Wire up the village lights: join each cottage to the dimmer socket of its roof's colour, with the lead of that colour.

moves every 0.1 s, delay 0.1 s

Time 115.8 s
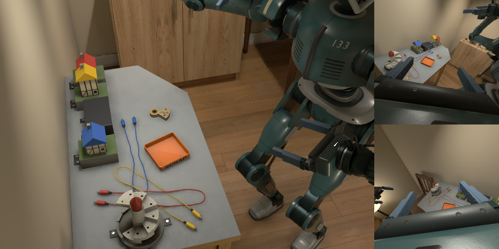C545 R506638505448527419417504555110e507680591 L557673410428524565567499574110e648710395

hold
B501502498
B503507494
B506514488
B509521482
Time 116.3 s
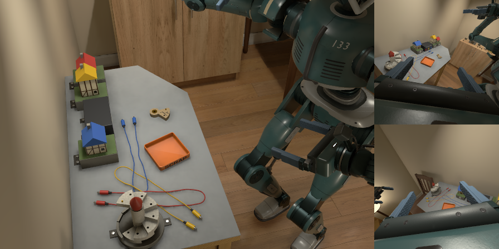C545 R507638504446526420418504557110e509680590 L555673407430525567569499573110e647710391

B512527477
B514531474
B515533472
B515534472
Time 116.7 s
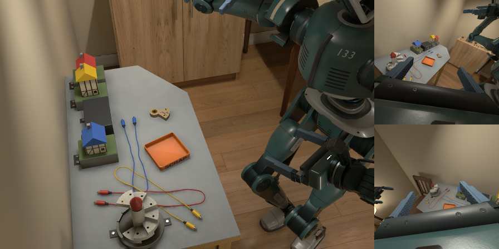C545 R510638498440527425423504563110e517680584 L550673398435524572574499567110e641710376

B515533472
B513530474
B511526477
B509521482
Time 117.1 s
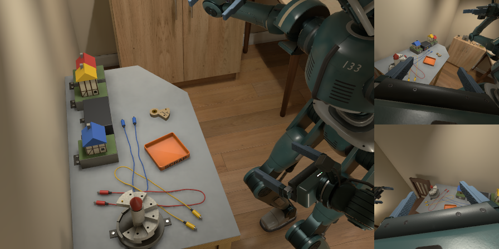C545 R512638493435527429427504568110e526680578 L545674391440524576578498562110e633710361

B506514488
B503507494
hold
hold
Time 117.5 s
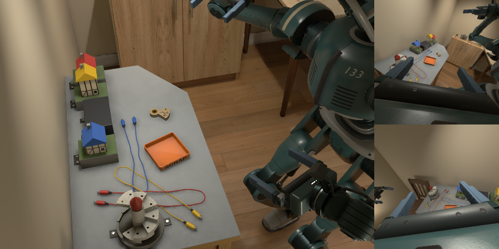C545 R512638492433526431429504570110e529680576 L543673389442524578580499560110e630710357

hold
hold
hold
R500502500 L500502500
R500507500e500507500 L500507500e500507500
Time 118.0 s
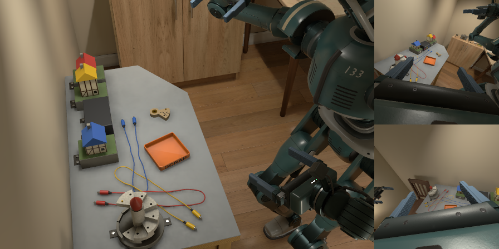C545 R512639492433527431429504570110e529680576 L544674389442524578580499560110e631710357

R500514500e499514499 L500514500e500514500
R500520500e500520500 L500520500e500520500
R500524500e502523502 L500524500e501523501
R500526500e503524503 L500526500e502524501
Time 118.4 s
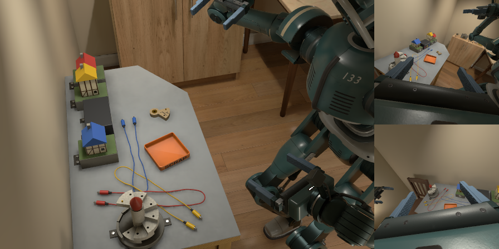C545 R512647492433527431429504570110e529688577 L544682389442524577580499560110e631718357

R500523500e501523501 L500524500e501522500
R500522500e501522501 L500522500e500522500
R500522500e501522500 L500521500e500522500
R500521500e500521500 L500520500e499521500
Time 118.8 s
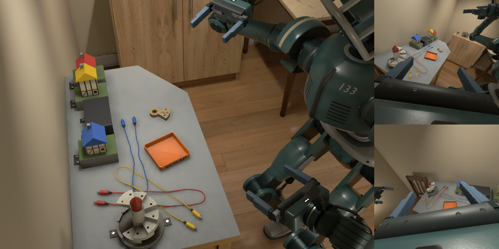C545 R512657492433526431429504570110e530698577 L544692389442524578580499560110e631728357

R500520500e499521499 L500520500e500520500
R500520500e500520500 L500521500e500520500
R500521500e500521500 L500521500e500521500
R500520500e500520500 L500520500e499520499
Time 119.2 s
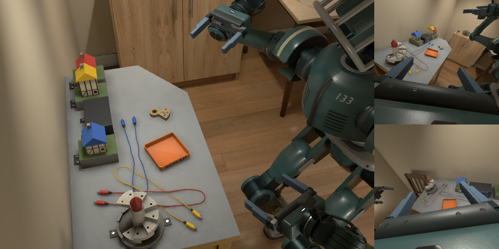C545 R512665492433526431429504570110e530706577 L544701389442524578580499560110e631736357

R500521500e500522500 L500521500e500521500
R500521500e500521500 L500521500e500521500
R500521500e500521500 L500520500e500521500
R500519500e499519499 L500518500e499520499
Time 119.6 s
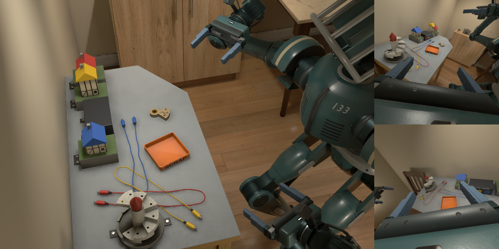C545 R512675492433526431429504570110e530715577 L544710389442524577580499560110e631745357

R500515500e496517496 L500515500e497518498
R500508500e496510496 L500509500e498512499
hold
hold
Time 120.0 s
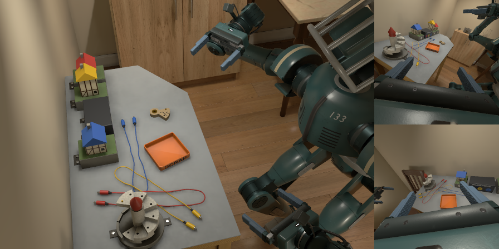C545 R512678492433526430429504570110e528720576 L544713389442524578580499560110e630750357

R500501500
hold
hold
R498502500500503500460
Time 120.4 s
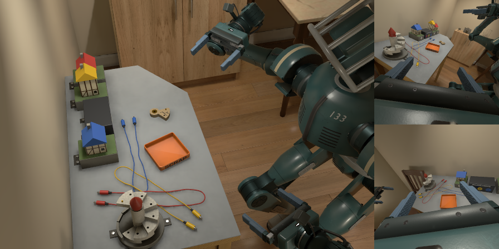C545 R512678492433526431429504570110e529720576 L544713389442524577580499560110e630750357

R496503500501506499460
R493505500502512498460
R488508500502518498460
R481513499503524497460e483480476 Le499500500
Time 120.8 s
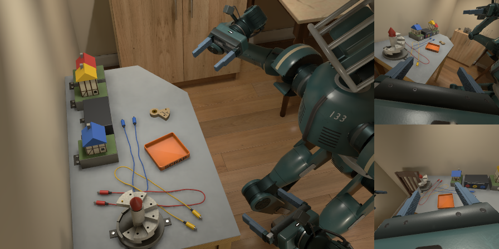C545 R509680492423529443441504581078e525715572 L544713389442524577580499560110e630750357

R475517498503528496460e484475474
R468521498503531496460e487473476
R464526498502531496460e490476477
R465527498502528495500e493476480
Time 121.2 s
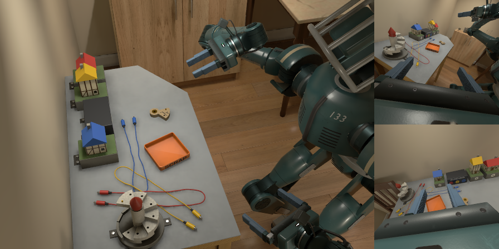C545 R496689491409536481481503598042e519705562 L544713389442524577580499560110e630750357

R468525498501525495500e498470484
R468525498501525495500e501463484
R466529498501527495500e500463477
R464531499500529495500e498468468
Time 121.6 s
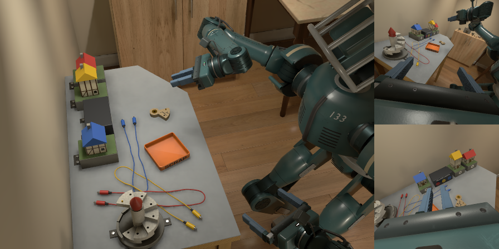C545 R480701490412543521524502597020e519691554 L544713389442524577580499560110e630750357

R464533500499530495500e497475461
R464535500498531494500e495485456
R466538499497531494500e494493452
R468540500497530494500e495498450
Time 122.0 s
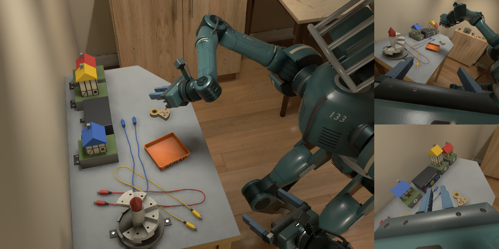C545 R465715490434549556565501576020e517684536 L544713389442524577580499560110e630750357

R470541502496530495500e497503449
R473541503496530496500e497513449
R478539504495528497500e495525453
R483538504495526497500
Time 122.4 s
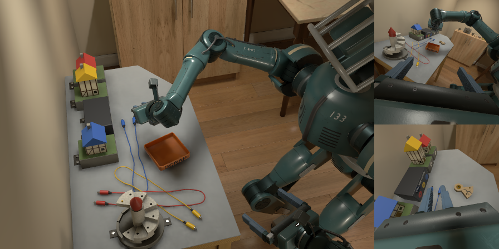C545 R455728492461555574589501546020e516688515 L544713389442524577580499560110e630750357

R488536505495523497500
R493532505496519497500
R497525505497512498500
R498518504498505499500
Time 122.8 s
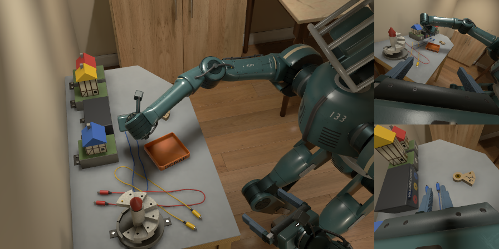C545 R452740494485559579598500519020e516702502 L543713389442524577580499560110e630750357

R499510502
hold
R500502500500500500500
R500501500
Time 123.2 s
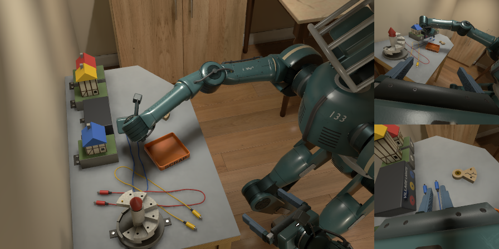C545 R452743495485560579598500518020e516703502 L544713389442524577580499560110e630750357

hold
hold
R499502503
R498506507
R496512513
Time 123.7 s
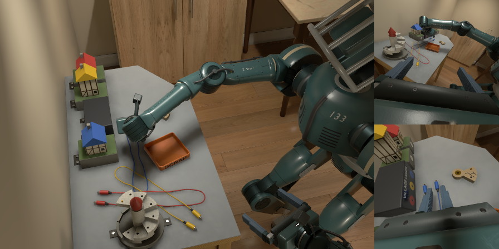C545 R451743496485560579598500518020e515703503 L544713389442524578580499560110e630750357

R496516517500499500500
R496518518
R496518515
R498515509
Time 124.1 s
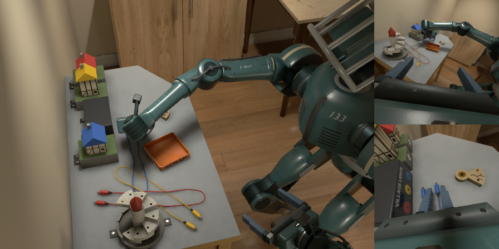C545 R450750503485560579598500519020e513705509 L544713389442524578580499560110e630750357

R499510505
hold
hold
hold
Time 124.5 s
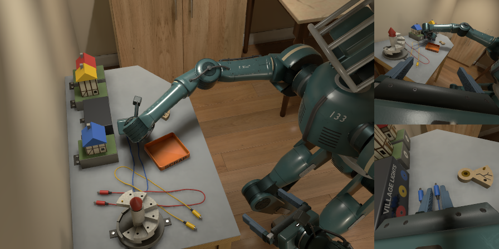C545 R449753504485560579598500519020e513706510 L544713389442524578580499560110e630750357

R500501501499500499480
hold
hold
hold
R499498502
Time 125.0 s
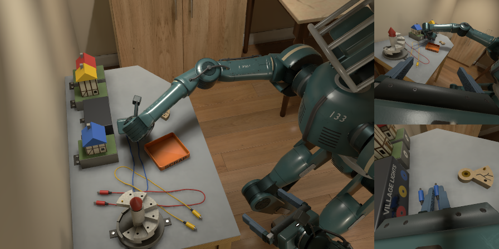C545 R449753504485561578598500519012e513706511 L544713389442524578580499560110e630750357

R498493503
R497489505501495500500
R497490505500486500500
R496492506500477500500
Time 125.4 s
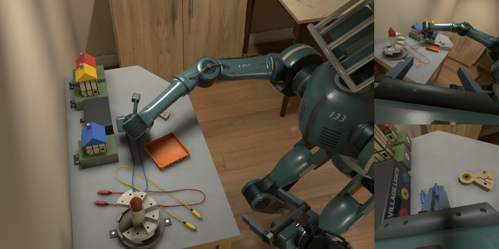C545 R448750506481560578597500524011e512702516 L544713389442524578580499560110e630750357

R495493507500470500500
R494494509499467499500
R493495510499467499500
R493497510500466499500
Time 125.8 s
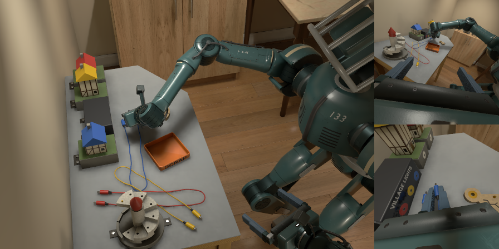C545 R445747510446561559574500567011e514694538 L544713389442524578580499560110e630750357

R492498509500466499500e514503557
R492499509499466500500e517508556
R492500508499466500500
R493501507500466500500 L500500500
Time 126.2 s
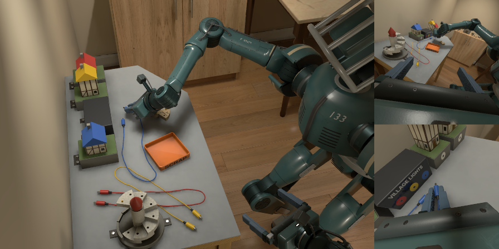C545 R442746513427561530538500592011e521696562 L543713389442524578580499560110e630750357

R493503506500466500500
R494503504500469500500e523520538
R495503503500473500500e519517528
R495504502500479500500
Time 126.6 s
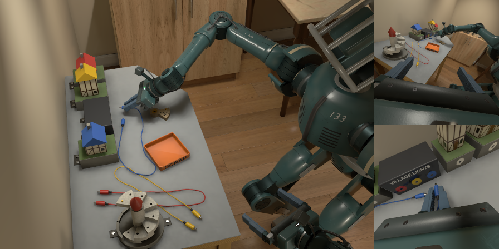C545 R440747516421561491488499599011e531703578 L544713389442524578580499560110e630750357

R494505501499487500500
R496504501500494500500
R498503500
hold
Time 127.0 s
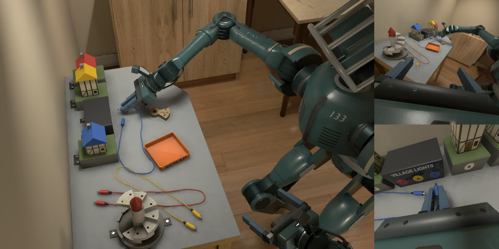C545 R438749516423560481476499597011e532704580 L544713389442524578580499560110e630750357

hold
hold
R494497499
R488495499499500500500
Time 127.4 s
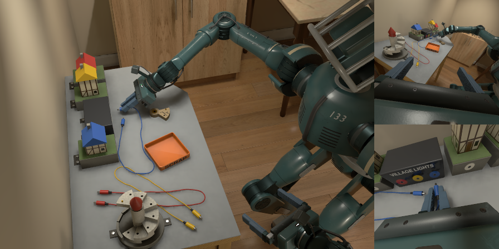C545 R437749516423560481476499597011e532704579 L544713389442524578580499560110e630750357

R488496498
R490499498
R492499498
R492500498
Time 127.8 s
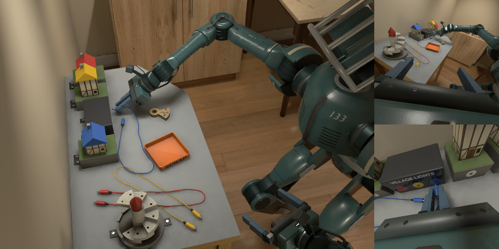C545 R432748515423560481476500597011e529703576 L543713389442524577580499560110e630750357

R492500498
R491500498
R490500498
R488500498
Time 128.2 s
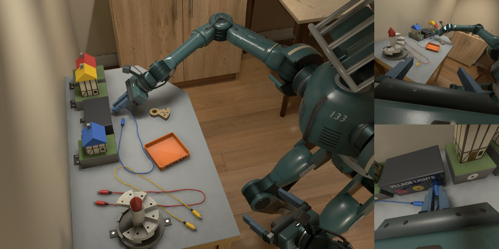C545 R431748515423561481476500597011e528702574 L544713389442524578580499560110e630750357

R488500498
hold
hold
R497500500
R501500500
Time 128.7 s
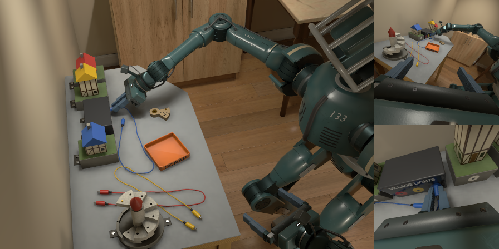C545 R430748514423561481476500597011e528702574 L544713389442524578580499560110e630750357

R502500500
hold
hold
R501500500500500499516
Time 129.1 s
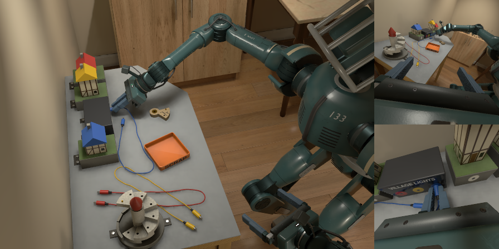C545 R430748514422560481476500597011e528703574 L543713389442524577580499560110e630750357

R500500500
hold
R500499500
R503495500
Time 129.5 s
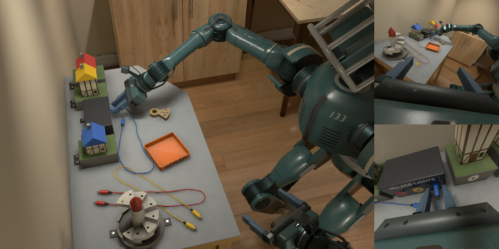C545 R430747514423561481476500597027e528702574 L543713389442524578580499560110e630750357

R507489501
R515482504e511496512
R525476507e517498519
R536474509e523503525
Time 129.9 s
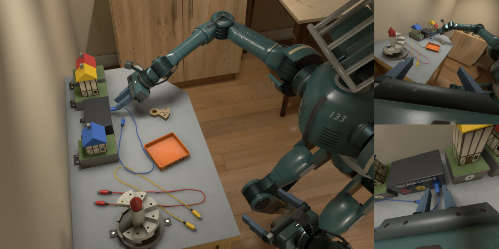C545 R438739516423561481476500597027e532702579 L544713389442524578580499560110e630750357

R543476510
R547480511
R548481512
R549483512
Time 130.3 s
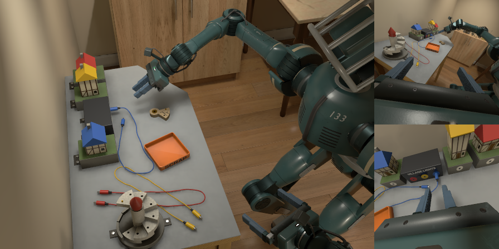C545 R455731521423561481476500597027e544707590 L544713389442524578580499560110e630750357

R549484512
R544485511
R538485509
R527488506
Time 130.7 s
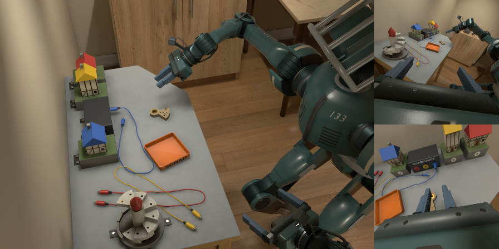C545 R474725525423560481476500597027e554715596 L544713389442524578580499560110e630750357

R516492504
R507497502
hold
hold
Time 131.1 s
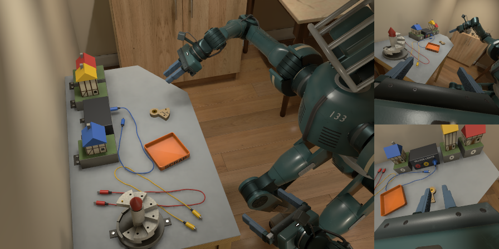C545 R478723526423561481476500597027e556717597 L544713389442524578580499560110e630750357

hold
B503499500
B514497500
B529493500
B543490500
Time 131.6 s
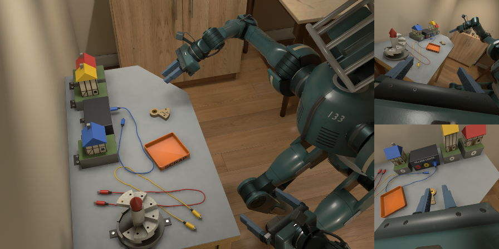C545 R471722524423561481476500597027e550717596 L536713387442524577580499560110e625750356

B553488500
B557488500
B556488500
B551489500
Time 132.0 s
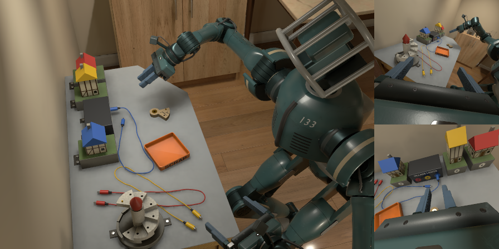C545 R450723519423561481476500597027e527717590 L515714382442524577580498560110e602750350

B541490500
B528493501
B512497501
hold
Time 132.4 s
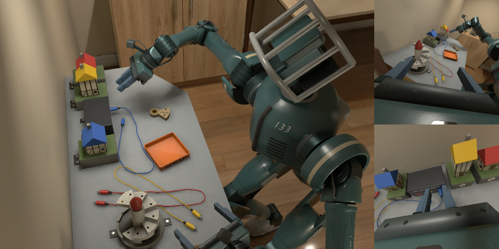C545 R436723516423561481476500597027e514717587 L502714378442525577580498560110e589750347

hold
hold
hold
hold
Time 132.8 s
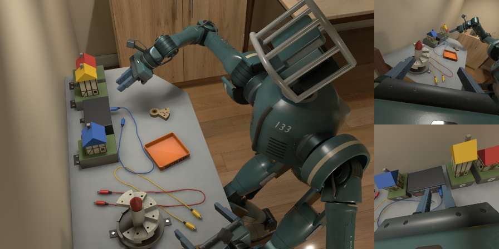C545 R438723516423561481476500597027e515717587 L503713379442524577580499561110e590750347

R500500500500503499492 L499500500499498499500
R500501499501507497500 L498500499498495498500
R500501498501513495500 L497499498495490497500
R500502498501520492500 L494498497493486494500
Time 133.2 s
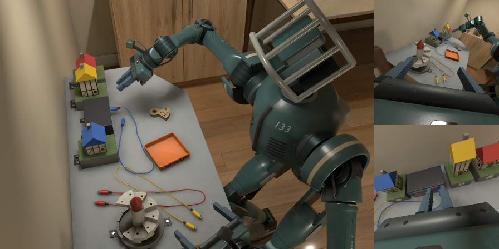C545 R437723515424564489486500599019e510713585 L502713378437529572575499566110e592748346

R499504496500526490500 L490494495492481491500
R499505494500530488500 L486492493491477489500
R500507492498531488500 L486490493491475488500
R501507490497532488500e469469463 L487490493492475488500
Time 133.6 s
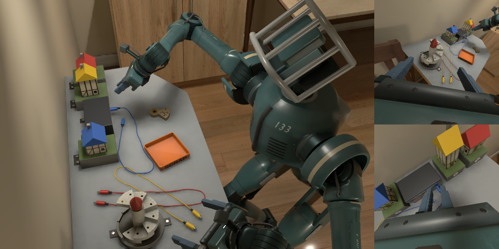C545 R437726512440577520532501595019e496699573 L496710375423549541546499589110e591737341

R501509488495532488500 L490492494494478488500
R501510486494532489500 L494496495496482490500
R502513484493532490500 L497498497498488493500
R502514483492532491500e484488470 L499499498498493496500
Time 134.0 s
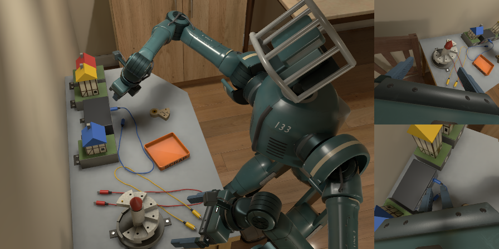C545 R438730507463587534567500574019e485691558 L494708374423560521526500597110e584728340

R502514483490531493500e489489475 L500500499499497498500
R502514485489531494500e492495482
R503514488488532495500e493502488
R502513491488531496500
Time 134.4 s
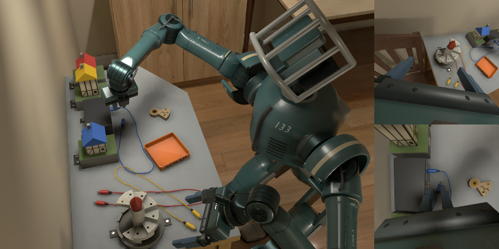C545 R439736501488594531593500536019e481689549 L494708373423562518523500597110e584727340

R501512494489527497500 L500500500
R501511496491523499500
R501510499494515500500
R501509501497508500500
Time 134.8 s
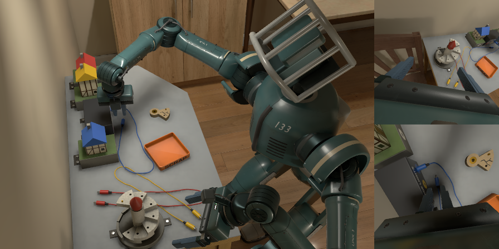C545 R439740499499598520600500503019e481692550 L494708373423562518523500597110e584727340

R500506501
hold
R500500500
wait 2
R500503500
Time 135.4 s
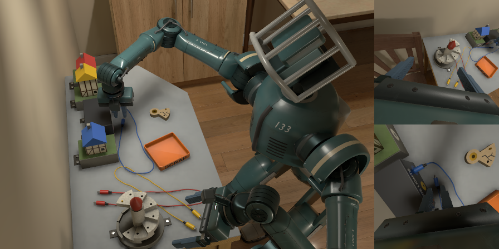C545 R439742499500598519600500501019e481693551 L494708373423562518523500597110e584727340

R500508501
R500517502
R500523503499500500500
R500524504
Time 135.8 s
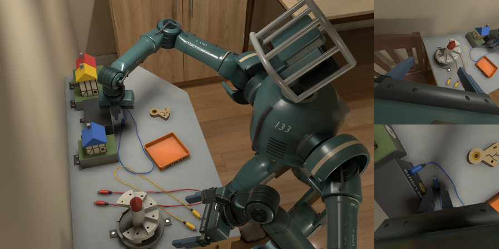C545 R439749500500598519600500501019e480695552 L494708373423562518523500597110e584727340

R500520504
R500515503
R500509503
R500504502
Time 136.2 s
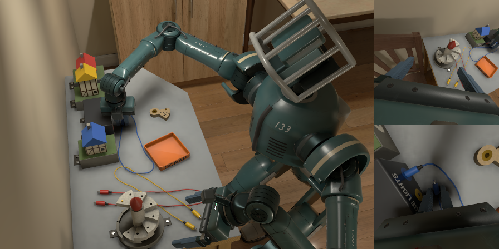C545 R439754501500598519600500501019e481698554 L494708373423562518523500597110e584727340

R500502501
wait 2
R500501501501500499480
R500500501
hold
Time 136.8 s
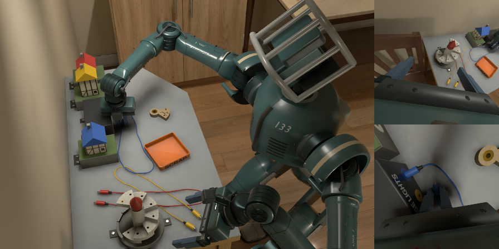C545 R439754501500598519600500501012e481698553 L494708373423562518523500597110e584727340

R501500500500500500500
hold
hold
R501494499
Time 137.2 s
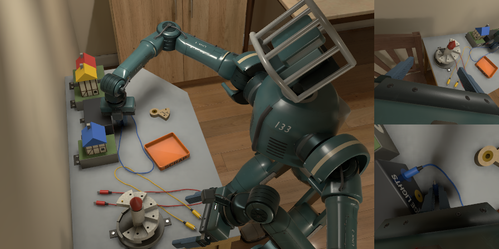C545 R439754501500598519600500501011e481698554 L494708373423562518523500597110e584727340

R502489497499498500500
R505485494499491501500
R508485493500483500500
R511485490500475500500e503491501
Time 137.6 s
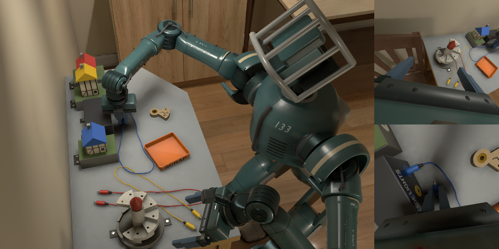C545 R441749499497598518599501514011e481696554 L494708373423562518523500597110e584727340

R514486488500470499500
R517487485500467500500
R519488483500467500500
R520490481500467500500
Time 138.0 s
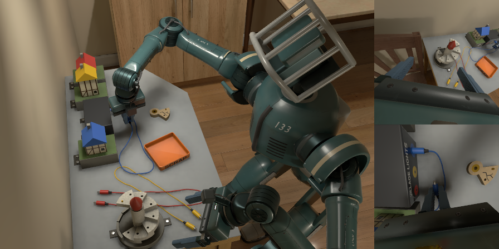C545 R448743493489598515582501557011e482693554 L494708373423562518523500597110e584727340

R521493480500467499500
R521495479500467499500
R520497479500467499500e499495496
R519499480500467499500e499496496
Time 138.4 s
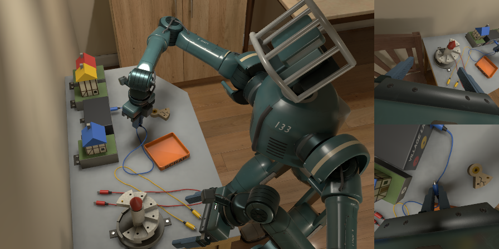C545 R457741485483598509546500589011e482692553 L494708373423562518523500597110e584727340

R517502481499468500500e499499497
R513505482499468500500e498502498
R509507484500468500500e498502498
R505508488500471499500
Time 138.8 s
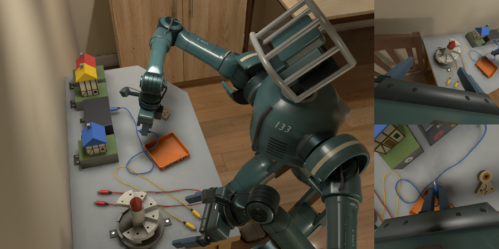C545 R463743476481598500495500600011e481692551 L494708373423562518523500597110e584727340

R501509492500477499500
R498508495499485500500
R497508497499492500500
R498506499500497500500
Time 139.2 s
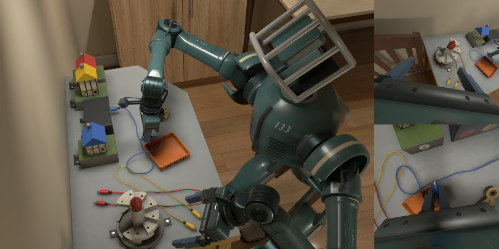C545 R462747474482598495476500597012e481694552 L494708373423562518523500597110e583727340

hold
hold
hold
R492501498
R485502496
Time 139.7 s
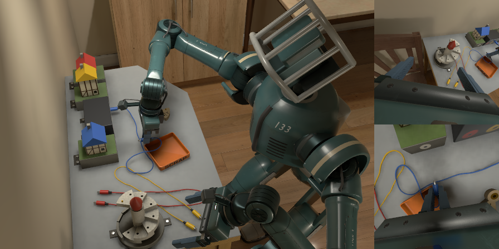C545 R462747474482598495476500597012e480695551 L494708373423562518523500597110e583727340

R482503495
R482503495
R482503495
R483503495
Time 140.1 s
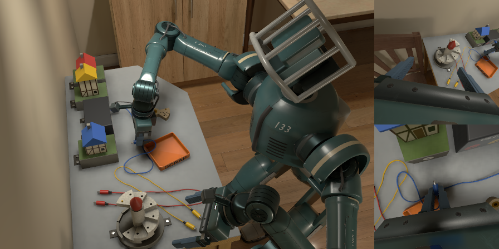C545 R453748472482598495476500597012e478695548 L494708373423562518523500597110e583727340

R483503495
R483503495
R486502496
R489500497
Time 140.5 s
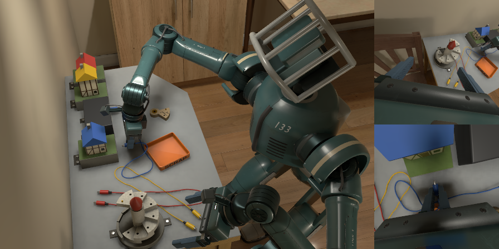C545 R447749470482598496476500597012e477696545 L494708373423562518523500597110e583727340

R491499497
R491500497
R491500498
R489500498
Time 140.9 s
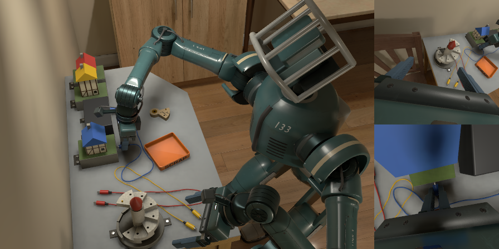C545 R444749469483598496476500597011e476696543 L494708373423561518523500597110e583727340

R488500497
R487501497
R488500498
R488501498499501503500
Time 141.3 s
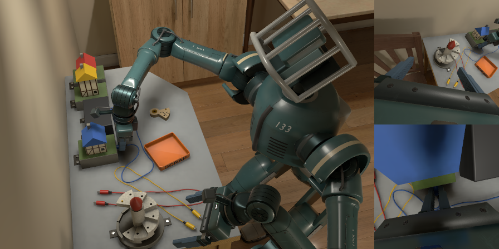C545 R442749469484599496475500597012e476696541 L494707374423561518523500597110e584727340

hold
hold
R492500498
R496500499
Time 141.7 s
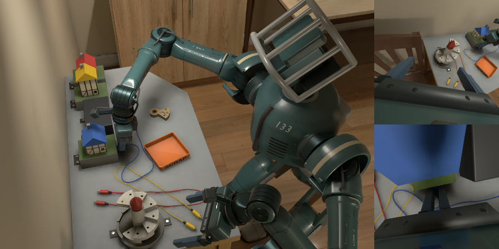C545 R442749469484599497476499597011e476696541 L494707373423561518523500597110e584727340

R499499500e502497504
R501499500e502496503
hold
hold
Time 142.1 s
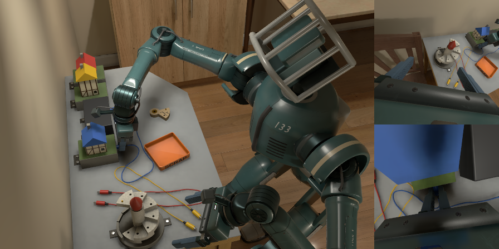C545 R442749469482598496476500597011e476696543 L494708373423562518523500597110e583727340

hold
R500498500500500500516
hold
R500499500
R500500500
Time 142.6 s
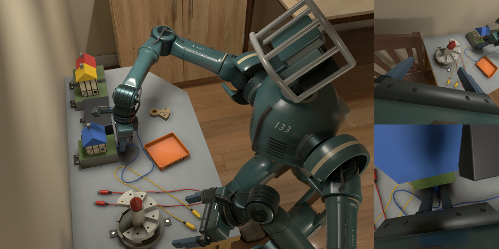C545 R442749469482598496476500597027e476695542 L494708373423561518523500597110e584727340

R501496499
R504491497
R506484488
R507480476
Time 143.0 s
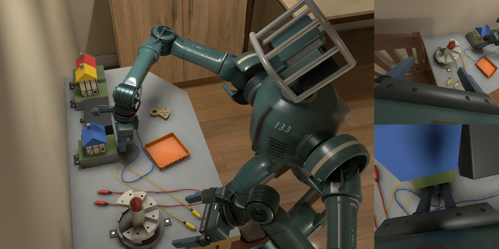C545 R443746468482598496476500597027e476694541 L494708373423562518523500597110e583727340

R506480462499500504500
R504484451498501509500
R500489446496502517500
R498495447494502525500e500486462
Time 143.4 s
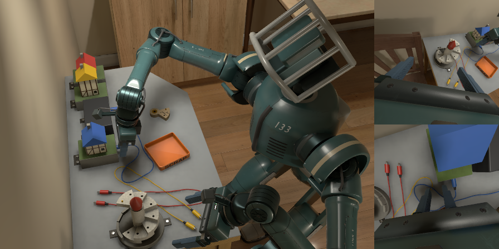C545 R445739451473596494477500597027e474689526 L494708373423562518523500597110e583727340

R496502452493502529500
R495506458493502529500
R495510471495502525500
R496511482496502520500
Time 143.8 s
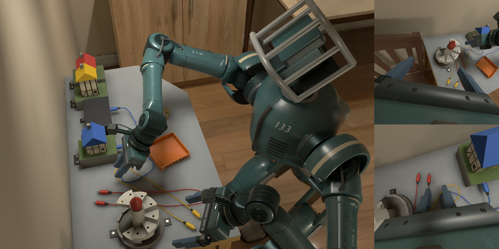C545 R444740431435575488481500598027e474686511 L494708373423562518523500597110e584727340

R496510491497501513500
R496510495498500506500
R497506499499500502500
hold
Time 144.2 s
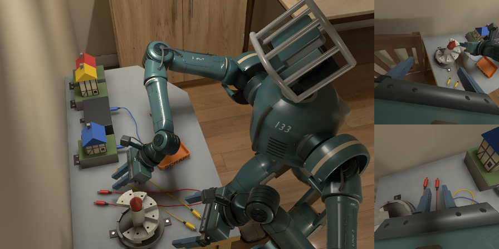C545 R442744428426566486482500598027e474689507 L494708373423562518523500597110e584727340

hold
hold
R495503499501500500500
R489507499
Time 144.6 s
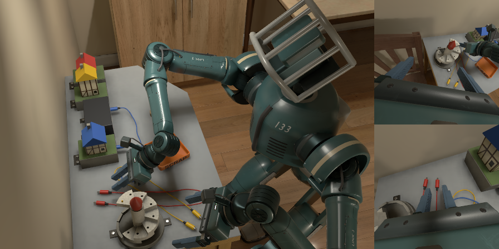C545 R441744428426565487482500598027e474689507 L494708373423561518523500597110e584727340

R483514498
R480518498
R485516497
R492512498
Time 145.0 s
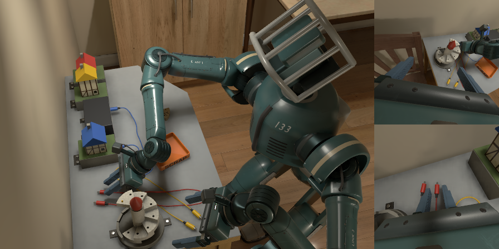C545 R434751427426566487482500598027e473693506 L494708373423562518523500597110e584727340

R497506499
hold
hold
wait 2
R500500500500500500472
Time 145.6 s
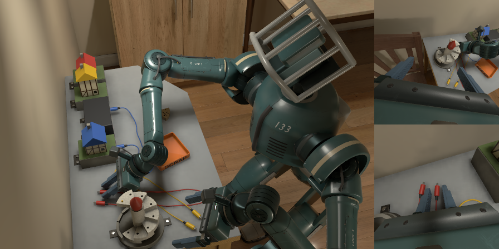C545 R433752427426566487482500598027e473694506 L494708373423562518523500597110e584727340

hold
hold
hold
hold
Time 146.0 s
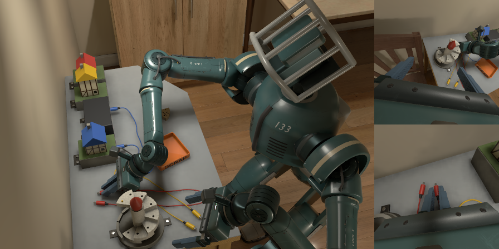C545 R433752427426566487482500598011e473694506 L494708373423562518523500597110e584727340

hold
R500499501
R502494501
R505487503e503488503
R510476508e504482510
R514465515
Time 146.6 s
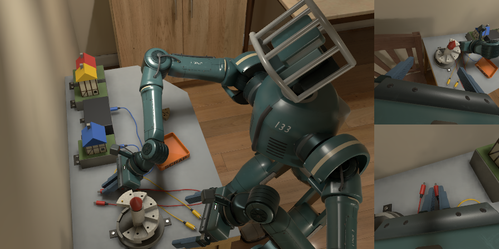C545 R436747428426565487482500598011e474690508 L494708373423562518523500597110e584727340

R517458526
R518457537500499500500
R517460547
R515465553
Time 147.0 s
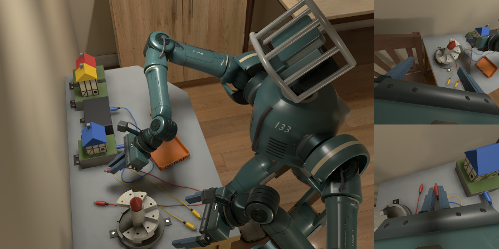C545 R443729443426565486481500598011e477682525 L494708373423561518523500597110e584727340

R513472558e517493561
R511477561501500499500e520501564
R509482563501499499500e524511566
R507485564e527521565
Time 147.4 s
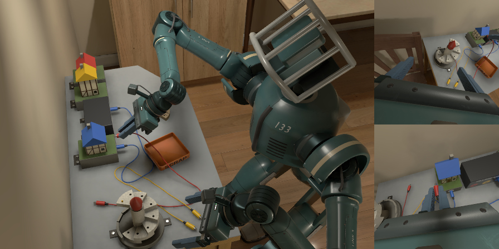C545 R448720464426565485480500598011e485682551 L494708373423561518523500597110e584727340

R505489565500500500500e531531563
R504492565500500500500e536538560
R502496566
R500498566500499499500
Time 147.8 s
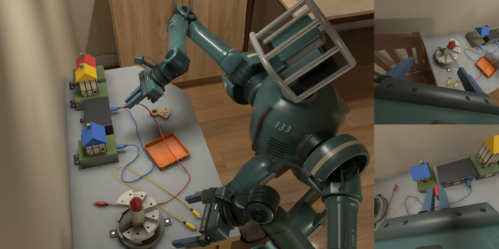C545 R450715492426565484479500598011e500698576 L494708373423561518523500597110e584727340

R498501566
R496503566
R494507565501500500500
R492510565e539550510
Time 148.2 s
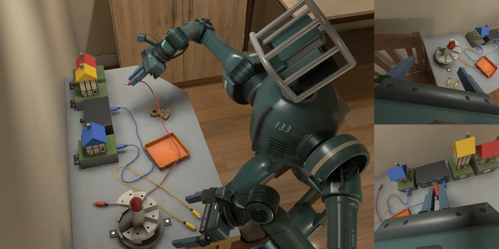C545 R449716519426566483478500598011e518721588 L494708373423561518523500597110e584727340

R489515563500499500500e536545504
R486519561e532537500
R482524558e527527499
R478528553e520519498
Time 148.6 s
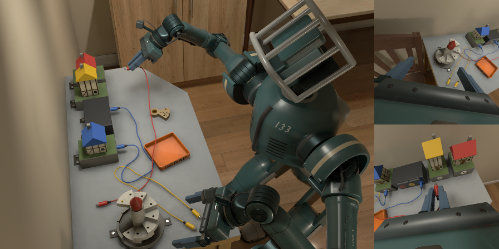C545 R444723546427566482477501597011e532737589 L494708373423561518523500597110e584727340

R472535545501499500500e513513498
R468540536e507507499
R468540522e501502500
R471535510e495498500
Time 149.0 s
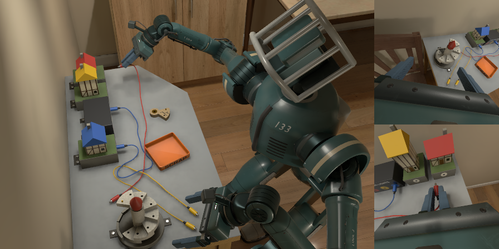C545 R432738564427566482476500597011e535741588 L494708373423562518523500597110e584727340

R479524501
R487514498
R494506498
hold
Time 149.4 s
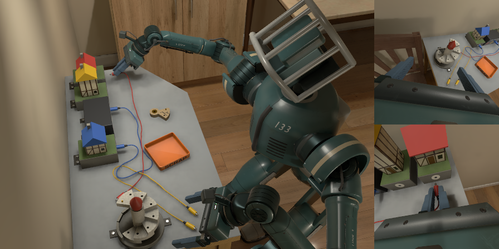C545 R424747565427566482476500597011e533739588 L494708373423561518523500597110e584727340

R499500499
hold
hold
R498501501500499500500
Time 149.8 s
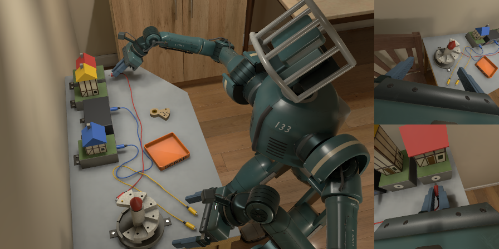C545 R424747565427566482476500597011e532739588 L494708373423562518523500597110e584727340

R495501501
R493501500
R492500498
R492499498
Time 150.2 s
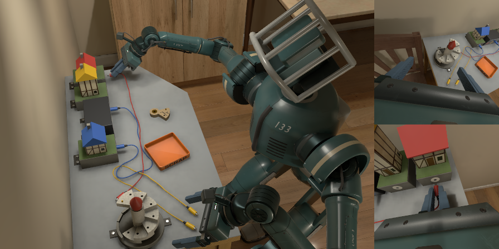C545 R422748565427566482475500597011e531737588 L494708373423562518523500597110e584727340

R492500498
R492500498
R490499497
R489500496e492497499
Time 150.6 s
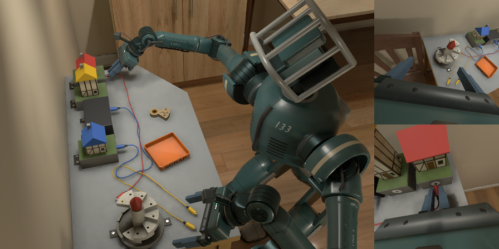C545 R419747564427566482476500597011e528735589 L494708373423561518523500597110e584727340

R490500496
R492500497
R492500497
hold
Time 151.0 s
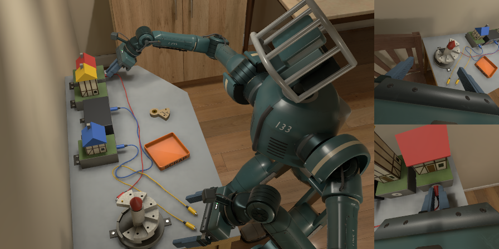C545 R418747564428567482476500597011e527734588 L494707373423561518523500597110e583727340

hold
R496500499
R500499500
R501499500
hold
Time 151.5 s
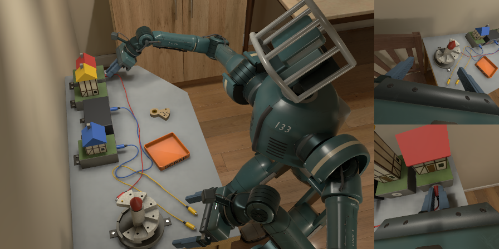C545 R418747564428566482476500597011e527735588 L494708373423562518523500597110e584727340

hold
R501499499
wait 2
R501499500499500500517
hold
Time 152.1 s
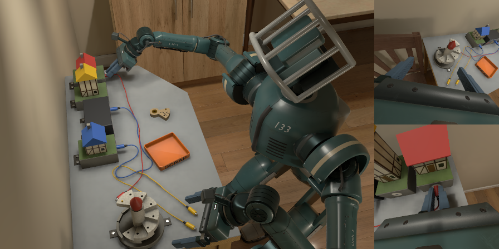C545 R418747564427566482476500597013e528736588 L494708373423562518523500597110e583727340

R500500500
hold
R502495499
R506488497
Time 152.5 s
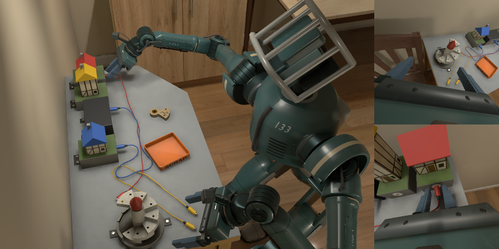C545 R418747564427566481476501597028e528735588 L494708373423562518523500597110e583727340

R513480488500499500500
R518474477500498500500e502502500
R522473462500496501500e498501499
R523475450500494501500e494497499
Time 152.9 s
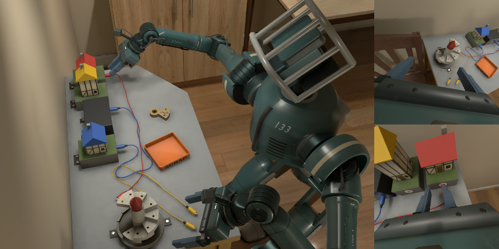C545 R424738557427565480474500597028e528736588 L494708373423562518523500597110e584727340

R523480442500493501500e491492500
R521484439499492501500e488487500
R520488438499491500500e483482499
R518490437499491500500e479477498
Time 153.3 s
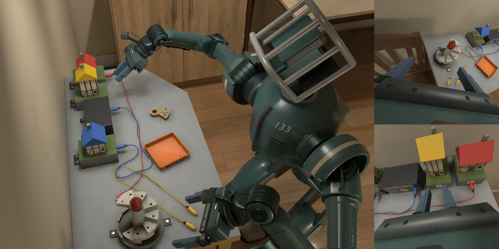C545 R433730533428564472464500593028e523731588 L494708373423562518523500597110e584727340

R518493437499491501500e477474496
R517494437499491501500
R516496436499491501500
R516498436499491501500
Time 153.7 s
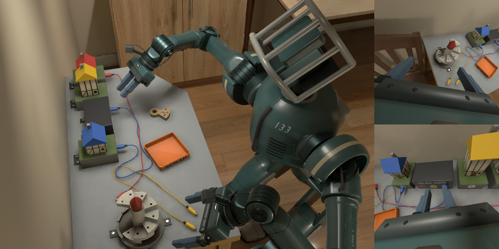C545 R442727502432563462451500587028e512717586 L494708373423562518523500597110e583727340

R515500436499492501500
R514501436499492501500
R514503435499491501500
R513505436499491501500e465460458
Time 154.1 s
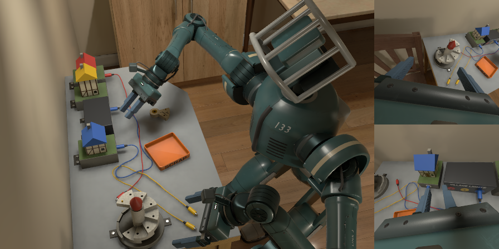C545 R448727475437562454441500581028e497699574 L494708373423562518523500597110e583727340

R512507436499491501500e467463452
R510510436499491501500
R508515437499492501500
R506519440499492501500e473493445
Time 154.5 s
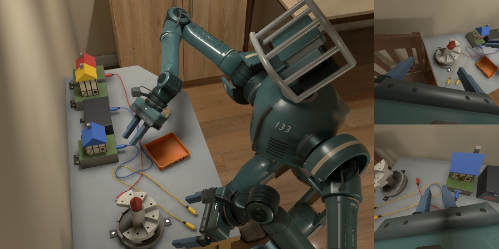C545 R452731451442561446432500574028e483687552 L494708373423562518523500597110e584727340

R504523449499492501500e479501453
R500525461498494501500e484507463
R497521476e489510477
R496515489499498500500
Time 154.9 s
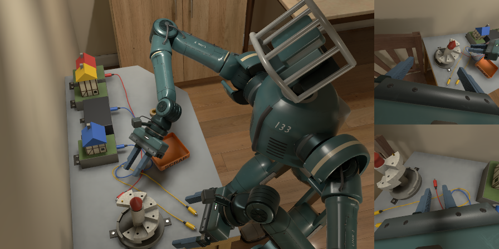C545 R454741431447560440426501567028e476688535 L494708373423562518523500597110e584727340

R497507496500499500500
hold
hold
hold
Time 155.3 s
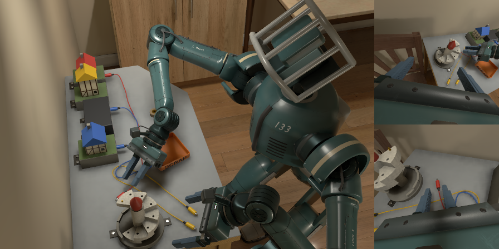C545 R453744429447560439425501566028e475690534 L494708373423562518523500597110e584727340

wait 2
R498502498500501500500
R495504496
R491509491501501501500
R488512488501502501500
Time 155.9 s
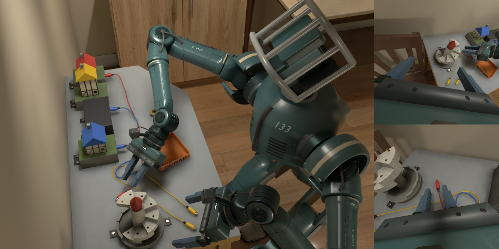C545 R451745428446560440426500567028e474691532 L494708373423562518523500597110e584727340

R488514488
R491514490
R494511494
R497507497
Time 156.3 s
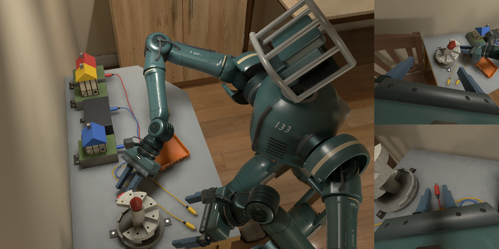C545 R447751423445560442427499568028e473694527 L494708373423562518523500597110e584727340

R499503499e500499497
R500502499
hold
hold
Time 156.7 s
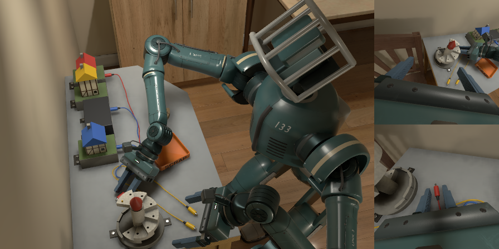C545 R447752423445560441427500568028e472694526 L494708373423561518523500597110e584727340

R500500500500500500472
hold
hold
hold
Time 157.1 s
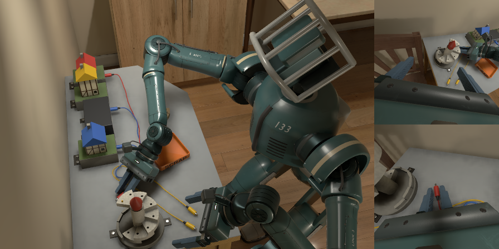C545 R446752423445560441427500568012e472694526 L494708373423562518523500597110e584727340

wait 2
R500499500
R500494501
R501488503
R501479508500502500500
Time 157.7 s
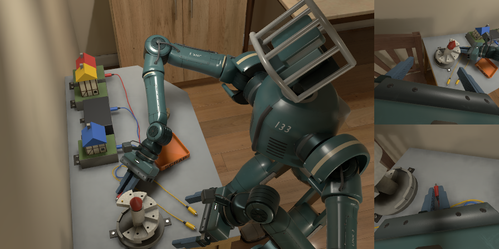C545 R447750423445560441427500568011e473693527 L494708373423562518523500597110e584727340

R501471516500505500500
R502469528500507500500e511481524
R504472538500509500500e513483531
R504478545500511499500e514490536
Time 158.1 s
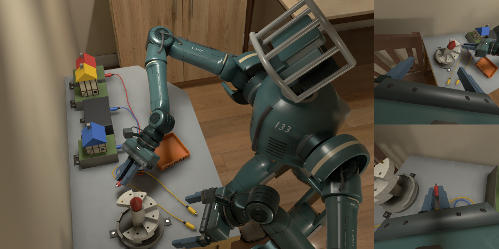C545 R447739432441559445432500573011e477686536 L494708373423561518523500597110e584727340

R503483549501511499500e515497538
R502489551501511500500e516502539
R502493551500511500500e517507540
R502497552500511500500e519512540
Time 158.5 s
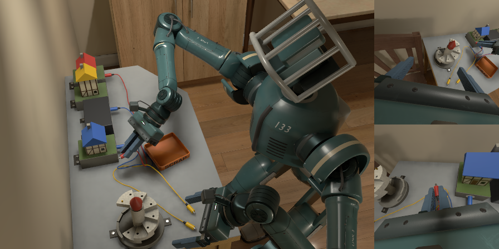C545 R449732453433560456444500583011e484687553 L494708373423561518523500597110e584727340

R501501552500511500500e521516539
R499505552500512500500
R497509551501512499500
R494515549501511499500
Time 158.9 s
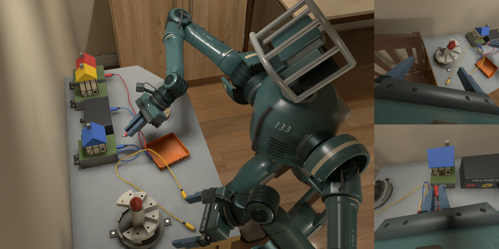C545 R449733474427560467459500591011e493696569 L494708373423561518523500597110e584727340

R491520544500510500500
R488525534500510500500
R486526522500509500500
R487521511
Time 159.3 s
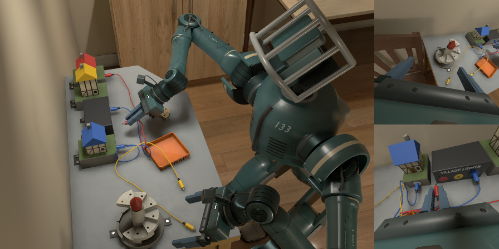C545 R445742491423560478472500596011e499706577 L494708373423561518523500597110e584727340

R491514504500502500500
R496507500
hold
hold
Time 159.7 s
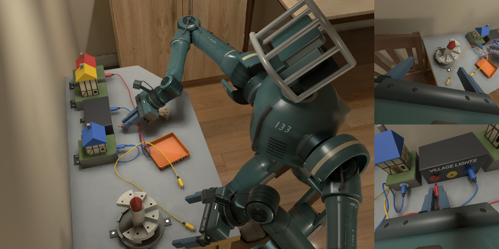C545 R442747493423560480476500597011e499706577 L494708373423562518523500597110e584727340

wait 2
R497499499
R494499498501500500500
R492500498
R492500498
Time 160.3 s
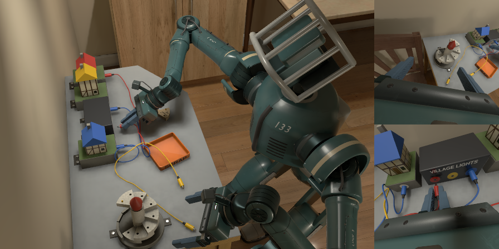C545 R440747492423561481476500597011e498705576 L494708373423562518523500597110e584727340

R492500498
R492500498
R491500498
R490500498
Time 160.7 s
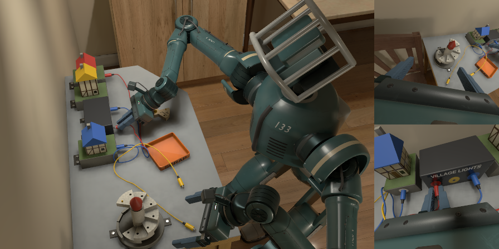C545 R437747491423561481476500597011e496704574 L494708373423561518523500597110e584727340

R488499498
R486499498
hold
hold
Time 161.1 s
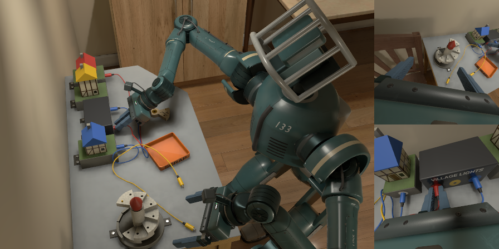C545 R435747491424562481475500597011e495704574 L494707373423561518523500597110e584727340

R490499500499501503500
hold
hold
R496499500
R500499500
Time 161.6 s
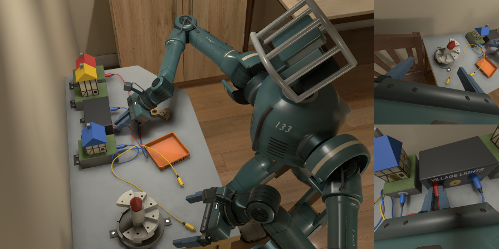C545 R435747491424562481476500597011e495704574 L494708373423561518523500597110e584727340

R501499500
hold
hold
R500499500500500500516
hold
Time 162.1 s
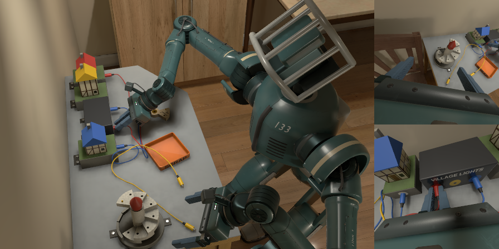C545 R435747491423561481476500597011e495704574 L494708373423562518523500597110e584727340

hold
R500500500
R502495500
R507489499500499500500
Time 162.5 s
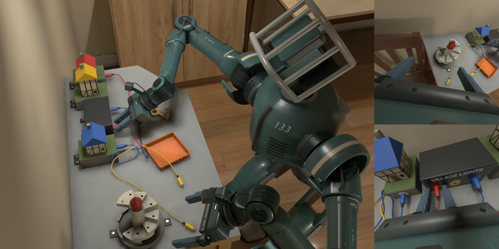C545 R435747491423561481476500597027e496704574 L494708373423562518523500597110e584727340

R515481494500494500500
R522476488500488499500
R527476482501479498500
R529480478501471498500
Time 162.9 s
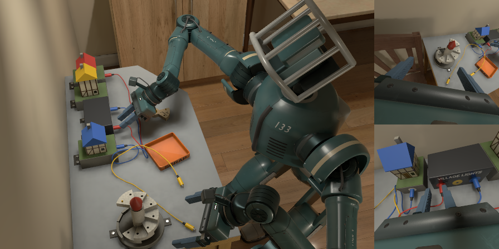C545 R443738488426561472464500593027e500705577 L494708373423562518523500597110e584727340

R529484475501467498500
R529487472501466498500
R529490470502466498500
R530493470502466498500
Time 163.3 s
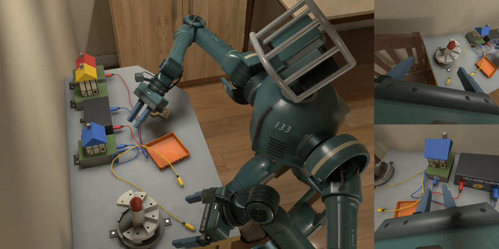C545 R455732477448564443426499567027e503706580 L494708373423562518523500597110e584727340

R530496469502466498500e490486491
R529498469502466498500
R529500468503466499500
R529504468503466499500
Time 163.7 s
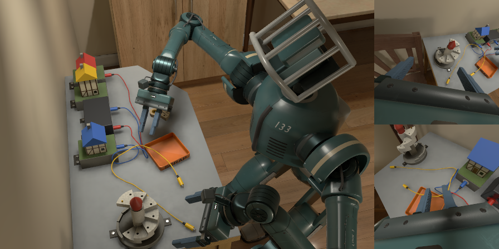C545 R467730464482567428403500524027e496700574 L494708373423562518523500597110e584727340

R528507469502466500500
R527510470502466500500
R525513472502466500500
R522516476502467501500
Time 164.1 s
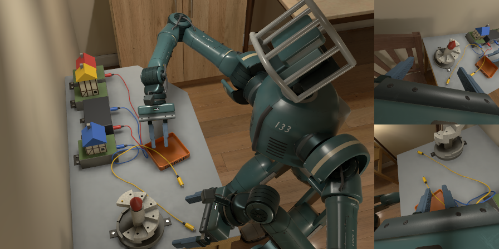C545 R479734451518571431403500475027e485696559 L494708373423562518523500597110e584727340

R516516482502471501500e479500464
R511515488501476501500
R507514492501485501500
R505513495500492501500
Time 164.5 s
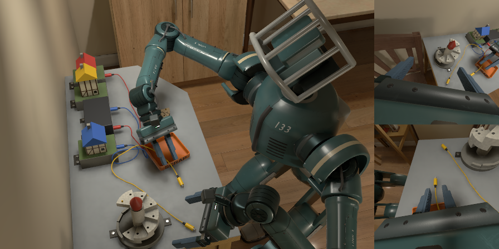C545 R485740443541572445420500440027e477697546 L494708373423562518523500597110e583727340

hold
R500502499
hold
hold
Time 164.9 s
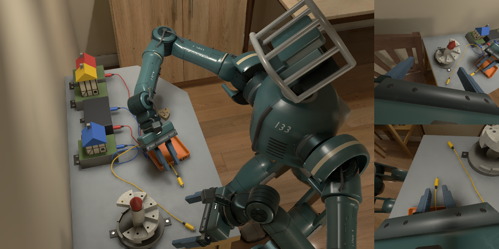C545 R486743442543573447423499437027e477698545 L494708373423561518523500597110e583727340

R500501500502502500500
R501501499503503502500
R502502498505506504500
R504504496507508505500
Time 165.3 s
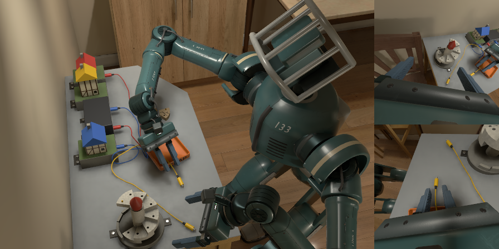C545 R486743442539576448420500441027e477696545 L494708373423562518523500597110e583727340

R507508492509511506500
R509512489510512506500
R509514489509510505500
R508515490507507503500e499484478
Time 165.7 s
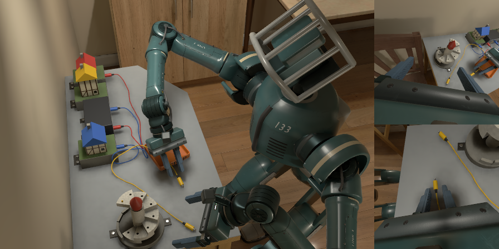C545 R490748438525585454411500454027e477688537 L494708373423562518523500597110e583727340

R506513493504504502500e499490484
R504510495e499496491
hold
R500502499
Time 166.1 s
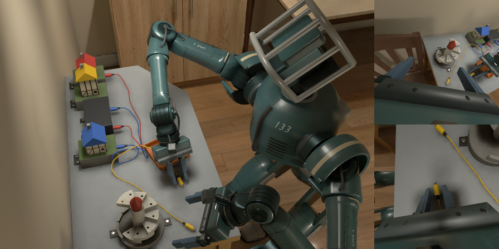C545 R492752436522587456410500457027e476685532 L494708373423562518523500597110e584727340

hold
hold
R500500500500500500472
hold
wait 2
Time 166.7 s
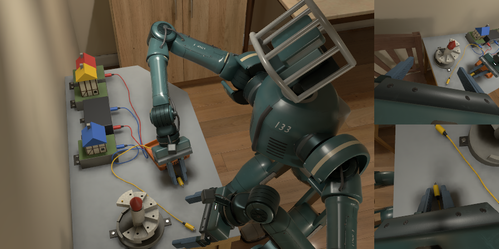C545 R491752435522587456410500457012e476685532 L494708373423562518523500597110e584727340

hold
hold
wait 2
R500494501
R499486502500501500500
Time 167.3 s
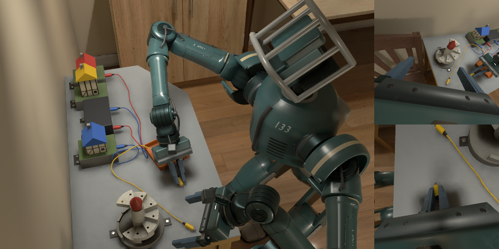C545 R491751436521587456410500457011e477685533 L494708373423562518523500597110e584727340

R496474508499507500500
R492465515497515499500
R485461529495523498500
R478464540494529498500e529497559
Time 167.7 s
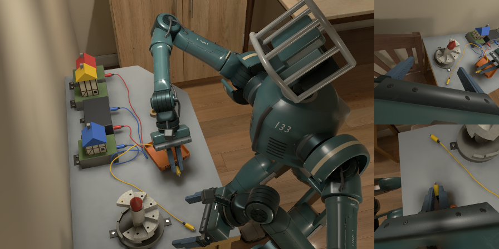C545 R487736445510584447402500481011e482681545 L494708373423561518523500597110e584727340

R473472549493532499500e535508565
R471480552493533501500e535524563
R469488554493533501500e532542557
R467494555493533502500
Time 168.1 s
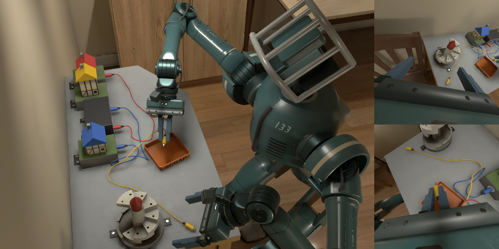C545 R476729464486578439403500522011e496691571 L494708373423561518523500597110e583727340

R464500556494534503500
R463504555496534503500
R461510553499534502500
R460516551501534501500
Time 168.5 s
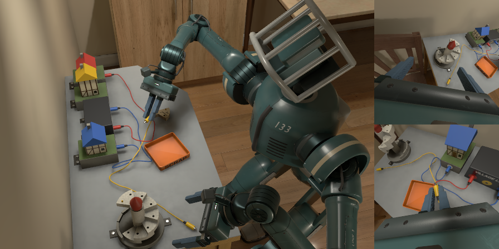C545 R461730487456573448424501565011e508711584 L494708373423561518523500597110e584727340

R458523546501534501500
R459529540501533500500
R464531528501530500500
R472529516501525501500
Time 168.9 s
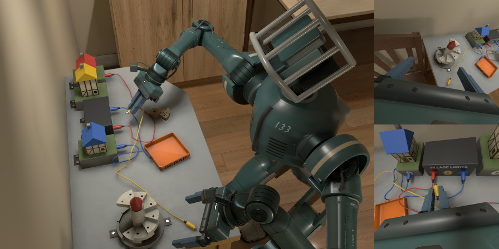C545 R443742504436573476466501594011e510714585 L494708373423562518523500597110e584727340

R481523507501516501500
R488516502501507500500
R494508500
hold
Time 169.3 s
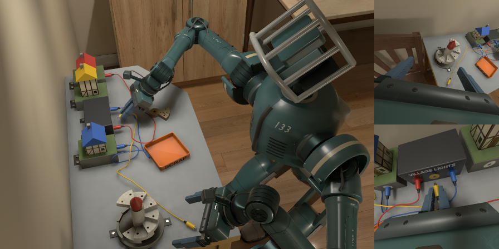C545 R439748504434573483476500597011e506711582 L494708373423562518523500597110e584727340

hold
R500500500
hold
R498500500
R495501499
R493501498
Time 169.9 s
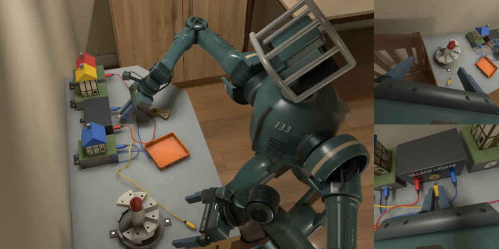C545 R438748504434573483476500597011e505710582 L494708373423562518523500597110e583727340

R492501498500501500500
R492500498
R491500498
R491499498
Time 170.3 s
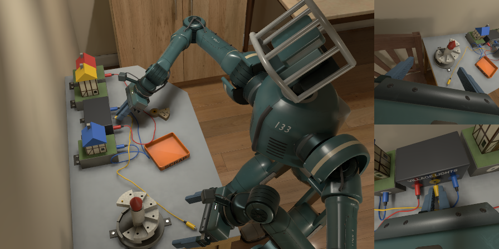C545 R434748503434573484476500597011e503708580 L494708373423562518523500597110e583727340

R491499498
R489499498e494500496
R487499498
R487499499
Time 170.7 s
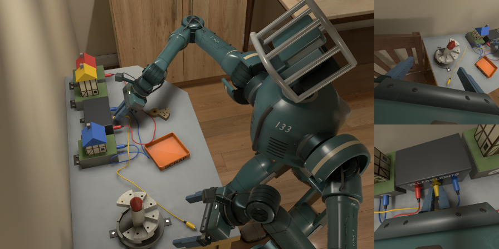C545 R433748503435574484476500597011e501708579 L494707373423561518523500597110e584727340

R490499499
hold
hold
R496499500
R500499500
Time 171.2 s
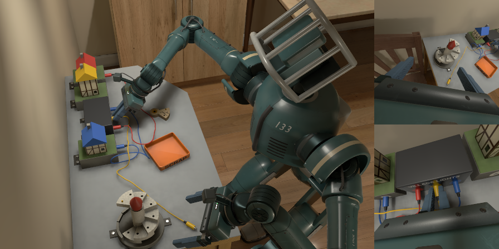C545 R432748503435574484476500597011e501708579 L494708373423561518523500597110e584727340

R501499500
hold
hold
R500499500500500500517
hold
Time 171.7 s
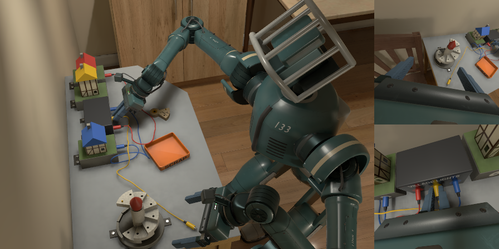C545 R432748503434573484476500597011e502708579 L494708373423562518523500597110e583727340

R500500500
R500500500
R502496500
R506489499
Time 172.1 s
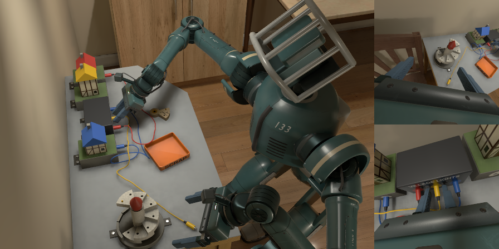C545 R433747503434573484476500597028e502708579 L494708373423562518523500597110e584727340

R514481493500498501500
R521475485500494501500
R527472472500486501500
R532473461499479502500
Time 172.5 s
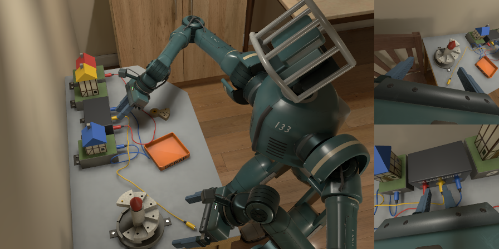C545 R439739498434572480470500596028e502706579 L494708373423562518523500597110e584727340

R534477453498474502500
R534482450498471502500e492486491
R533486448498470502500e489484488
R532489447497470503500e487483485
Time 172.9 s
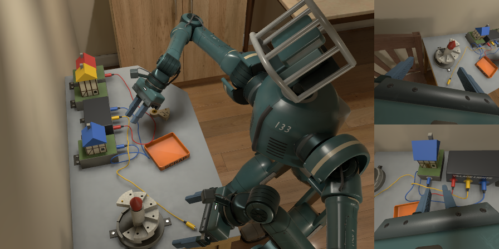C545 R453730479444570455437500577028e498701576 L494708373423562518523500597110e583727340

R532493445497470502500
R532495445497470501500
R531497444496470501500
R531499444496471501500e477486467
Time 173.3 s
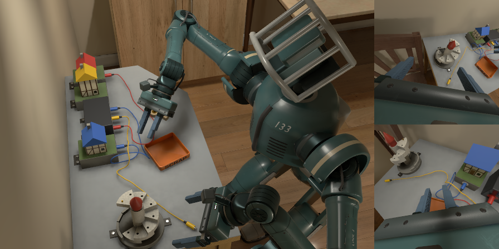C545 R467727456467566433410500544028e490694566 L494708373423562518523500597110e584727340

R530502445496471501500e476488461
R530505445496470500500e475494456
R529509444496470500500
R528512445496470500500
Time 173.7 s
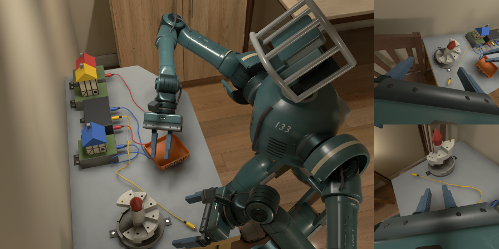C545 R480728432498563422400500502028e479691547 L494708373423562518523500597110e583727340

R527517447496470499500
R526522450496471498500
R522526459497475498500
R517526470497479499500
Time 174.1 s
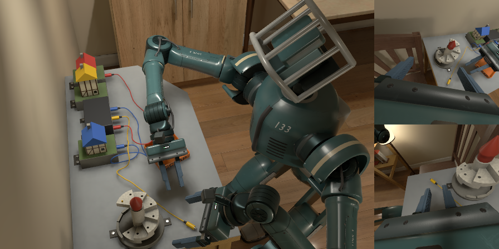C545 R492737409535558427410501457028e470705524 L494708373423562518523500597110e583727340

R510521483498487500500
R505515491499495500500
R501507497
hold
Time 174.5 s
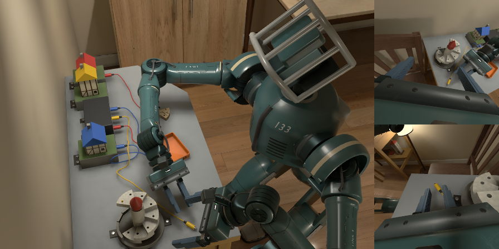C545 R495743404544557431415500447028e470712517 L494708373423562518523500597110e583727340

hold
R500500500
R500501499
R503503496
R506507492500501500500
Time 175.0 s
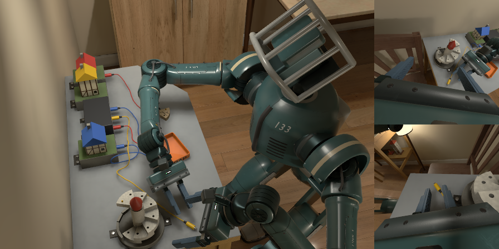C545 R496744403544557430415500447028e470712517 L494708373423562518523500597110e583727340

R509514487
R510520485500501500500
R508518488
R504512494
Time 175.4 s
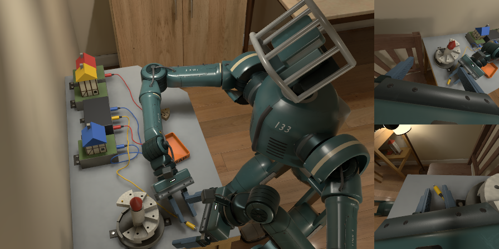C545 R499750398543557430415500448028e470714511 L494708373423562518523500597110e583727340

R501506498
hold
hold
hold
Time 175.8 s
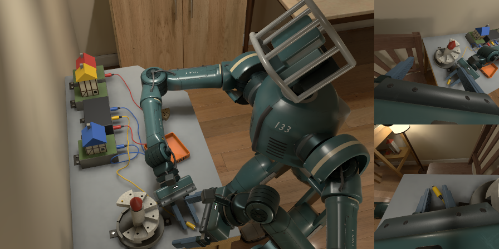C545 R500752397543557430415500448028e470715511 L494708373423562518523500597110e583727340

hold
R500500500500500500472
hold
hold
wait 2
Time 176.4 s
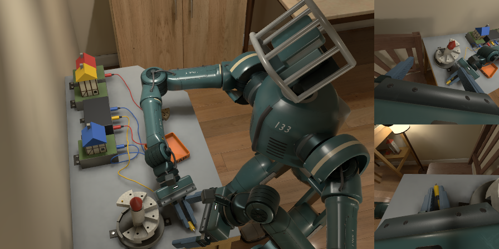C545 R500752397543557430415500448012e470715511 L494708373423562518523500597110e583727340

hold
hold
hold
R500494501
R499487502500501500500e500487503 Le500499500
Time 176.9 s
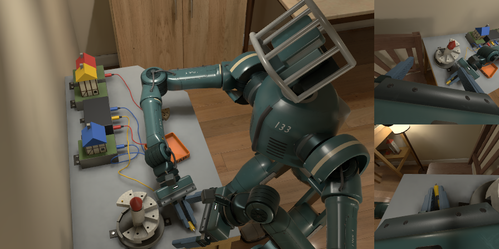C545 R500752397543557430415500448011e470715511 L494708373423562518523500597110e583727340

R496476509500503501500e500477511
R493467519500506501500e500475525
R488464533501512500500e503469541
R483465544500517500500e508466556
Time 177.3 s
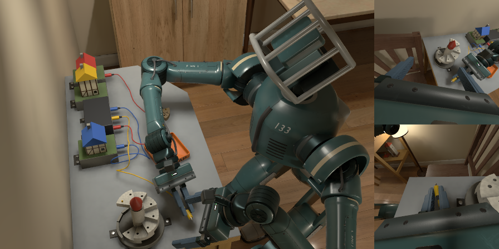C545 R496737408532558425408499460011e470704521 L494708373423561518523500597110e584727340

R480473552500520500500e515470563
R478477556500521499500e522476566
R478482558501521499500
R477486559501521500500
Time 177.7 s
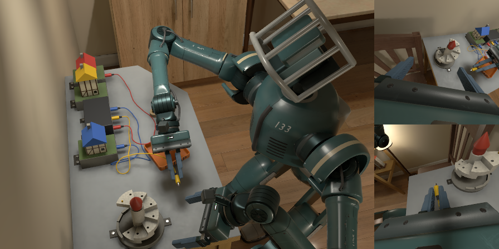C545 R487728432509557418401500489011e479694548 L494708373423561518523500597110e584727340

R476490559501521500500
R476492560501522500500
R475494560501522500500
R474496560501522500500
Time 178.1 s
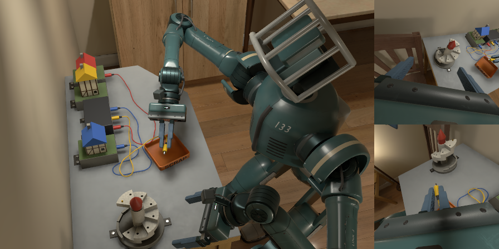C545 R478725454486557419401500517011e495701572 L494708373423561518523500597110e584727340

R473498560501521500500
R473500560501522500500
R473502560501522500500
R473503560501522500500e540535518
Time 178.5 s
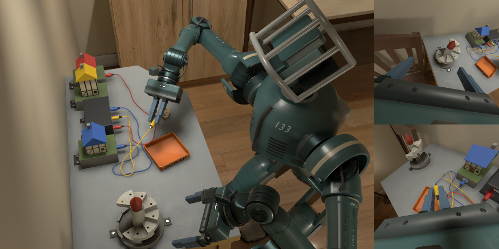C545 R467724479462557427412500547011e513715586 L494708373423561518523500597110e584727340

R471505561501522500500
R471507560501522500500
R470510560502522500500
R470511559501522500500e526518503
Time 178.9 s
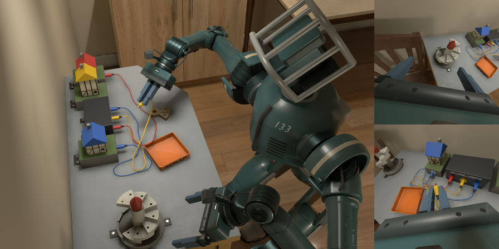C545 R456727504441557443430500572011e528726591 L494708373423561518523500597110e584727340

R469514557501522500500e522516502
R469517555501522500500e516511500
R467521552501522500500e512505501
R467526547500521500500e508502501
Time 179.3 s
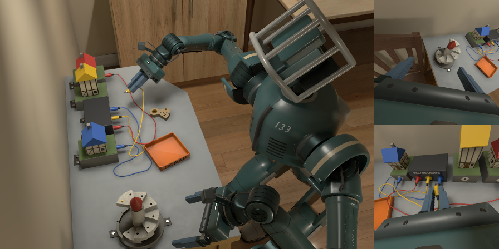C545 R442734527426558465457500590011e536732591 L494708373423561518523500597110e584727340

R469530535500518500500e500499500
R474529523501513500500
R482523511501508500500
R489516503
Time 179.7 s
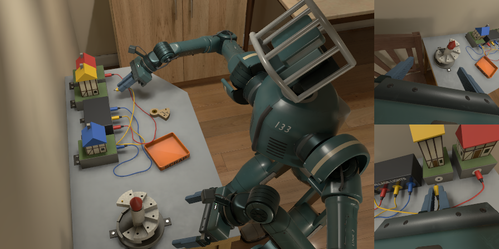C545 R431746538421558481476500597011e535730591 L494708373423562518523500597110e584727340

R495508499
hold
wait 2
R500500500
R498500501
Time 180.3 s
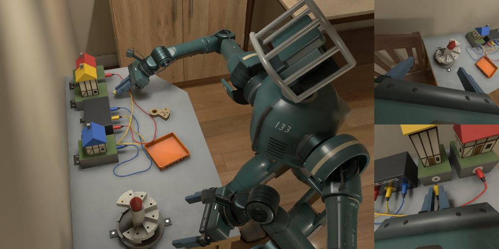C545 R430747538421558481476500597011e534730591 L494708373423562518523500597110e584727340

R496500501
R494500500
R493500499
R492500499
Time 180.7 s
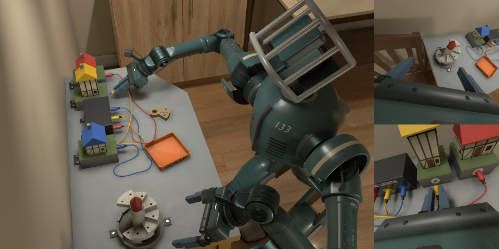C545 R428747538421558480476500597011e532729591 L494708373423562518523500597110e584727340

R492500498
R492500498
R492500498
R491500498
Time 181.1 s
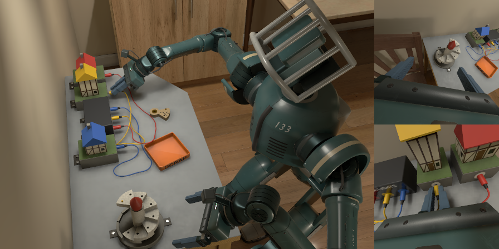C545 R425747537421558481476500597011e529727591 L494708373423561518523500597110e584727340

R489500498
R489500498
hold
hold
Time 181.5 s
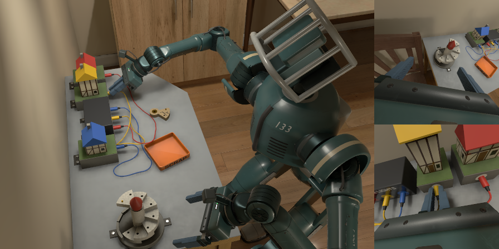C545 R424747537422559481476500597011e528726591 L494707373423561518523500597110e584727340

R496500500
R500499501
R501499500
hold
R500499500
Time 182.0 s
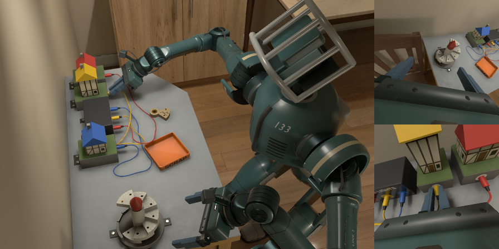C545 R424747537421558481476500597011e528726591 L494708373423562518523500597110e584727340

hold
hold
R501499500
hold
R502499501
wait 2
R501499500500500500516
hold
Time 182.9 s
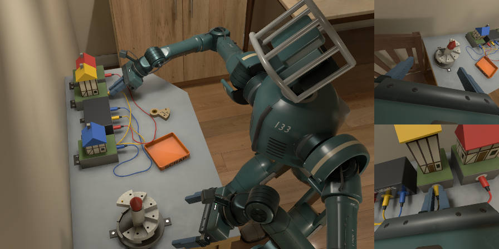C545 R424747537421558480476500597011e529726591 L494708373423562518523500597110e584727340

hold
R500500501
R502495501e501506499
R506489501e504506500
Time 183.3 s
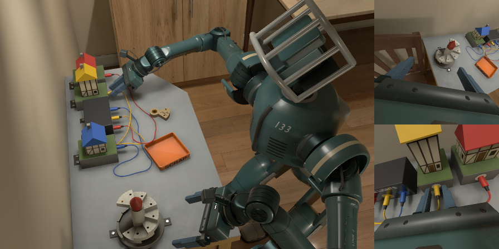C545 R425747537421558480476500597027e529727591 L494708373423562518523500597110e584727340

R512478503e508507501
R519468505
R525460506
R530459507
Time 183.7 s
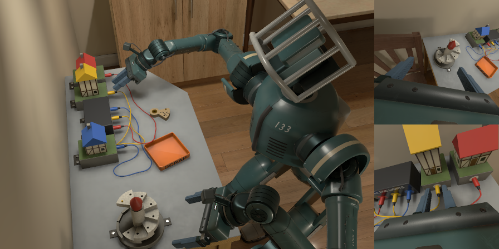C545 R431736539421558480476500597027e533730591 L494708373423562518523500597110e584727340

R531463508
R530469507499500500500e508510499
R522479505
R514488504
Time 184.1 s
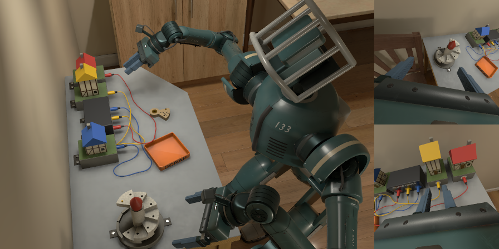C545 R444722542421557480476500597027e536733591 L494708373423561518523500597110e584727340

R507495502
hold
hold
hold
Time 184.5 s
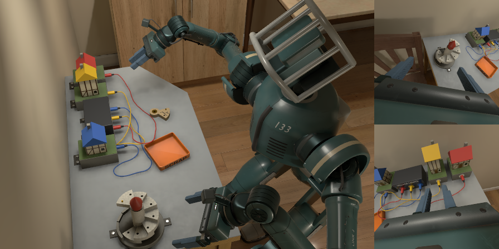C545 R446720543421558480476501597027e537734591 L494708373423562518523500597110e584727340

hold
hold
hold
hold
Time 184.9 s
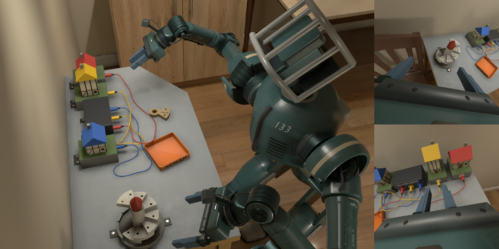C545 R446720543421558480476501597027e537734591 L494708373423562518523500597110e584727340

hold
hold
hold
hold
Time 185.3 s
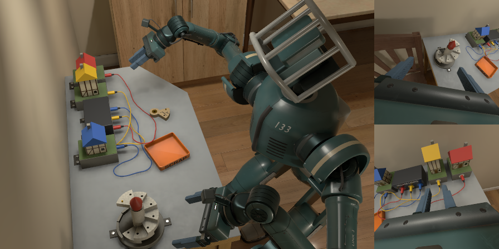C545 R446720543421558480476501597027e537734591 L494708373423562518523500597110e584727340

done
